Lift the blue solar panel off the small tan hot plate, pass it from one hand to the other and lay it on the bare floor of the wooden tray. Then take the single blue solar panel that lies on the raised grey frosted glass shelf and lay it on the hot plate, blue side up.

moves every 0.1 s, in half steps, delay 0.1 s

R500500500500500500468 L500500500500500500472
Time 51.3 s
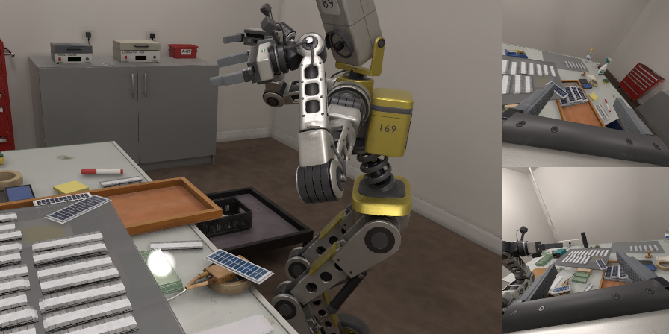C520 R493531600441507419419500559110e526583690 L481541524405529511505478597110e539585477

R497506498503500499500 L499504495503498499500
R493518496504498498500 L498512485507494497500
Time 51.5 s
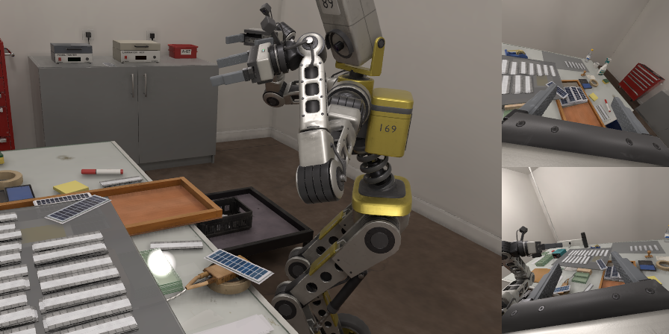C520 R493531600441507419419500559079e526583690 L481541524405529511505478597086e539585477

R486536489509498494500 L494522471514488492500
R474554484515496491500 L493532458522482490500
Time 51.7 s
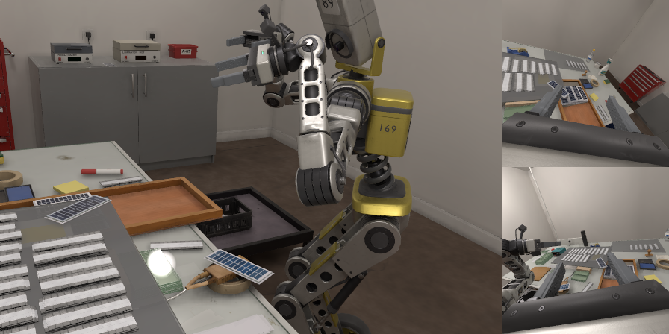C520 R492534599442510419419500558078e526583690 L481543522405530510502475597082e539586477

R467572477521494489500 L492540448526478488500
R460590473524494487500 L494544445529476487500
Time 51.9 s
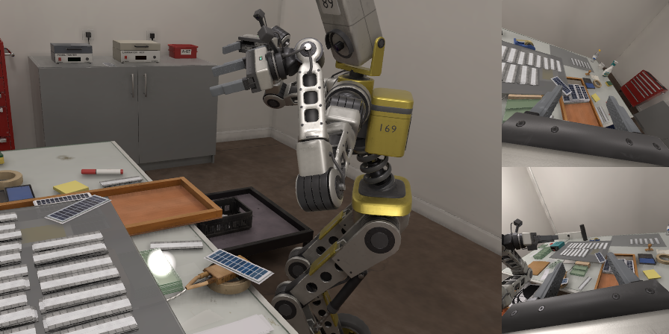C520 R489540597444517419418499557078e526584690 L480547517406533506494466594082e540590478

R456600473528492484500 L497544447529474487500
R454604472528492484500 L498546450529474487500e524528507
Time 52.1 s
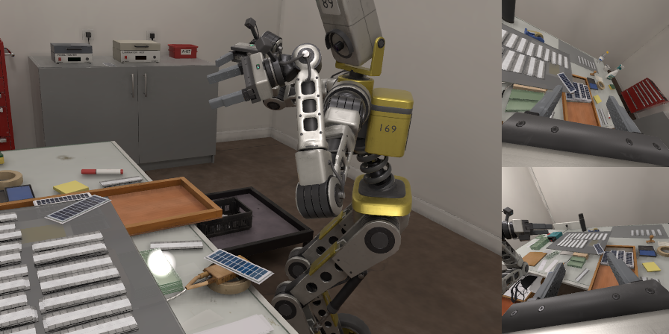C520 R485551594447528420416499555078e526586689 L479552511407537501483456588082e540595480

R456604473528492484500 L499546452527476486500e531522503
R456602473528492484500 L500546453528476484500e536518499
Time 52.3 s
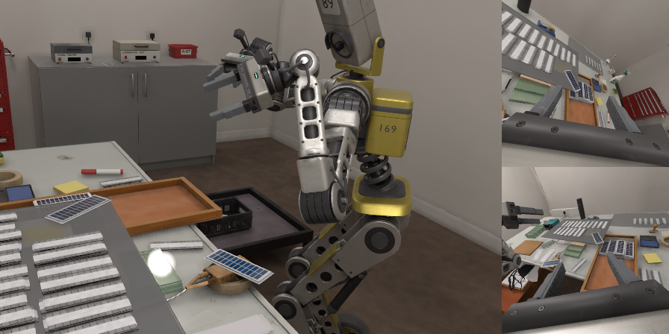C520 R480562591451539422415498552078e525587687 L479557506409542497473448581082e543598481

R456602473528492484500 L502546454529476487500e542512500
R456602473530494486500 L506546456529476487500e543512498
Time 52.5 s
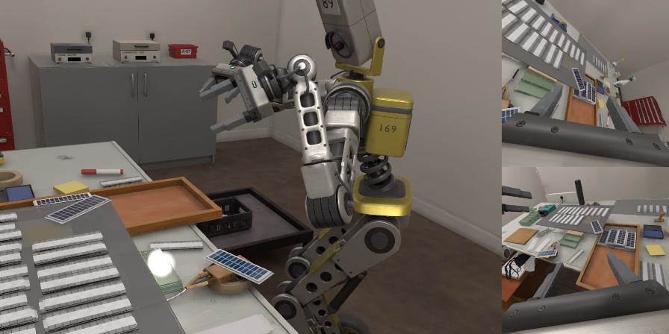C520 R475573588457550425413498549078e524587684 L479561501412547494463442573082e546600481

R457602474530494486500 L506546459529476487500e538510500
R456600476528494484500 L507546462529476487500e537508501
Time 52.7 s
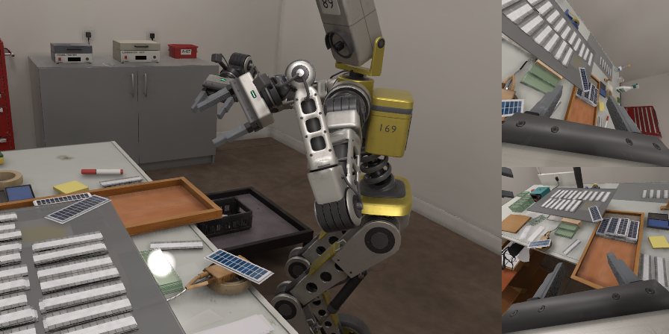C520 R470584585461560430411497546078e522587680 L480566496415552491455436562082e551602481

R456600476528492484500 L509546463527476486500e531510503
R456598476528492484500 L512548465527476486500e534508502
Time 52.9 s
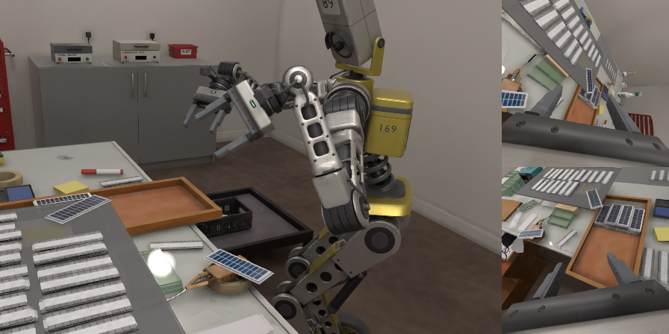C520 R465595583467569436410498544078e520587674 L480571492419557490446433551082e555603481

R461590479526494485500 L514550466529476487500e536506503
R467576482522496487500 L514550469529476487500e539502501
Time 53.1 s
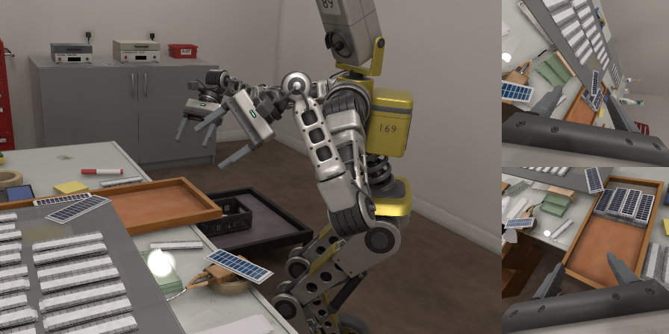C520 R461605580474577442409499540078e518586667 L482577488423562489439431539082e558604481

R475556487517496492500 L515548472529476487500e534500502
R484536492510498495500 L517548473527476486500e530502504
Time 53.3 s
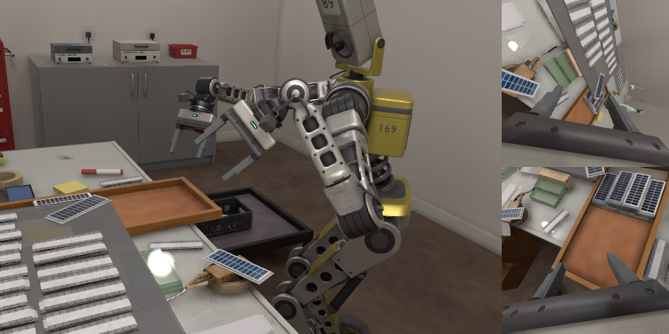C520 R457613578478583448408500539078e517585660 L483582485427567489433430525082e563604482

R490518496505500499500 L518548474527476486500e534498502
R497508498 L521550478529476487500e532502505
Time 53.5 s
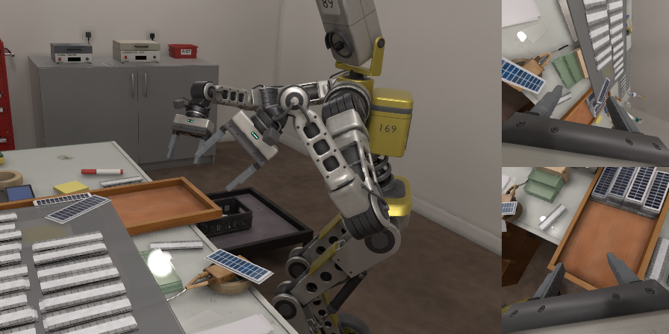C520 R456616577480585450408500538078e516584656 L485587482431572490428432512082e566605482

L522550479529476487500e525508508
L523550481529476487500e531502507
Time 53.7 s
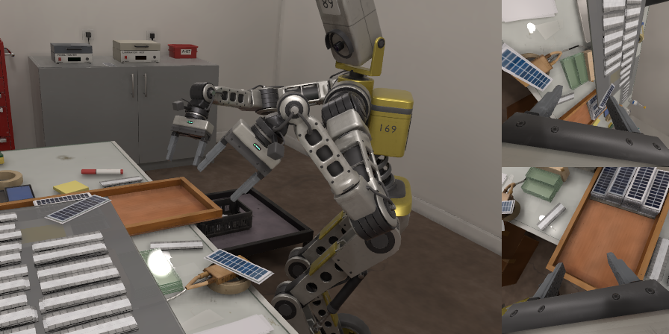C520 R456617577480585451408500538078e516584655 L487593479435576492424435498082e570605482

L525550482527476486500e532498505
L527550483528476484500e525504508
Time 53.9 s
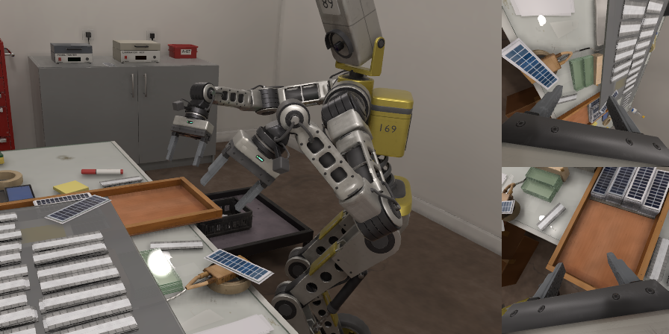C520 R456617577479585451408500538078e516584655 L490598477440580495422440484082e573605483

L527550486530476486500e522510511
L529552487529476487500e534502509
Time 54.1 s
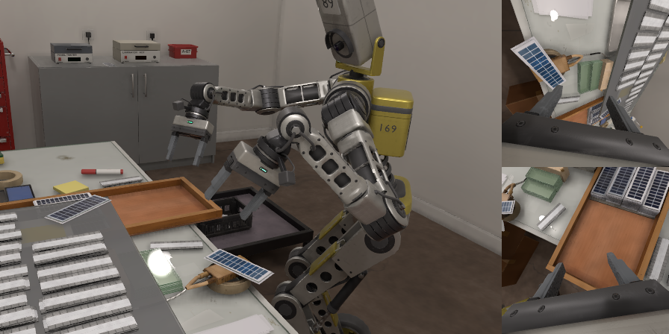C520 R456617577479585451408500538078e516584655 L493603476445583499421447471082e576606484

L532552489529476487500e537496509
L533550492529476487500
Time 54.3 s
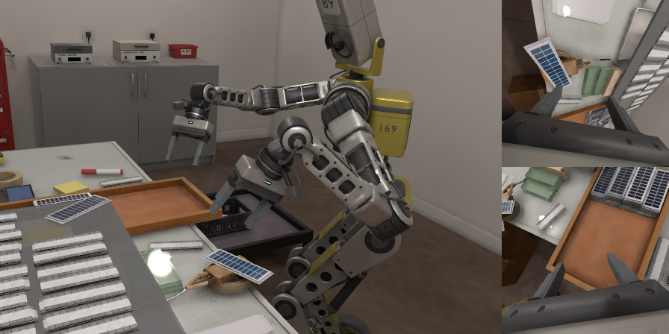C520 R456617577479585451408500538078e516584655 L496609474448586503422454458082e579606485

L532550494527476486500
L534550495527476486500
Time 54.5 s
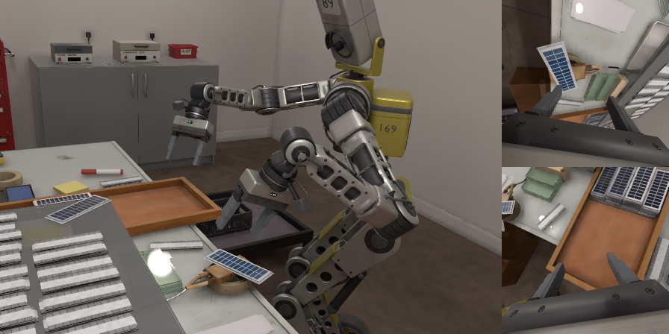C520 R456617577479585451408500538078e516584655 L500615474452587508424463447082e582606487

L537552497529476487500
L538552500529476487500
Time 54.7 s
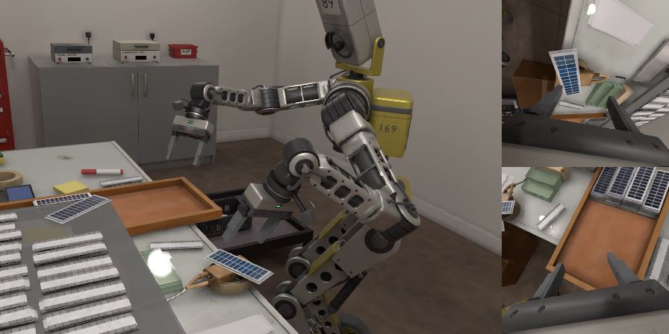C520 R456617577479585451408500538078e516584655 L503620473456589513428473436082e584608489

L537550501527478486500
L537548501527478486500
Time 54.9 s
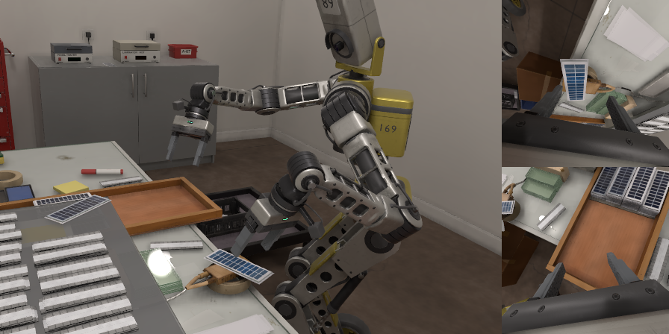C520 R456617577479585451408500538078e516584655 L507626473458589519433484428082e586610491

L532540501522482490500
L522528502516486493500
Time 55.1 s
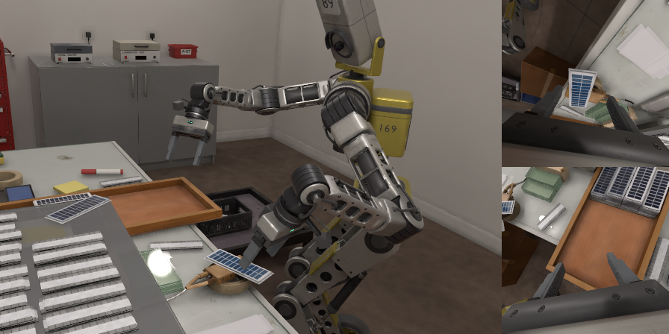C520 R456617577479585451408500538078e516584655 L511631473461589525438494422082e588612493

L512516503508492495500
hold
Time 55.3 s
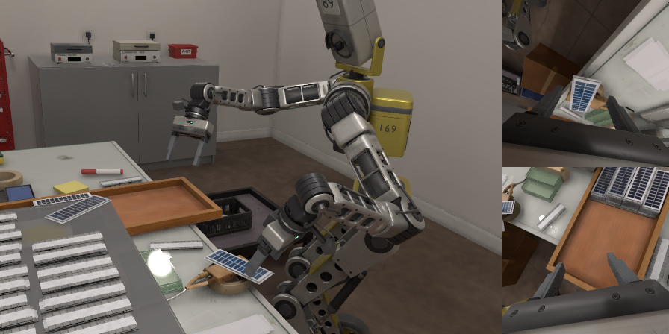C520 R456617577479585451408500538078e516584655 L513633474461588527441499419082e590613495

hold
hold
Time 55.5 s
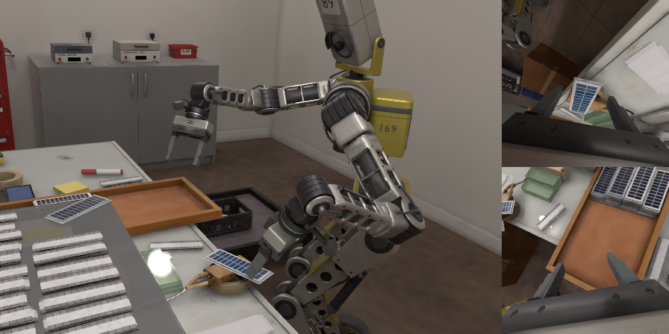C520 R456617577479585451408500538078e516584655 L514634474462588527442500419082e590613495

L497504501
L493512503500502500500
L490522505
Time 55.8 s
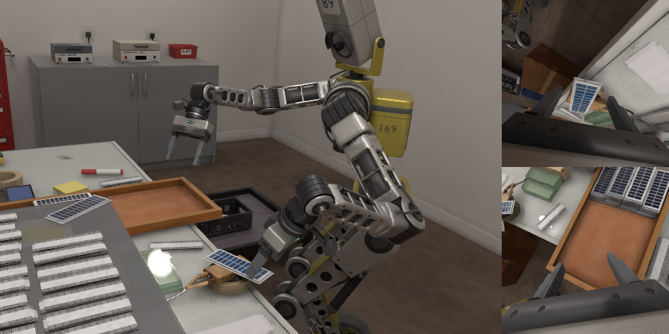C520 R456617577479585451408500538078e516584655 L513634474462588527442500419082e590613495

L488528509
L488526509
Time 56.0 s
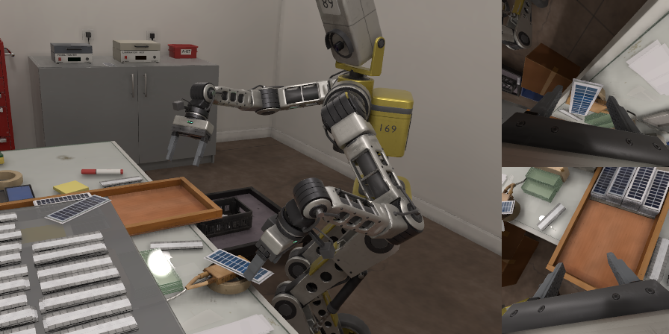C520 R456617577479585451408500538078e516584655 L512636474462588528441500419082e589614496

L491518506500502500500
L496508502
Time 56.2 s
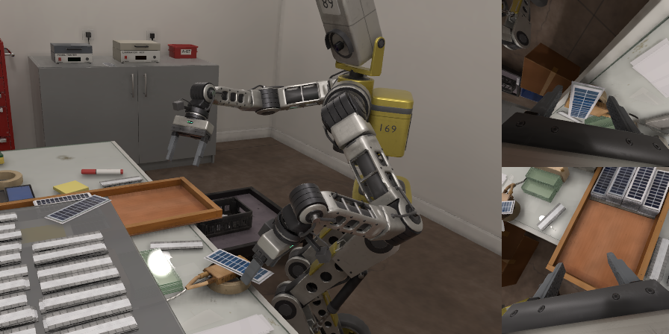C520 R456617577479585451408500538078e516584655 L511639475462588528441500419082e589615496

hold
hold
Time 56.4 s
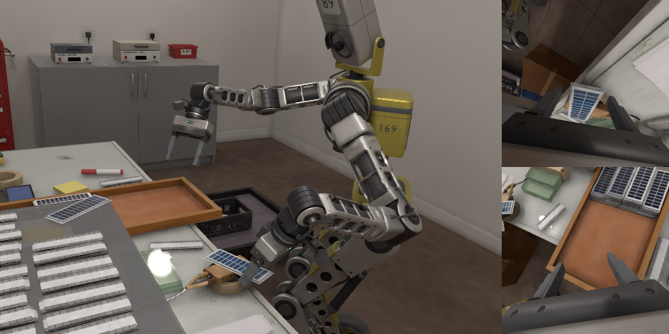C520 R456617577479585451408500538078e516584655 L510640476462588528441500420082e589615496

L500500500500500500468
hold
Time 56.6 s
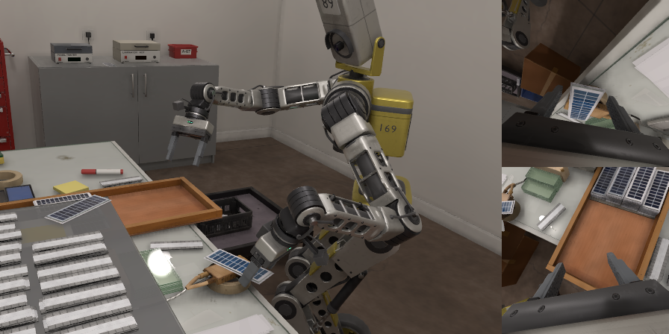C520 R456617577479585451408500538078e516584655 L510640476462588528441500420082e589615497

hold
hold
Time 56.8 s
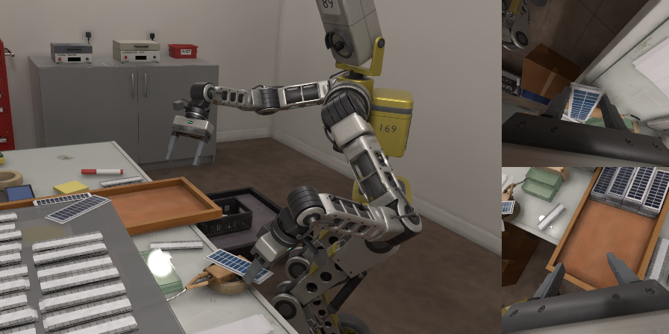C520 R456617577479585451408500538078e516584655 L510640476462588528441500420055e589615497

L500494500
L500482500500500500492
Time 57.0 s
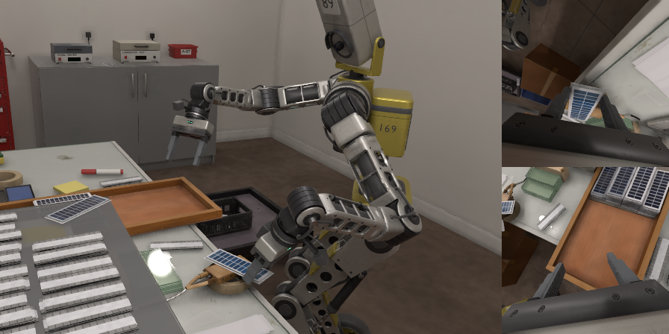C520 R456617577479585451408500538078e516584655 L510640476462588528441500420055e589615497

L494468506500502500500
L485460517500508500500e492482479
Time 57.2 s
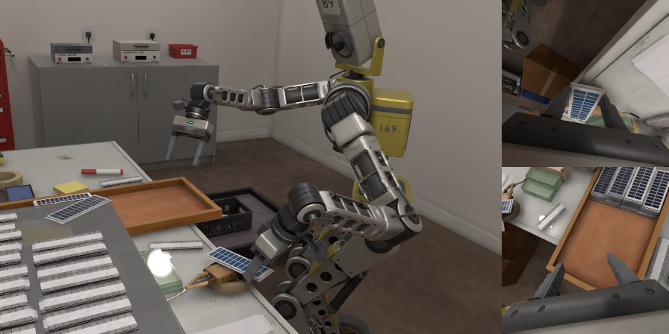C520 R456617577479585451408500538078e516584655 L510638476462588528440500420055e589614496

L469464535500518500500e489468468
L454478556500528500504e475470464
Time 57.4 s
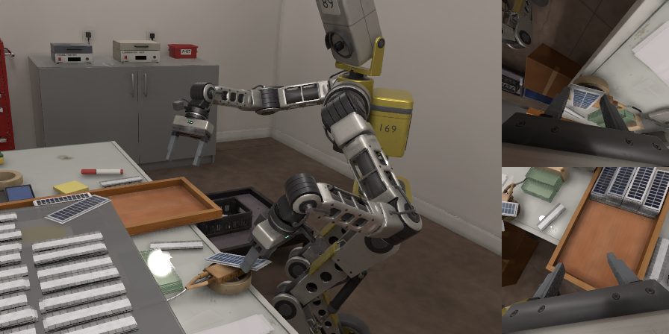C520 R456617577479585451408500538078e516584655 L508633478464588529437500422056e588613494

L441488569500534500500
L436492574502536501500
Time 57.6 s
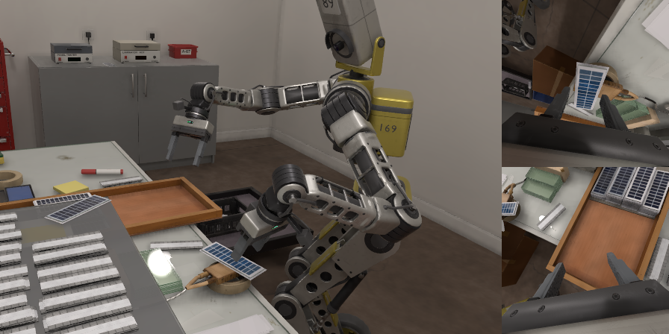C520 R456617577479585451408500538078e516584655 L503632485467589533429500430056e585609490

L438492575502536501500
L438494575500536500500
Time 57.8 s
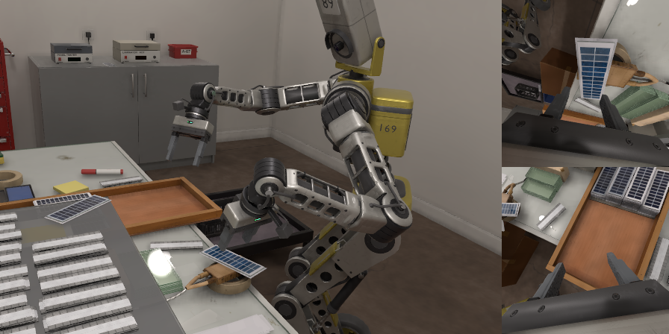C520 R456617577479585451408500538078e516584655 L496631493472588538420500440056e579608486

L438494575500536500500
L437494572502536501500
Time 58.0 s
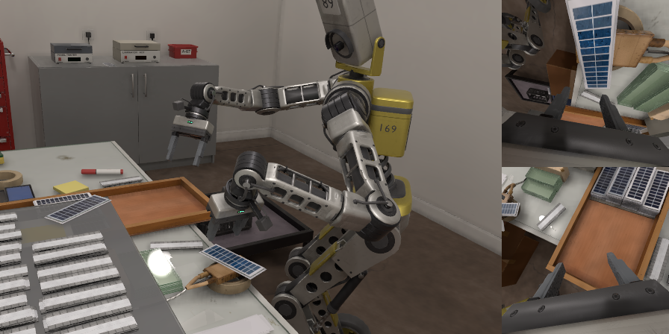C520 R456617577479585451408500538078e516584655 L489630501478589541413500452051e571606483

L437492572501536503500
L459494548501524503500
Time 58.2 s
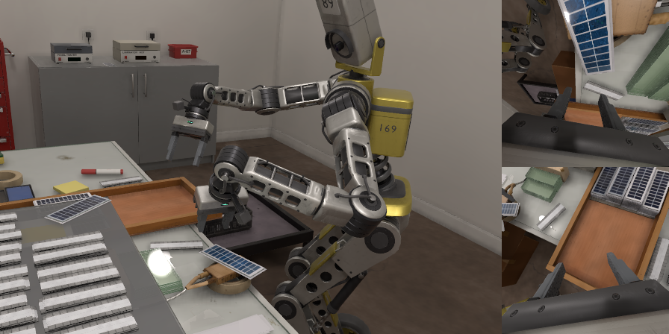C520 R456617577479585451408500538078e516584655 L483629509483588544407500464050e563602480

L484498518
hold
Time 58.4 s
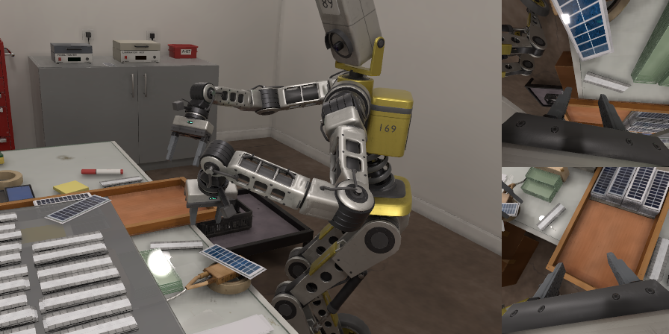C520 R456617577479585451408500538078e516584655 L479629513486588545404500471050e556598479

hold
L509502489500496500532
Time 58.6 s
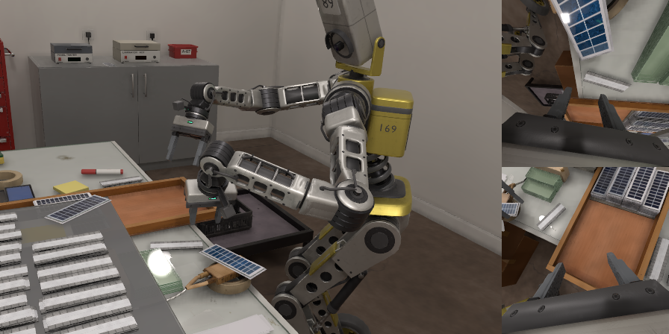C520 R456617577479585451408500538078e516584655 L479629513486588545404500471050e556598479

L522504476500488500500
L539506456500480500500
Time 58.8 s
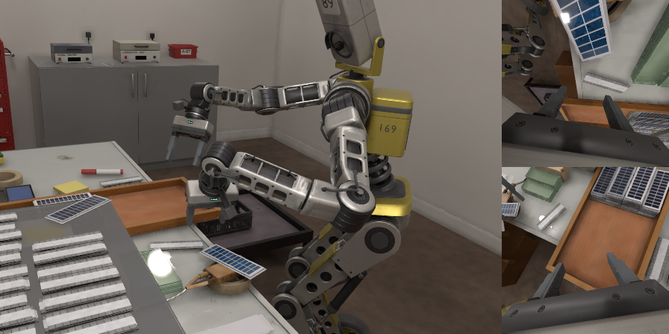C520 R456617577479585451408500538078e516584655 L480629511485588545405500469081e557599479

L553508441500472500500
L562508430500468500500
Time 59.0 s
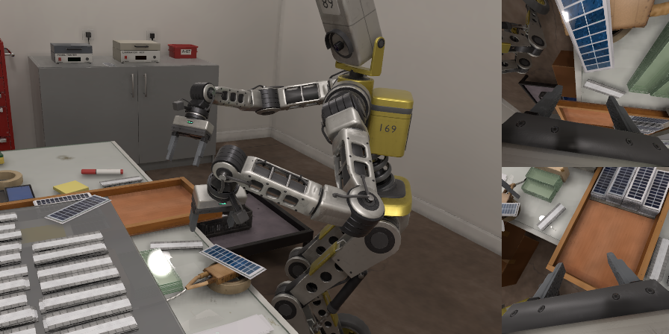C520 R456617577479585451408500538078e516584655 L485630506481588543408499461082e562602480

L565510425500466500500
L566510423499464497500
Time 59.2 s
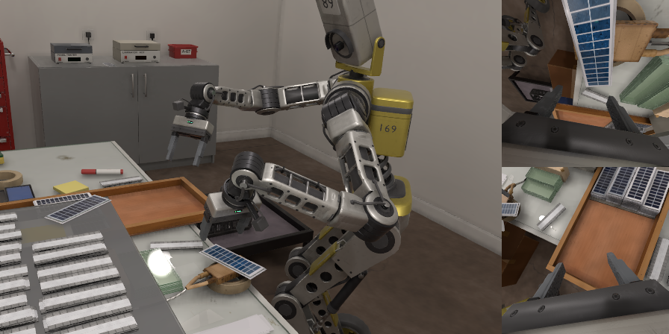C520 R456617577479585451408500538078e516584655 L492631498476588541414499450082e570606483

L566510423499464497500
L564510426500466500500
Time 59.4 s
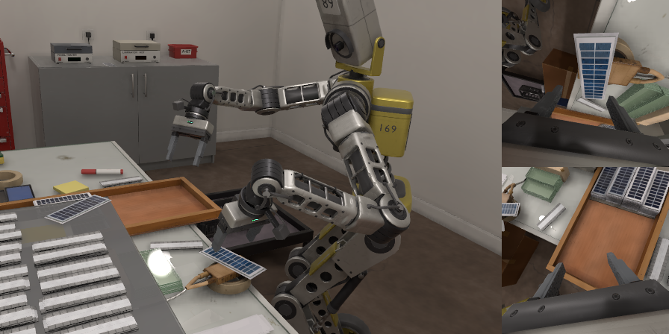C520 R456617577479585451408500538078e516584655 L499632490471588537421500438082e578608487

L561510432500470500500
L546508448498476499500
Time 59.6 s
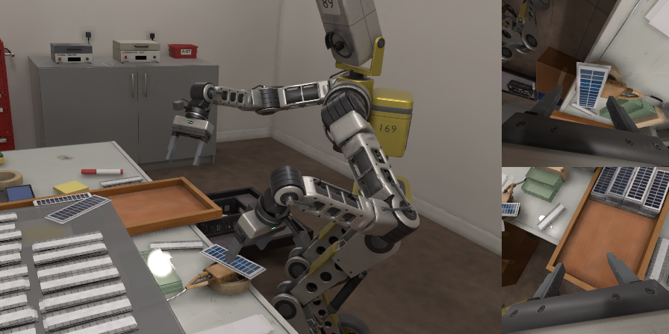C520 R456617577479585451408500538078e516584655 L505633482466588533430500429082e584610490

L530504467498484499500
L512502484
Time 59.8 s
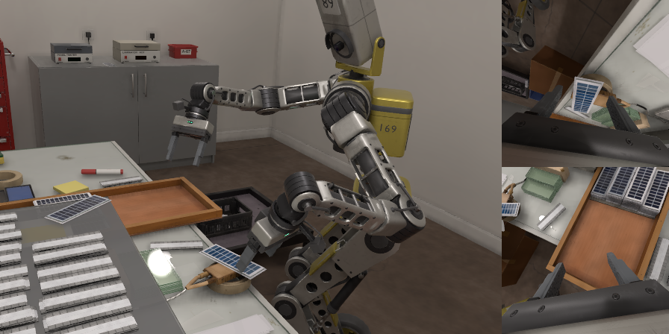C520 R456617577479585451408500538078e516584655 L510633477464588530435500424082e589610492

hold
hold
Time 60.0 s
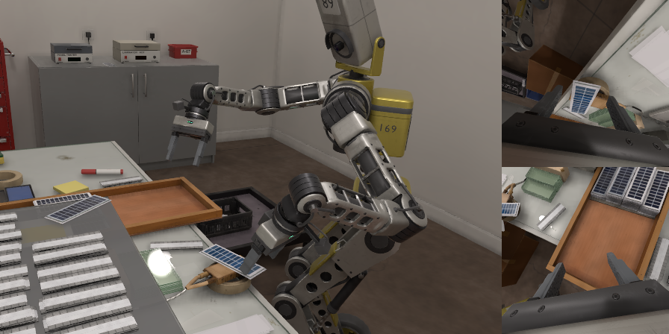C520 R456617577479585451408500538078e516584655 L511634476463588529437500423082e590610493

L500500500
hold
L496506502
L494514506
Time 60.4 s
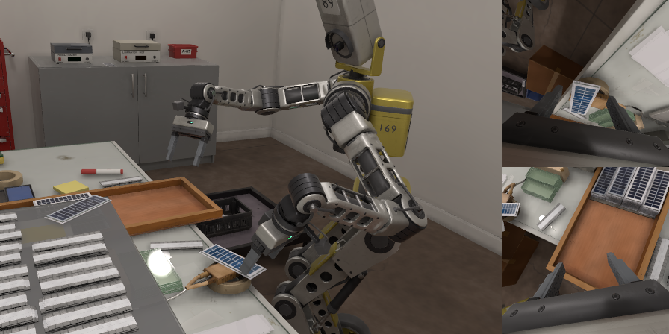C520 R456617577479585451408500538078e516584655 L511634476464588529437500423082e590610493

L490524508
L487528511503500499500
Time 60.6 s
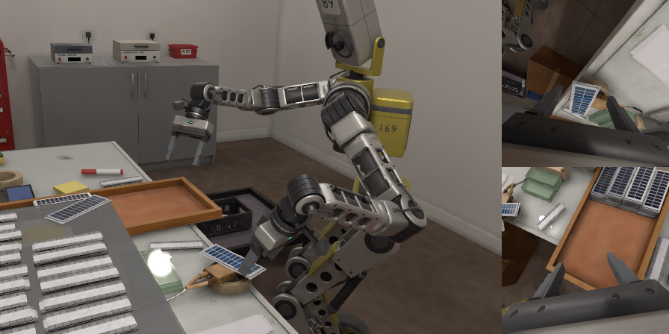C520 R456617577479585451408500538078e516584655 L510635477464588529437500423082e590611493

L489524510
L491516506
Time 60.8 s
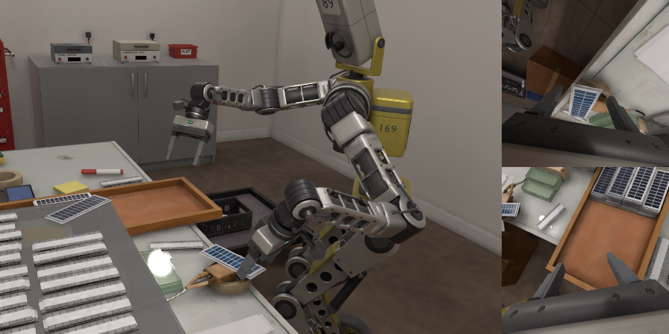C520 R456617577479585451408500538078e516584655 L509638478464588530437501423082e589612494

L498510503
L499504502
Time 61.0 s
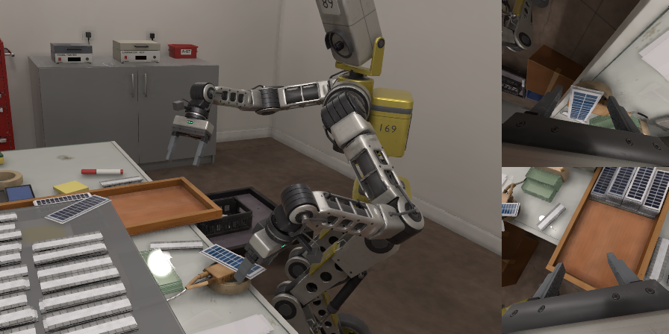C520 R456617577479585451408500538078e516584655 L508640478464588530437501423082e589612494

hold
L500498500500500500462
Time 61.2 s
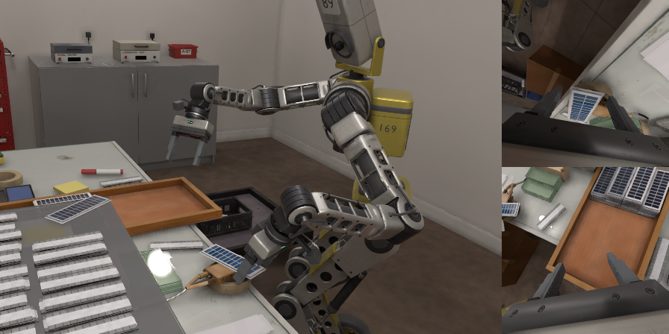C520 R456617577479585451408500538078e516584655 L508641479464588530437501423082e589613494

hold
L500500500
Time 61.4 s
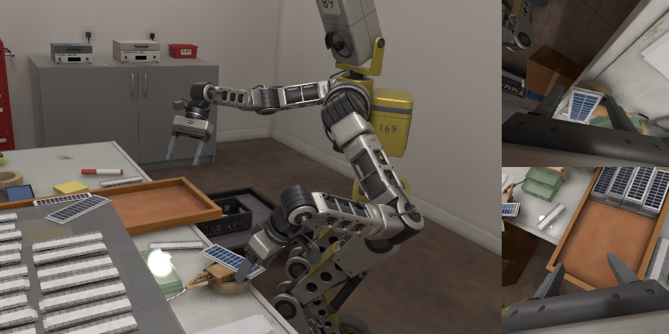C520 R456617577479585451408500538078e516584655 L508640479464588530437501423061e589613494

hold
L500498500
L500490500
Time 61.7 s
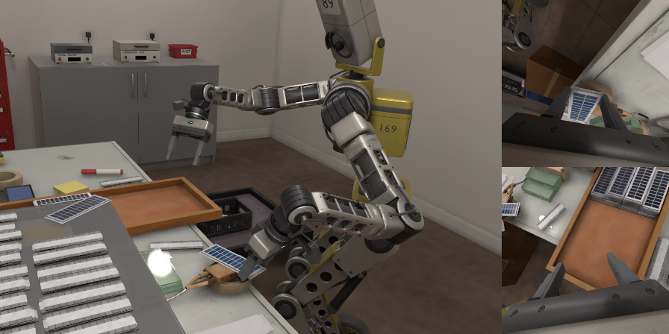C520 R456617577479585451408500538078e516584655 L508640479464588530437501423055e589613494

L499480502
L492468509500504500500
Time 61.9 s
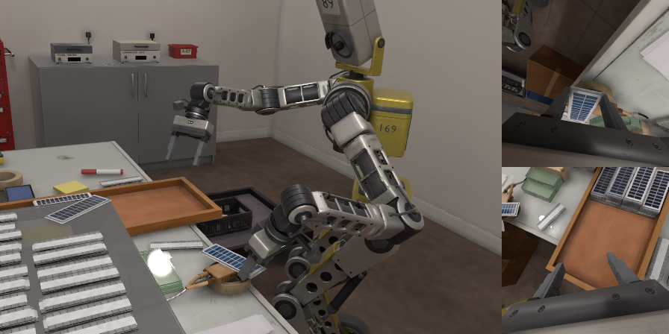C520 R456617577479585451408500538078e516584655 L508640479464588530437501423055e589612494

L483462520500510500500
L465468537500520500500
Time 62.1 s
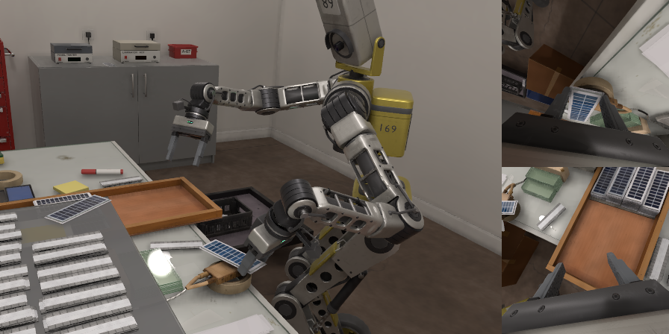C520 R456617577479585451408500538078e516584655 L507636479464588531436501423055e588611493

L449478556500528500500
L440488567500532500500
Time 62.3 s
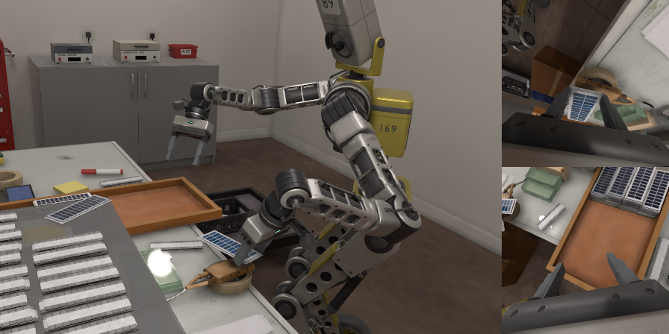C520 R456617577479585451408500538078e516584655 L504633483467588533431501428055e585610490

L438492570502536501500
L437492572502536501500
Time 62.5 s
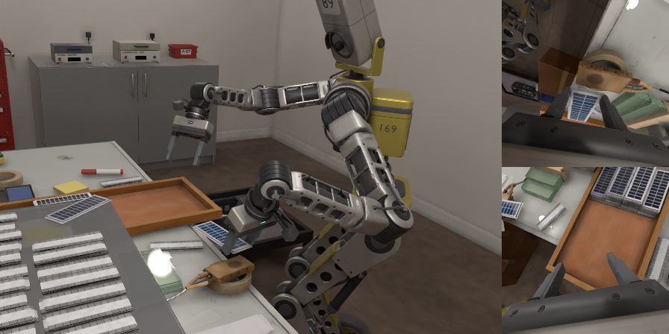C520 R456617577479585451408500538078e516584655 L498631490471589536423501437055e579609487

L437492572501536503500
L437492572501536503500e426462471
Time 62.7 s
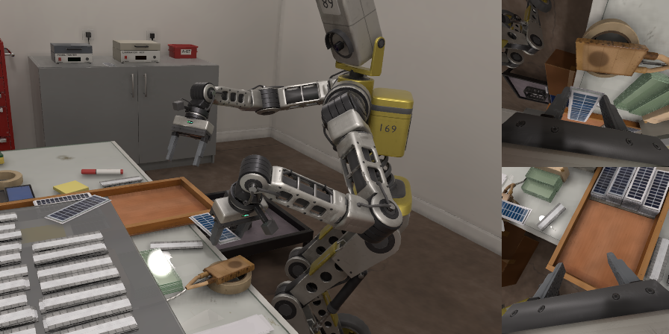C520 R456617577479585451408500538078e516584655 L491631498476588540415501448055e571607484

L436492571502536501500
L436494571500536500500
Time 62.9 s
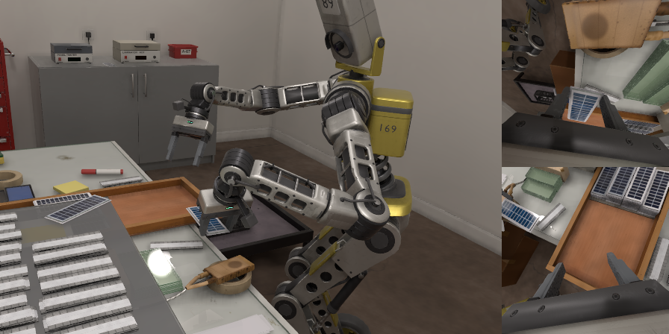C520 R456617577479585451408500538078e516584655 L484630506482588543408501460055e563603481

L439494568502534501500
L454494552502526501500e431434486
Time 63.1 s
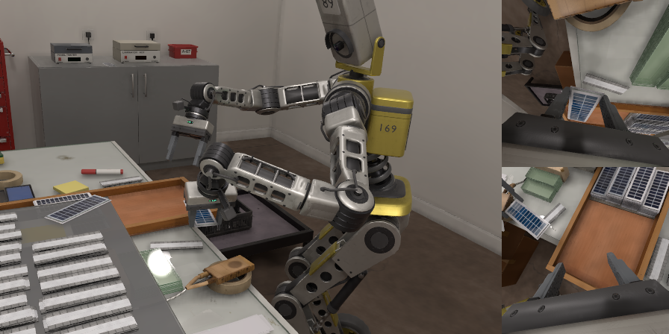C520 R456617577479585451408500538078e516584655 L478629513488588545404501473055e553597478

L466494536501518503500e451434489
L472496530501516503500e458446496
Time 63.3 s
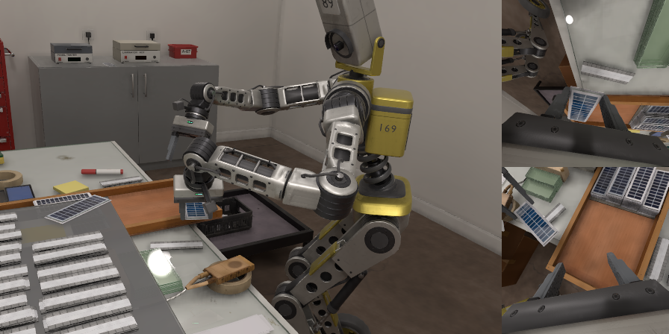C520 R456617577479585451408500538078e516584655 L472629519493588546401501483055e546589477

L474496527502514501500e458462503
L474496524502512501500e458504514
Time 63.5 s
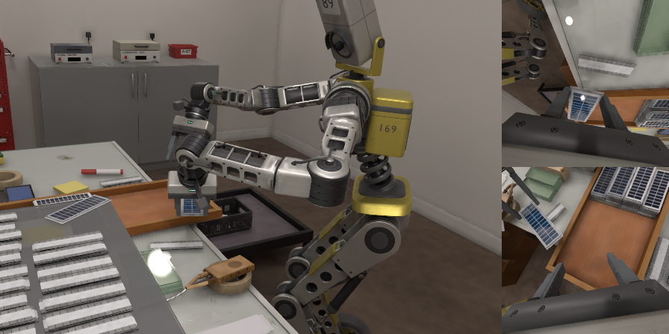C520 R456617577479585451408500538078e516584655 L470628523496588547401501489055e541583476

L470498531500516500500e452544529
L463498541500520500500e440564545
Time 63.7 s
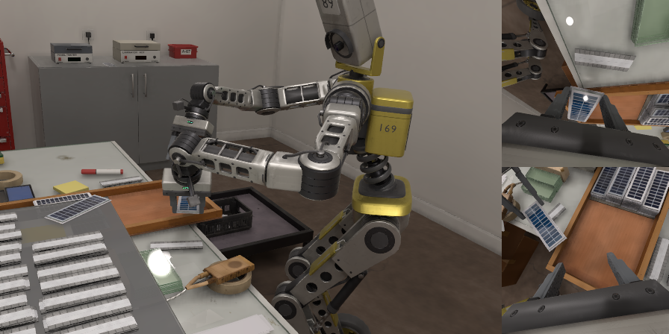C520 R456617577479585451408500538078e516584655 L467628525498588547400501494055e537583477

L457494547500522500500e433554553
L450492554502528501500
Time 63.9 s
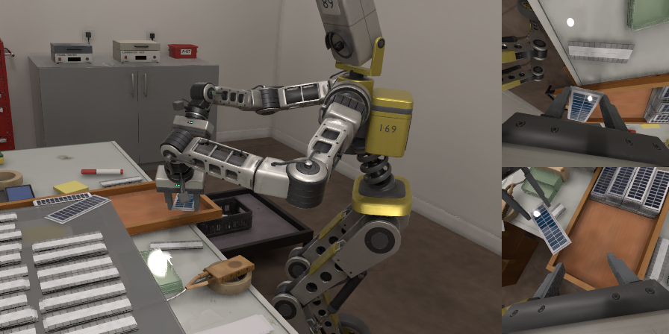C520 R456617577479585451408500538078e516584655 L463628529501588547400501501055e530589482

L443492563502532501500
L440492567499534502500
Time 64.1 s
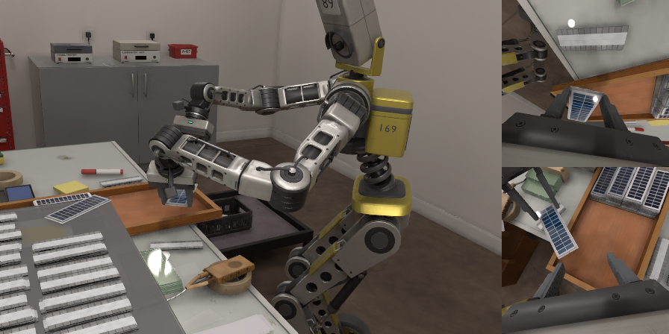C520 R456617577479585451408500538078e516584655 L458627535506588547401501512055e522594488

L443492563499532502500
L454492549501526503500
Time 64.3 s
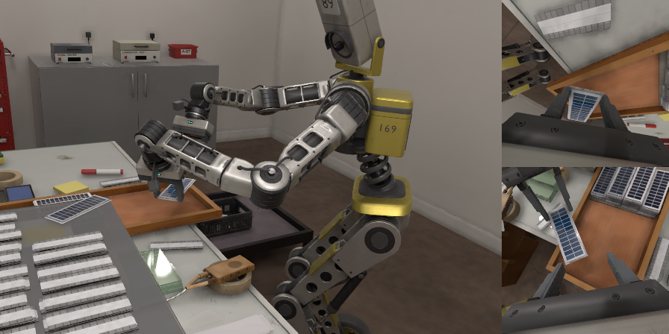C520 R456617577479585451408500538078e516584655 L452627542512588545403501524055e512596498

L467496534502518501500
L485498517500508500500e479486520
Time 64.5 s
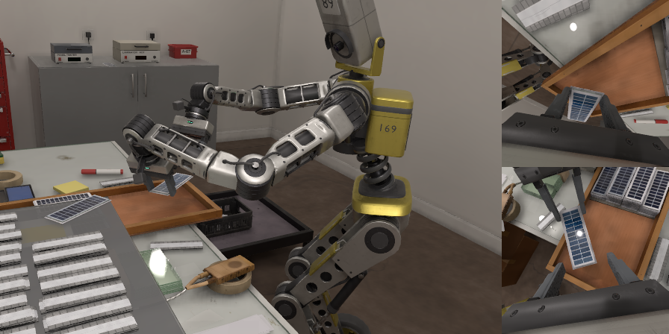C520 R456617577479585451408500538078e516584655 L446626548517588544406501534055e505595505

L494498506
hold
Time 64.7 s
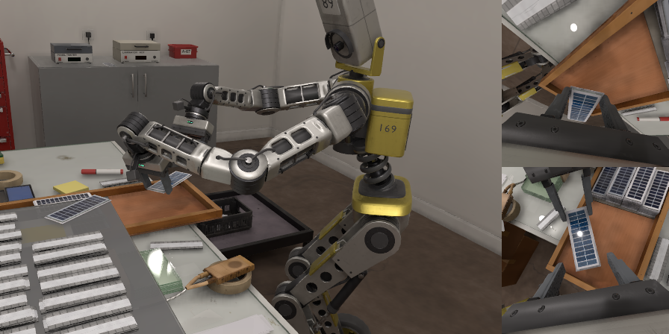C520 R456617577479585451408500538078e516584655 L445626550519588543408501538055e502594508

hold
R498508496
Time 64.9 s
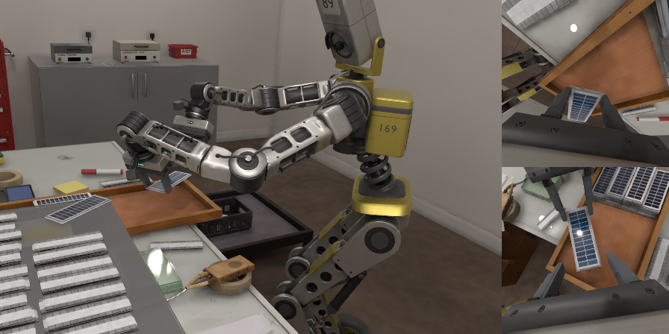C520 R456617577479585451408500538078e516584655 L444625550518588543407501538055e502593508

R496516491
R493528484500498500500
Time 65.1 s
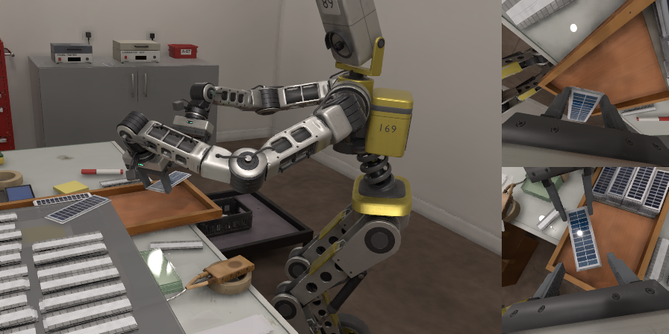C520 R456617577479585451408500538078e516584655 L444625550518588543407501538055e502593508

R491536480
R492534483501498498500
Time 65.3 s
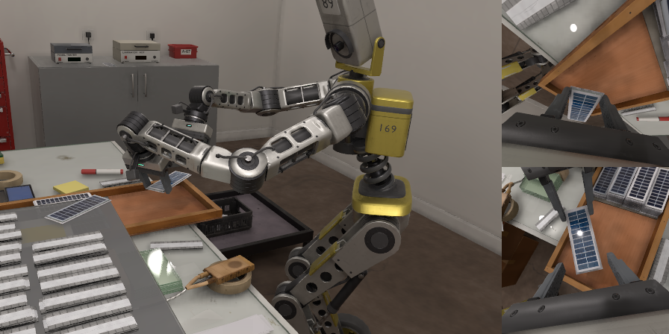C520 R455620575480585451407500538078e516585653 L444625550518588543407501538055e502593508

R495522490
R497510493
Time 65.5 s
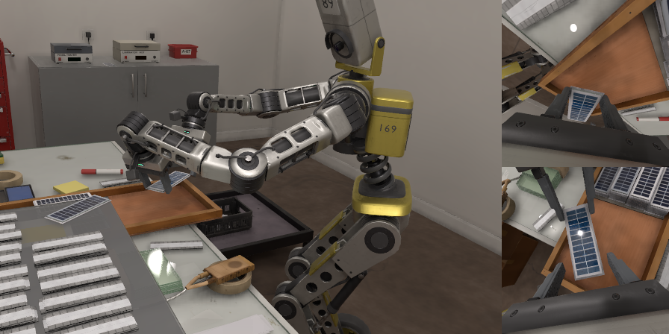C520 R454624573481585451407500537078e517586650 L444626550518588543407501538055e502593508

hold
hold
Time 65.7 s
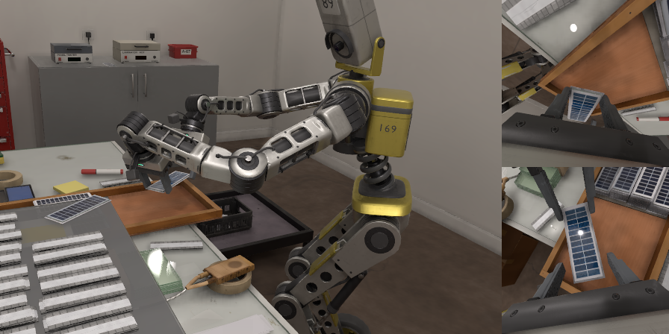C520 R454625573481585451407500537078e517586648 L444625550518588543407501538055e502593508

R500500500500500500466
hold
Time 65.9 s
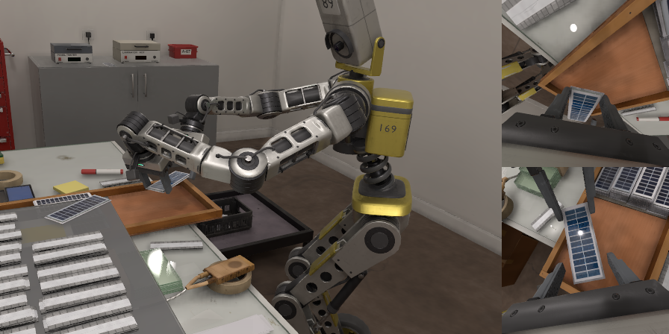C520 R454625573481585451407500537078e517586648 L444626550518588543407501538055e502593508

hold
hold
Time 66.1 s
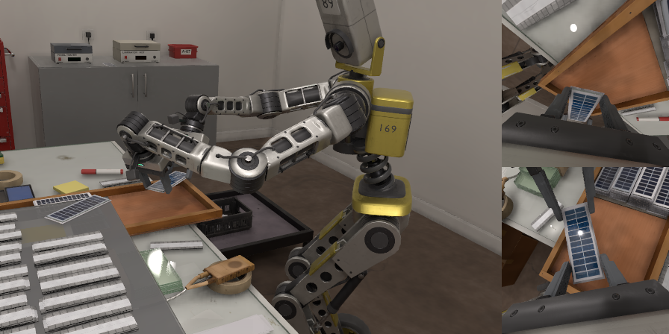C520 R454625573481585451407500537055e517586648 L444626550518588543407501538055e502593508

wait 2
L500500500500500500523
hold
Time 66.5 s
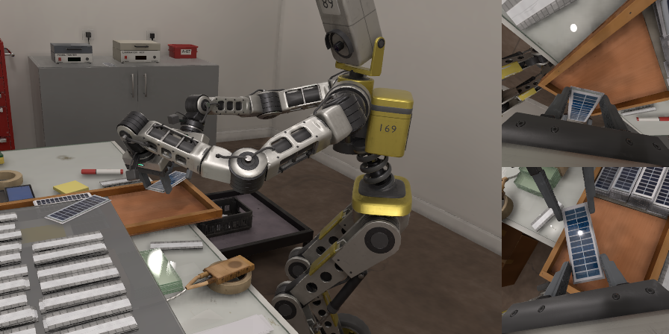C520 R454625573481585451407500537055e517586648 L444626550518588543407501538055e502593508

hold
hold
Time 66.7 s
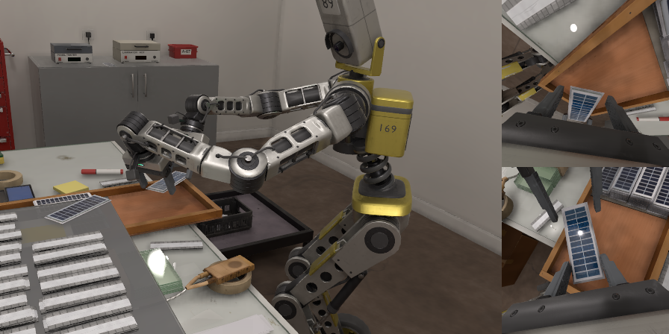C520 R454625573481585451407500537055e517586648 L444625550518588543407501538078e502593508

R501502503 L499494497
R501510505500502500500 L496482491
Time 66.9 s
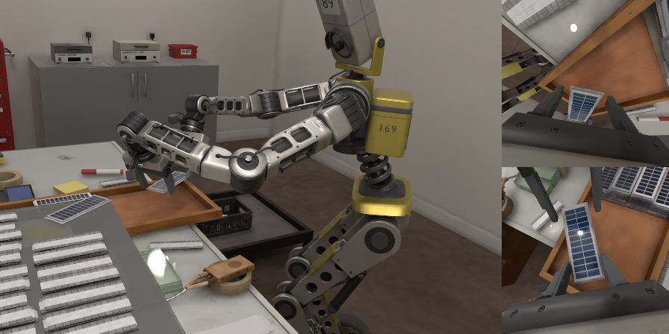C520 R454625573481585451407500537055e517586648 L444625550518588543407501538078e502593508

R497524512500508500500 L490468482497500501500e493470493
R491538515500518500500 L483458471492502505500e489456491
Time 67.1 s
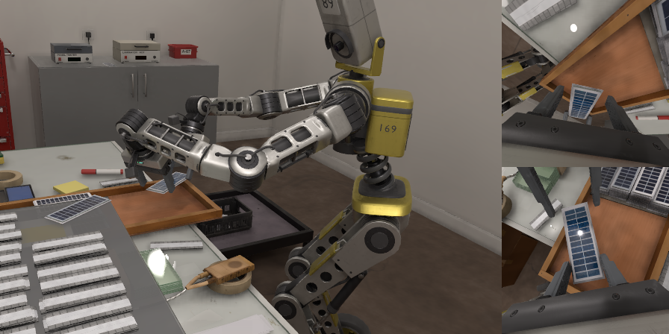C520 R454627573480585451408500538055e517586649 L444623549518588543407501538078e502592508

R481546516500528500500 L474464463483502508497e486454496
R476550513501536498500 L466480460474502512500
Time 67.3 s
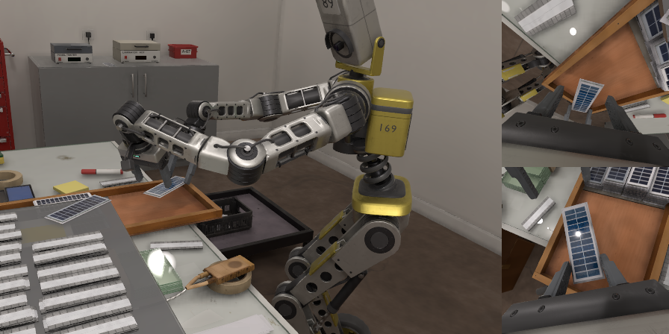C520 R452631575477585453411500545055e518588650 L442618545517590540408500538077e501588507

R473550514504538498500 L461492460468502513500
R474548512503536499500 L460496459465502516500
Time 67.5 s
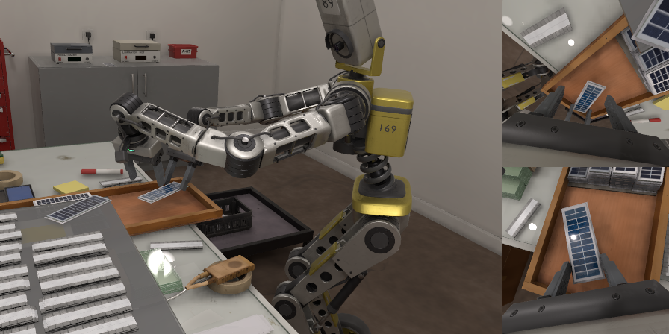C520 R450637577471586457418501557055e518590650 L438617541513595530408500539075e499584508

R479544511500530500500 L460496459463502518500
R486540508500522500500 L457496459463502518500
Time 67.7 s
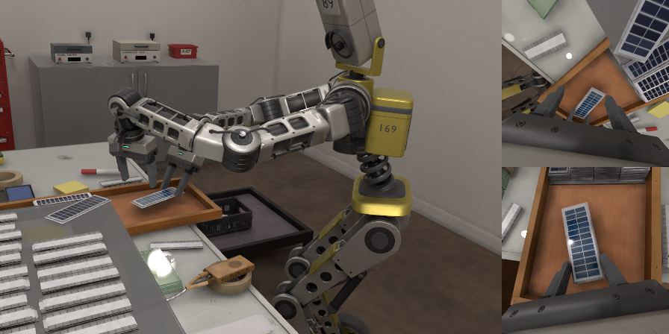C520 R447642578466586462426500567055e519591648 L433616536507598517408500540075e497581509

R492530505503512499500 L457496459465502516500
R497520501 L457496459465502516500
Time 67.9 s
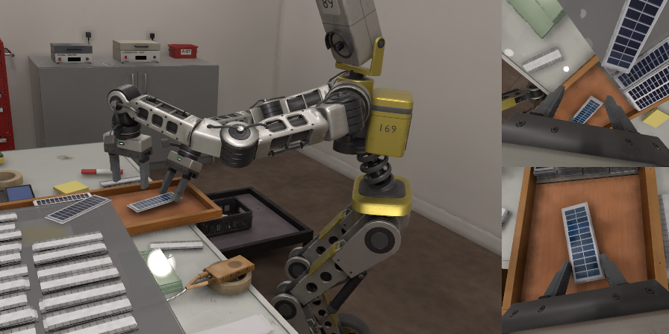C520 R446646579464586465431501572055e519593646 L429616532501600503409500540075e496579511

R500510500500500500519 L460494459463502518500
L458492461463502518500
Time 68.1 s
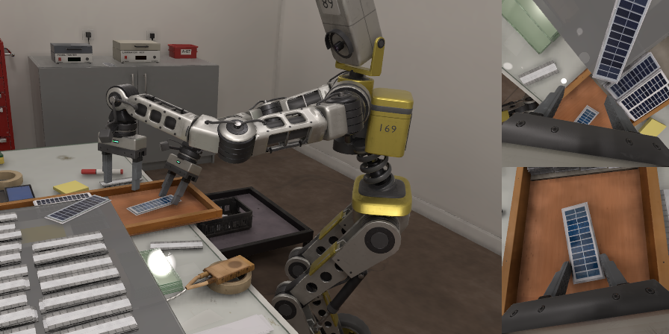C520 R445647579464587466431500573055e520593645 L424616527495599490409500541075e495577513

R499496502 L458492461463502518500
R498486503 L457494459463502518500
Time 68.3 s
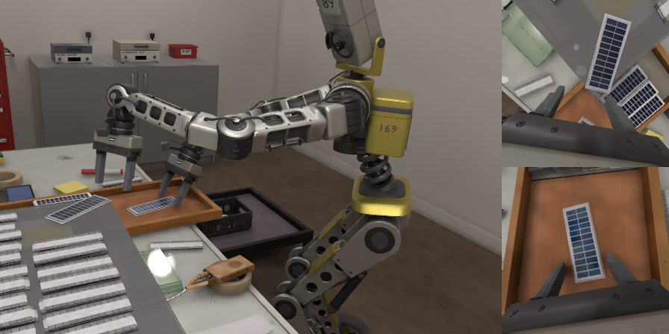C520 R446647578464586465431500573074e520594645 L420615523489597477409499542075e494576515

R507466504 L458492461465504516500
R520448510 L459490463466504517500
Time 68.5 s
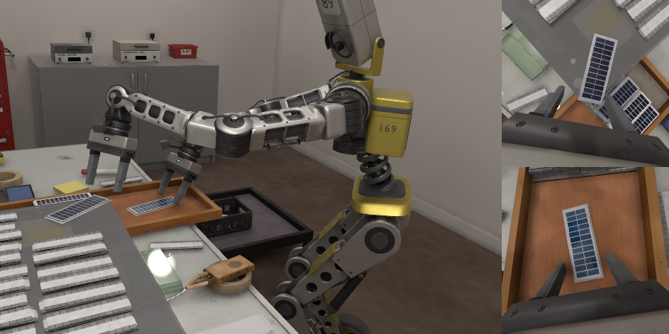C520 R445645579464586465431500573074e520593645 L415614519483592464410500543075e493575516

R537438520 L465492469470502514500
R555434529 L476494478478500510500
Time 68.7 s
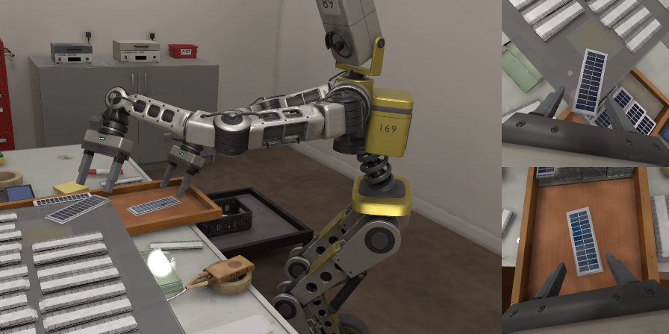C520 R448639580463586465431500573074e519592649 L411613515477586454410500544075e492575518

R568436535 L487496487487500506500
R573434538 L494498494
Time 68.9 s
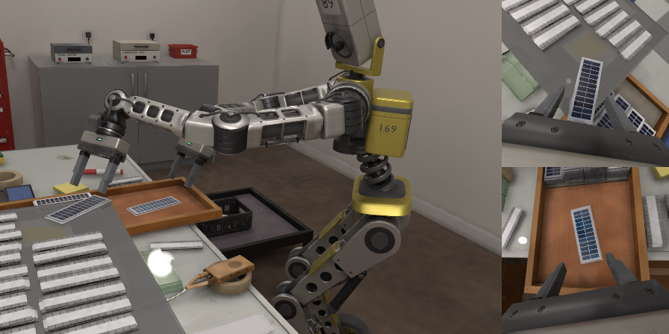C520 R455632584463586465431500573074e519591658 L409612513475581448410500544075e491575520

R574436536e510494565
R571440537
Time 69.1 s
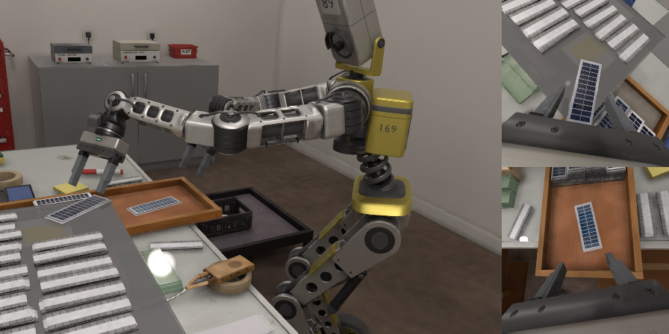C520 R463625588463586465431500573074e519590666 L408612512474581447410500544075e491575520

R559452529
R541464521
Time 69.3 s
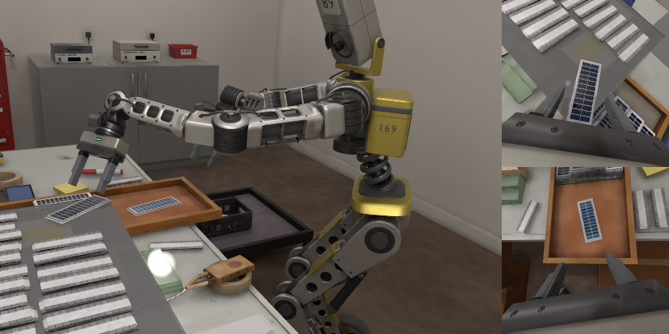C520 R470619591463586465431500573074e520590672 L408612513474581447410500544075e491575520

R523480512
R511492505
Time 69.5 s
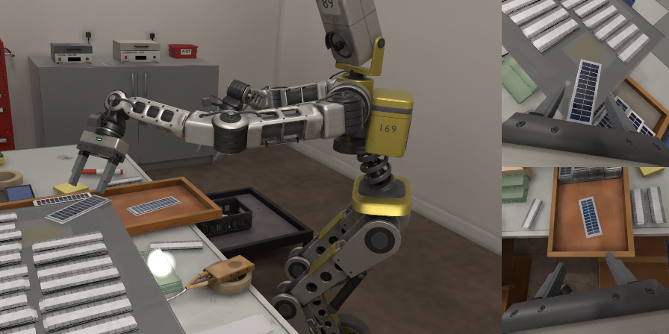C520 R474616593463586465431500573074e521588676 L408612513474581447410500544075e491575520

hold
hold
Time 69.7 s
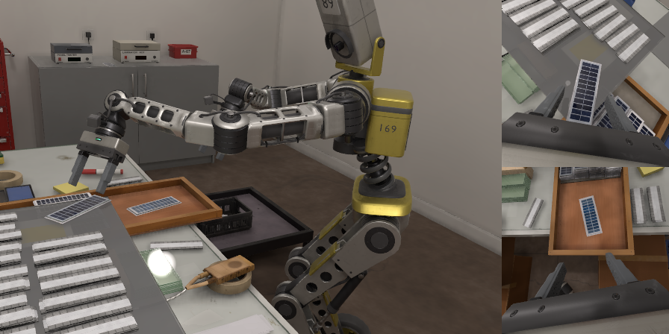C520 R475615594464586465431500573074e521588677 L408612513474581447410500544075e491575520

hold
L498508496
L495518492500502500500
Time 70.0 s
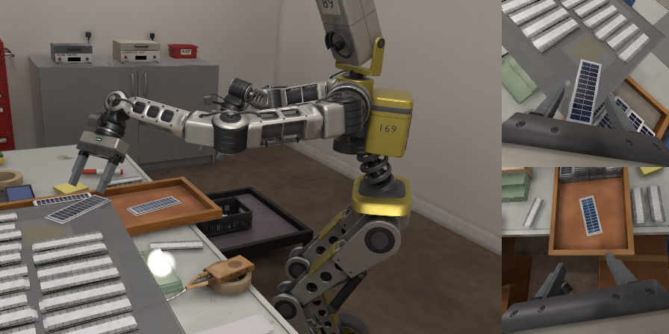C520 R474615594464586465431500573074e521588676 L408612513474581447410500544075e491575520

L492530490
L491536488
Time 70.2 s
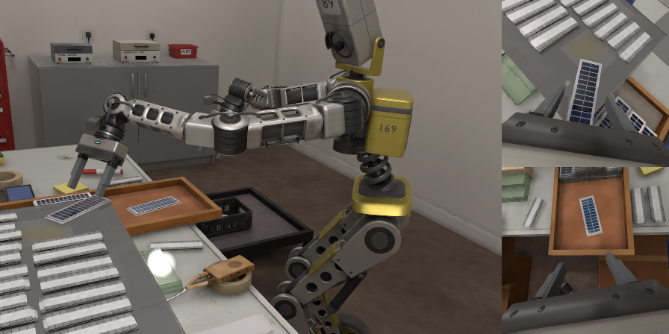C520 R474615594464586465431500573074e521588676 L408615512474581447411500545075e491575520

L492536490
L494528494500502500500
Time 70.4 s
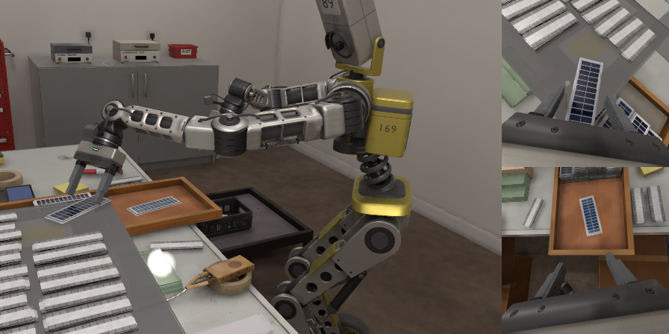C520 R474615594464586465431500573074e521588676 L407619510474581447411500545075e491577521

L498520499
L500512500
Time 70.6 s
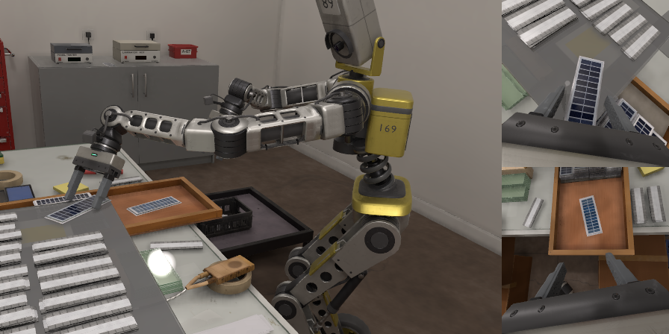C520 R474615594464586465431500573074e521588676 L406622510473581448411500545075e491578522

hold
hold
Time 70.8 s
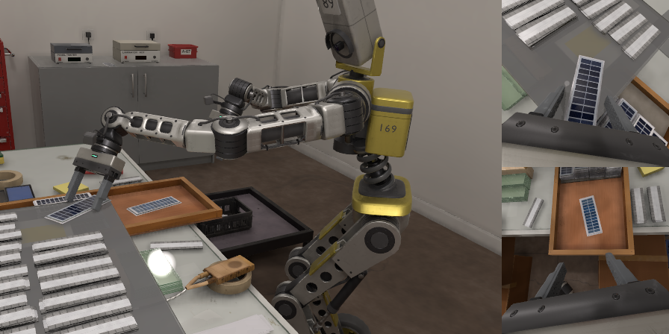C520 R475615594464586465431500573074e521588676 L406622510473581447411500545075e491578522

hold
L500506500501500498469
hold
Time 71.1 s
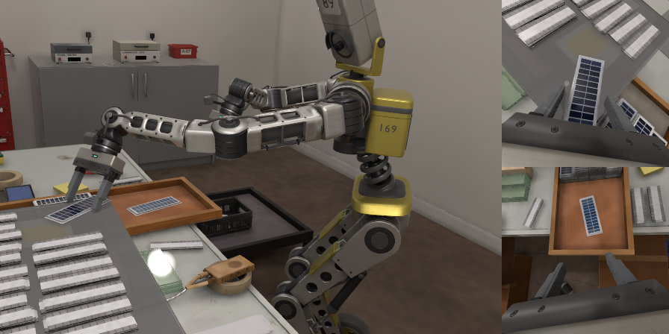C520 R475615594464586465431500573074e521588676 L406622510473581447411499545075e491579522

hold
hold
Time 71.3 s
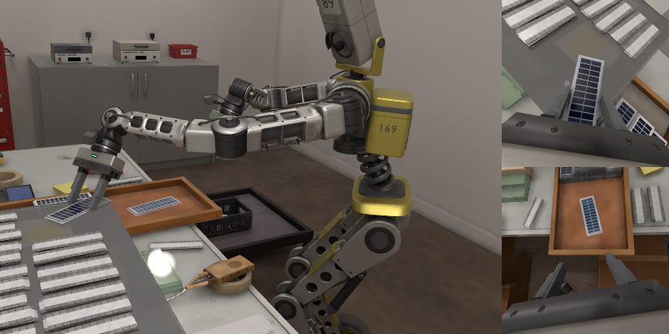C520 R475615594464586465431500573074e521588676 L406622510473581448411500545055e491578522

hold
L500498500
L501488498
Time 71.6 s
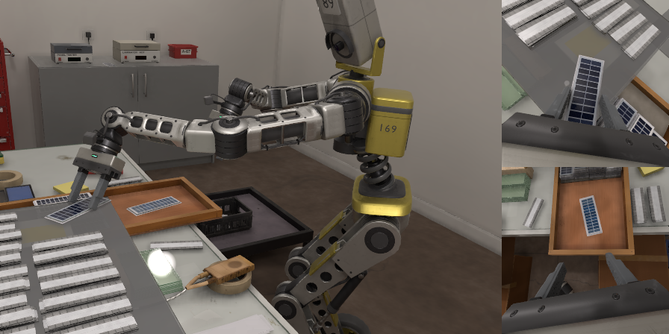C520 R475615594464586465431500573074e521588676 L406622510473581448411499545055e491578522

L507466497
L512450496
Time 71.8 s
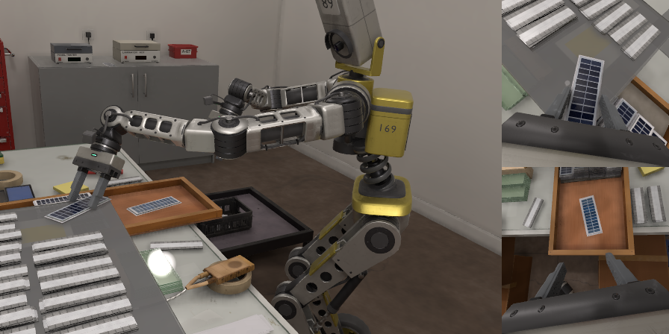C520 R474615594464587465431500573074e521588676 L406620510474581448411500545055e491578522

L515456495
L512468496
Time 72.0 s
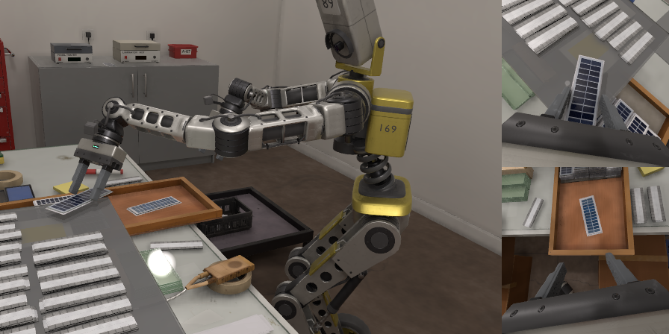C520 R474615594464586465431500573074e521588676 L408615509473581448411500546055e492576519

L507482497
hold
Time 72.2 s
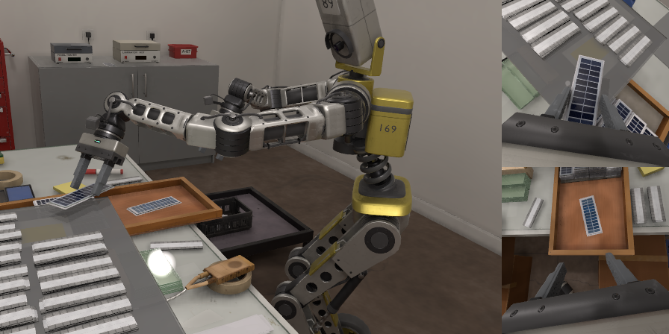C520 R474615594464586465431500573074e521588676 L409612509473581448411500546055e493575517

hold
hold
L518500494500496500500
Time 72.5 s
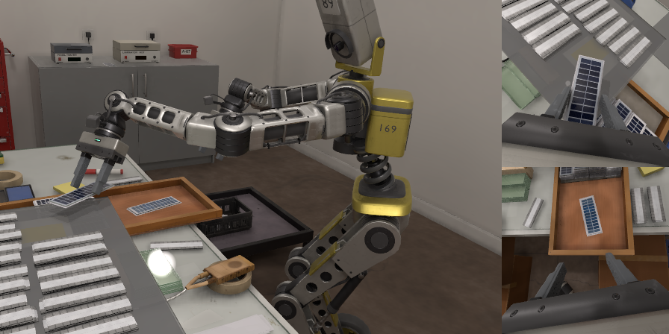C520 R474615594464586465431500573074e521588676 L409612509473581448411500545055e493575517

L540500489500492500500
R500500500 L569500479500486500500e535506435
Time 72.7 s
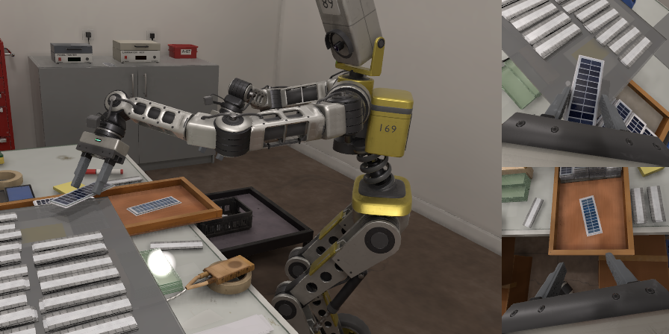C520 R474615594464586465431500573074e521588676 L410612508474581448410500545055e493575516

L591500474500482500500e548504422
L606502469500480500500
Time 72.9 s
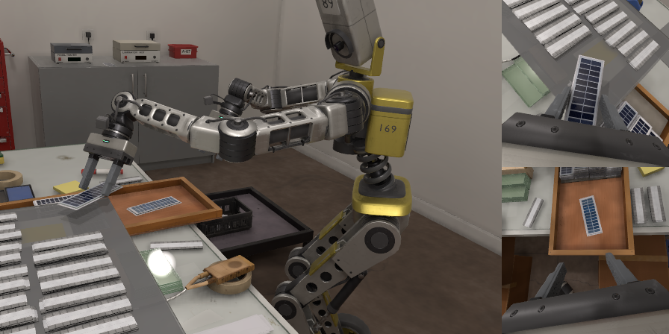C520 R474615594464586465431500573074e521588676 L417612507476581446409500541055e497576509

L611500467501478498500
L612500466501476498500
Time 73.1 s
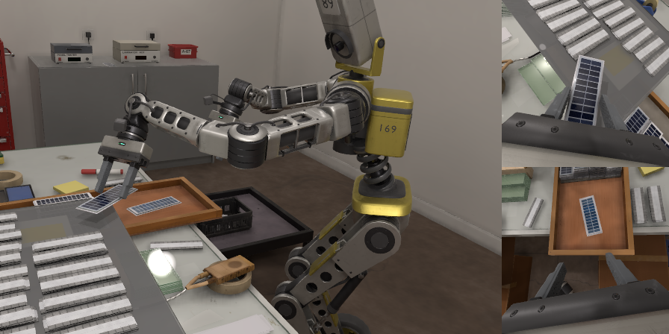C520 R474615594464586465431500573074e521588676 L428612503479581445406499534055e503577500

L611502467500476500500
L609512468500478500500
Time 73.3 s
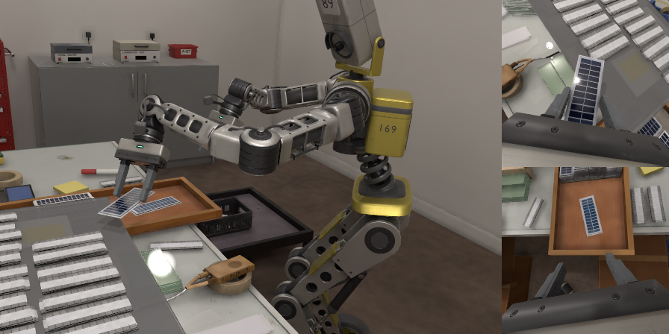C520 R474615594464586465431500573074e521588676 L440612500484581443403499526055e510577493

L609522468499478497500
L606530469501478498500
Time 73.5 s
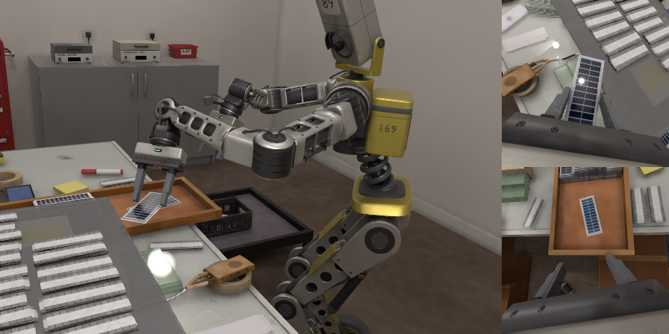C520 R474615594464586465431500573074e521588676 L452613496488581442402499519055e517576486

L605536470500478500500
L605540470500478500500
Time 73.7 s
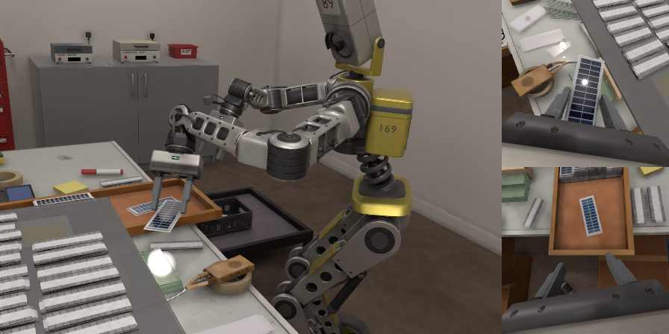C520 R474615594464586465431500573074e521588676 L463616493493581441401499511055e524574481

L605540470501476498500
L602540471501476498500
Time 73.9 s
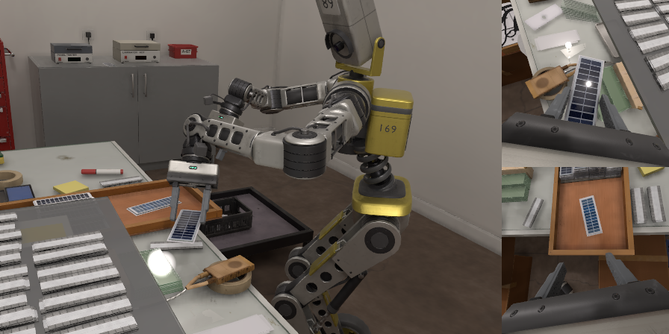C520 R474615594464586465431500573074e521588676 L474620490497580441400499503055e532571477

L593544475500478500500
L570550482500480500500
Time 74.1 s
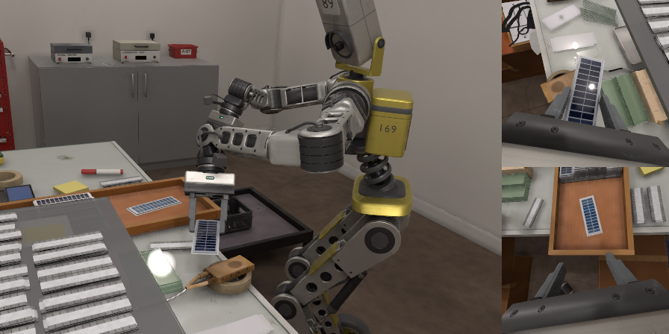C520 R474615594464586465431500573074e521588676 L485624487503581441400499494055e539566474

L545552488501482498500
L520548494501488498500
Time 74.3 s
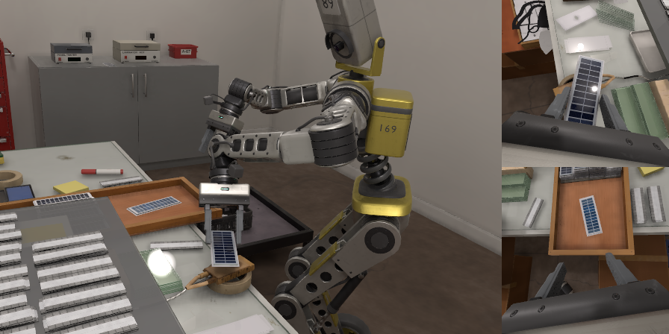C520 R474615594464586465431500573074e521588676 L493630484507581441401499487055e543563473

L505538499500494500500
L499524502
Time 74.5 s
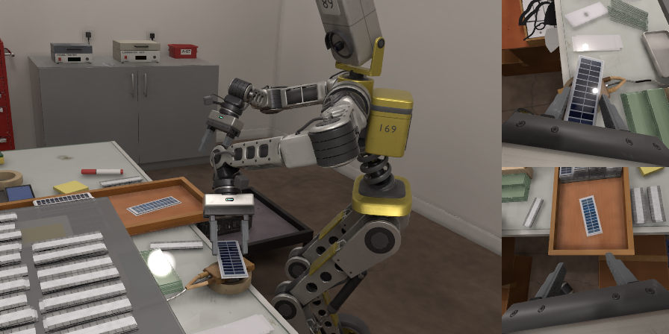C520 R474615594464586465431500573074e521588676 L496635483510581442402499482055e543564474

L500514500
L500506500
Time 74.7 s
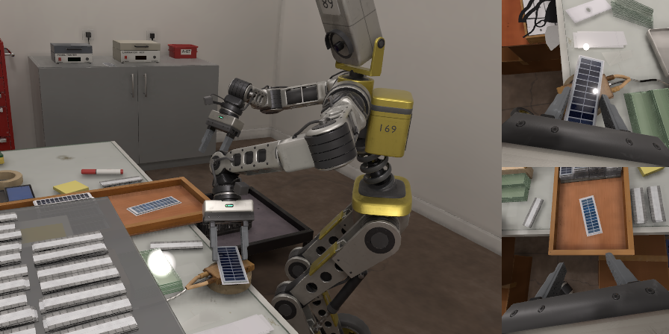C520 R474615594464586465431500573074e521588676 L496638484511581442402499481055e541565474

hold
hold
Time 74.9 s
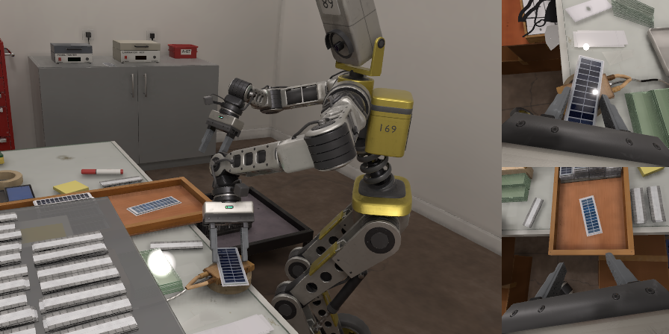C520 R474615594464586465431500573074e521588676 L496638484511581442402499481055e541565474

L500502500500500500521
hold
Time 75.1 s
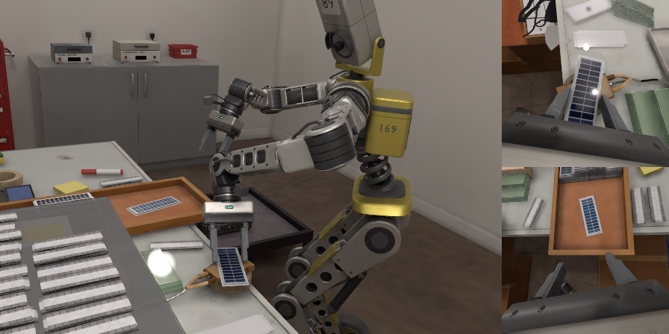C520 R474615594464586465431500573074e521588676 L496638484511581442402499481057e541565474

hold
hold
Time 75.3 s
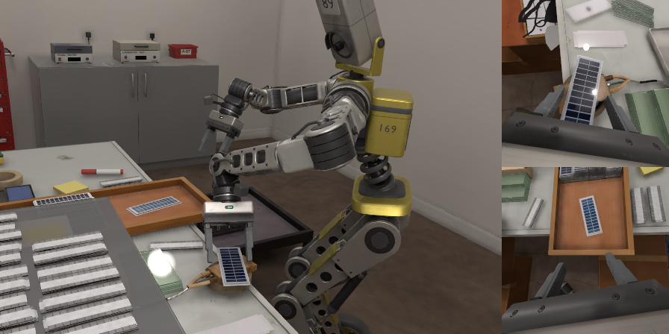C520 R474615594464586465431500573074e521588676 L496638484511580442402499481076e541565474

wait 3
Re500500500 Le497492501
hold
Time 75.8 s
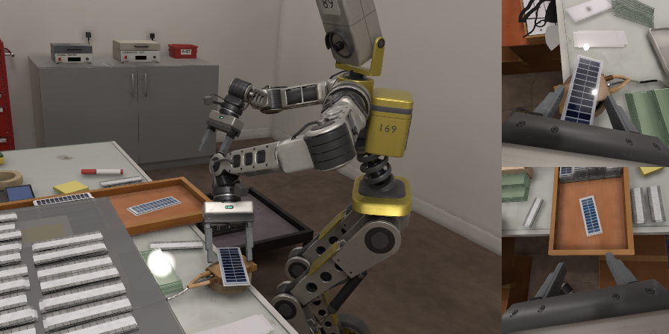C520 R474615594464586465431500573074e521588676 L496638484511580442402500481076e541565474

hold
Re500500500 Le496490502
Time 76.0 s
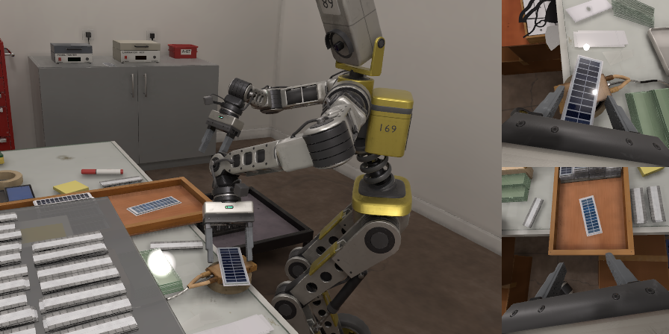C520 R474615594464586465431500573074e521588676 L496639484511580442402500481076e541564474

hold
Le495486504
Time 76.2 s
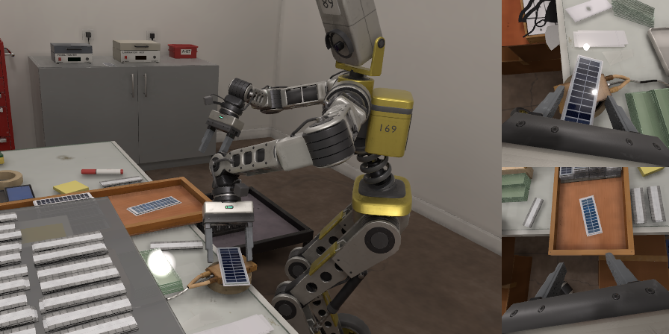C520 R474615594464586465431500573074e521588676 L496639484511581442402500481076e540564474

hold
Le493486503
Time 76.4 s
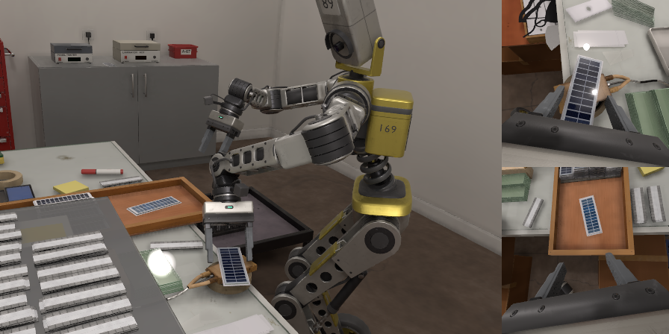C520 R474615594464586465431500573074e521588676 L496639484511581442402500481076e540562474

hold
L498500499e490478505
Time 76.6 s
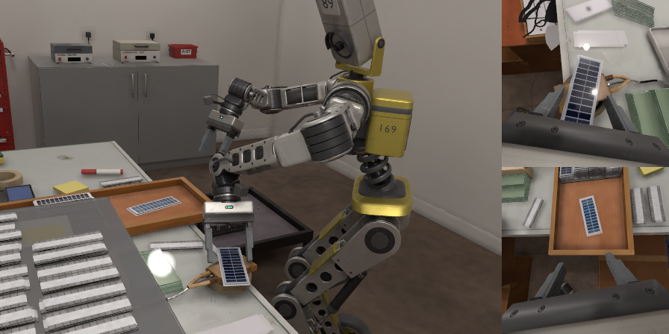C520 R474615594464586465431500573074e521588676 L496639484511581442402500481076e539561475

Le486474508
Le486472508
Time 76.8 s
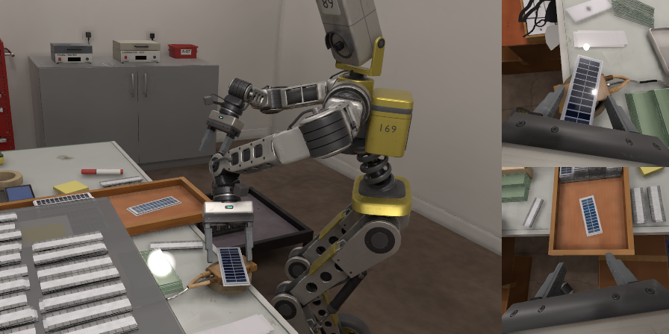C520 R474615594464586465431500573074e521588676 L496639484511581442402499480076e538559475

Le485470509
Le480462514
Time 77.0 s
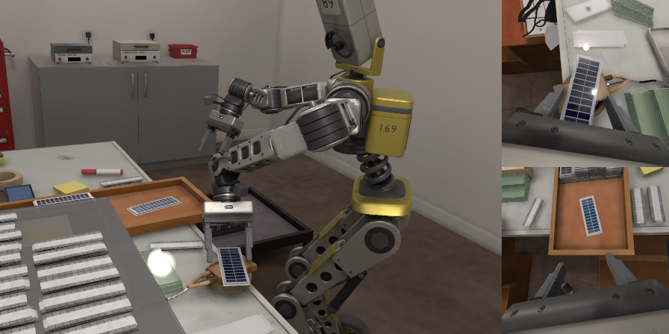C520 R474615594464586465431500573074e521588676 L496638484511581442402499480076e537557476

Le474456519
Le471452524
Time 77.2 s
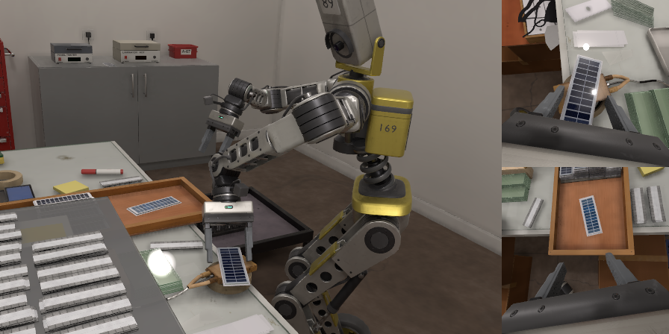C520 R474615594464586465431500573074e521588676 L496638484511581442402499480076e535553477

L499500502e469452528
L498494503e480464521
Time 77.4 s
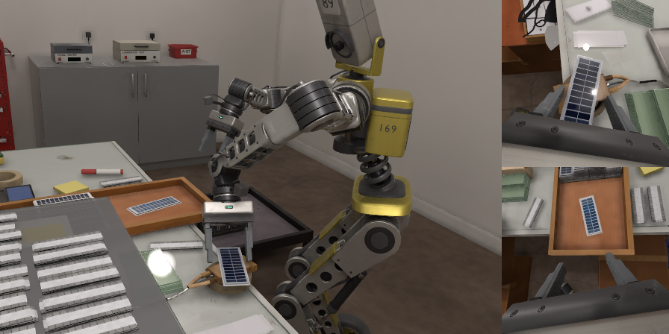C520 R474615594464586465431500573074e521588676 L496638484511580442402499480076e532548480

L499484506
L499466513
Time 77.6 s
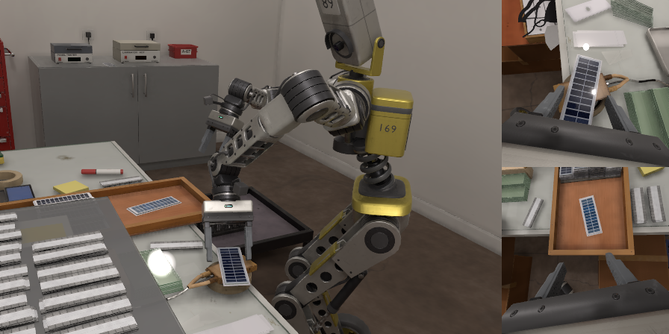C520 R474615594464586465431500573074e521588676 L496638484511581442402499480076e529544482

L496450521
L495438532
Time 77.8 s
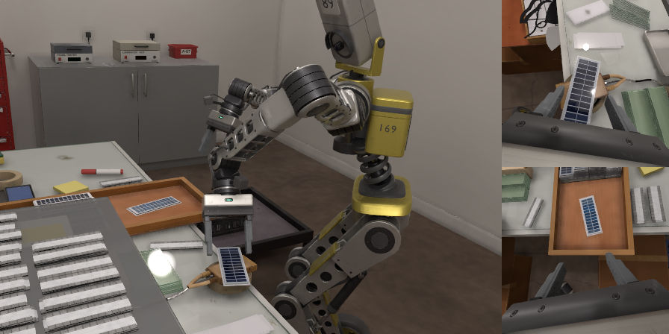C520 R474615594464586465431500573074e521588676 L496633486511581442402499480076e530541483

L493430538
L493428542
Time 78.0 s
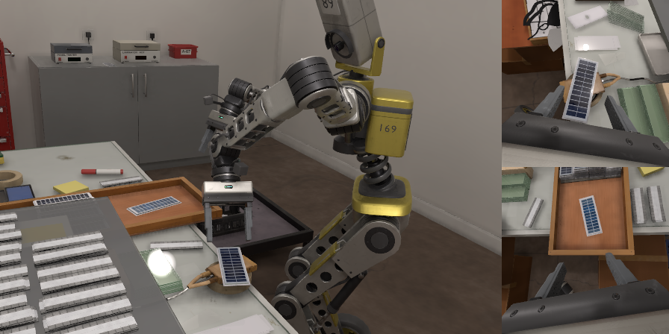C520 R474615594464586465431500573074e521588676 L495626490511581442402499481076e530537484

L493432542
L494448534
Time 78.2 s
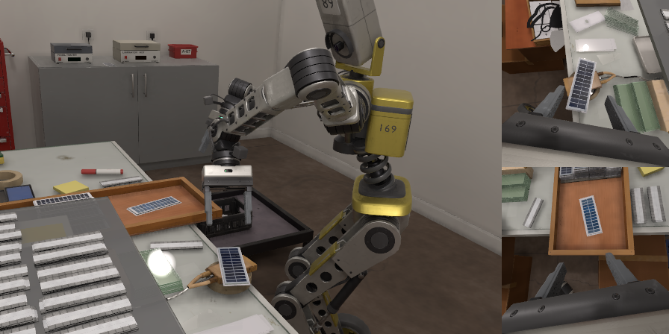C520 R474615594464586465431500573074e521588676 L494619494511581442402499481076e531533486

L496466521
L498484511
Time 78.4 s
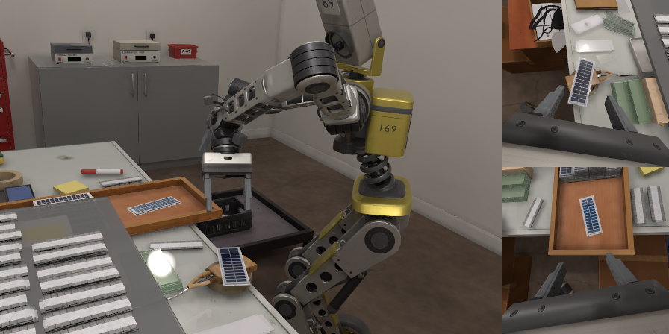C520 R474615594464586465431500573074e521588676 L494614497511581442402499481076e531531487

hold
hold
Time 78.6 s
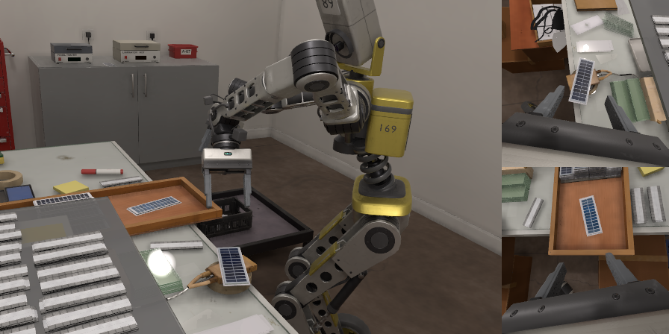C520 R474615594464586465431500573074e521588676 L493612498511581442402499481076e532530488

hold
hold
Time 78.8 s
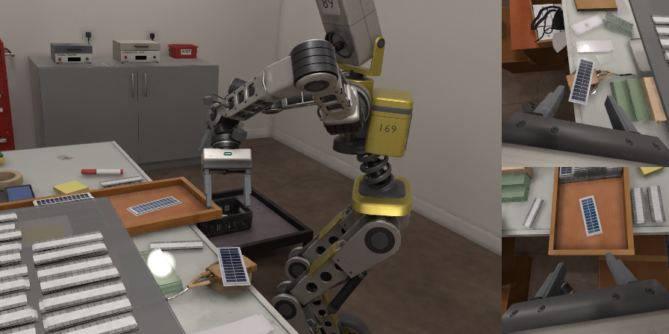C520 R474615594464586465431500573074e521588676 L493612498511581442402499481076e531530488

hold
hold
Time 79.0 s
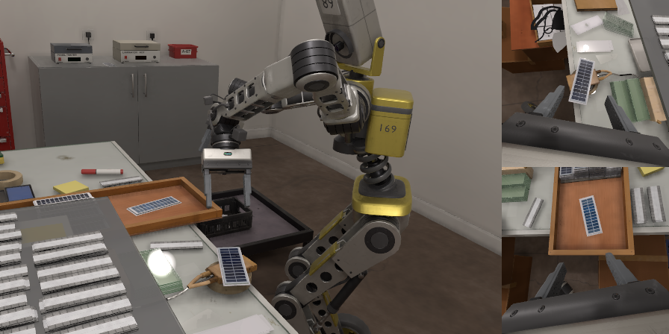C520 R474615594464586465431500573074e521588676 L493612498511581442402499481076e531530488

hold
hold
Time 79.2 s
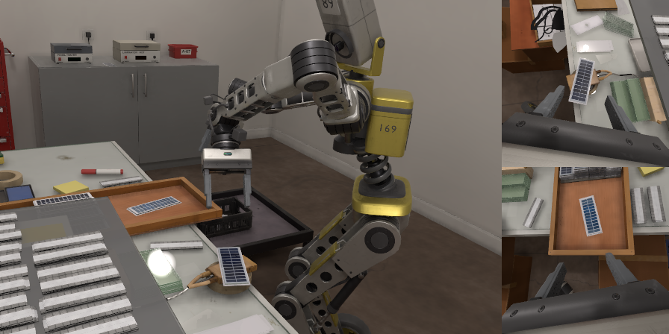C520 R474615594464586465431500573074e521588676 L493612498511581442402499480076e531530488

hold
hold
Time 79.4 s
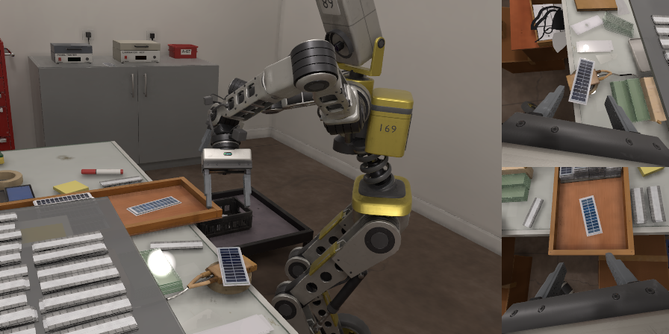C520 R474615594464586465431500573074e521588676 L493612498511581442402499480076e531530488

done
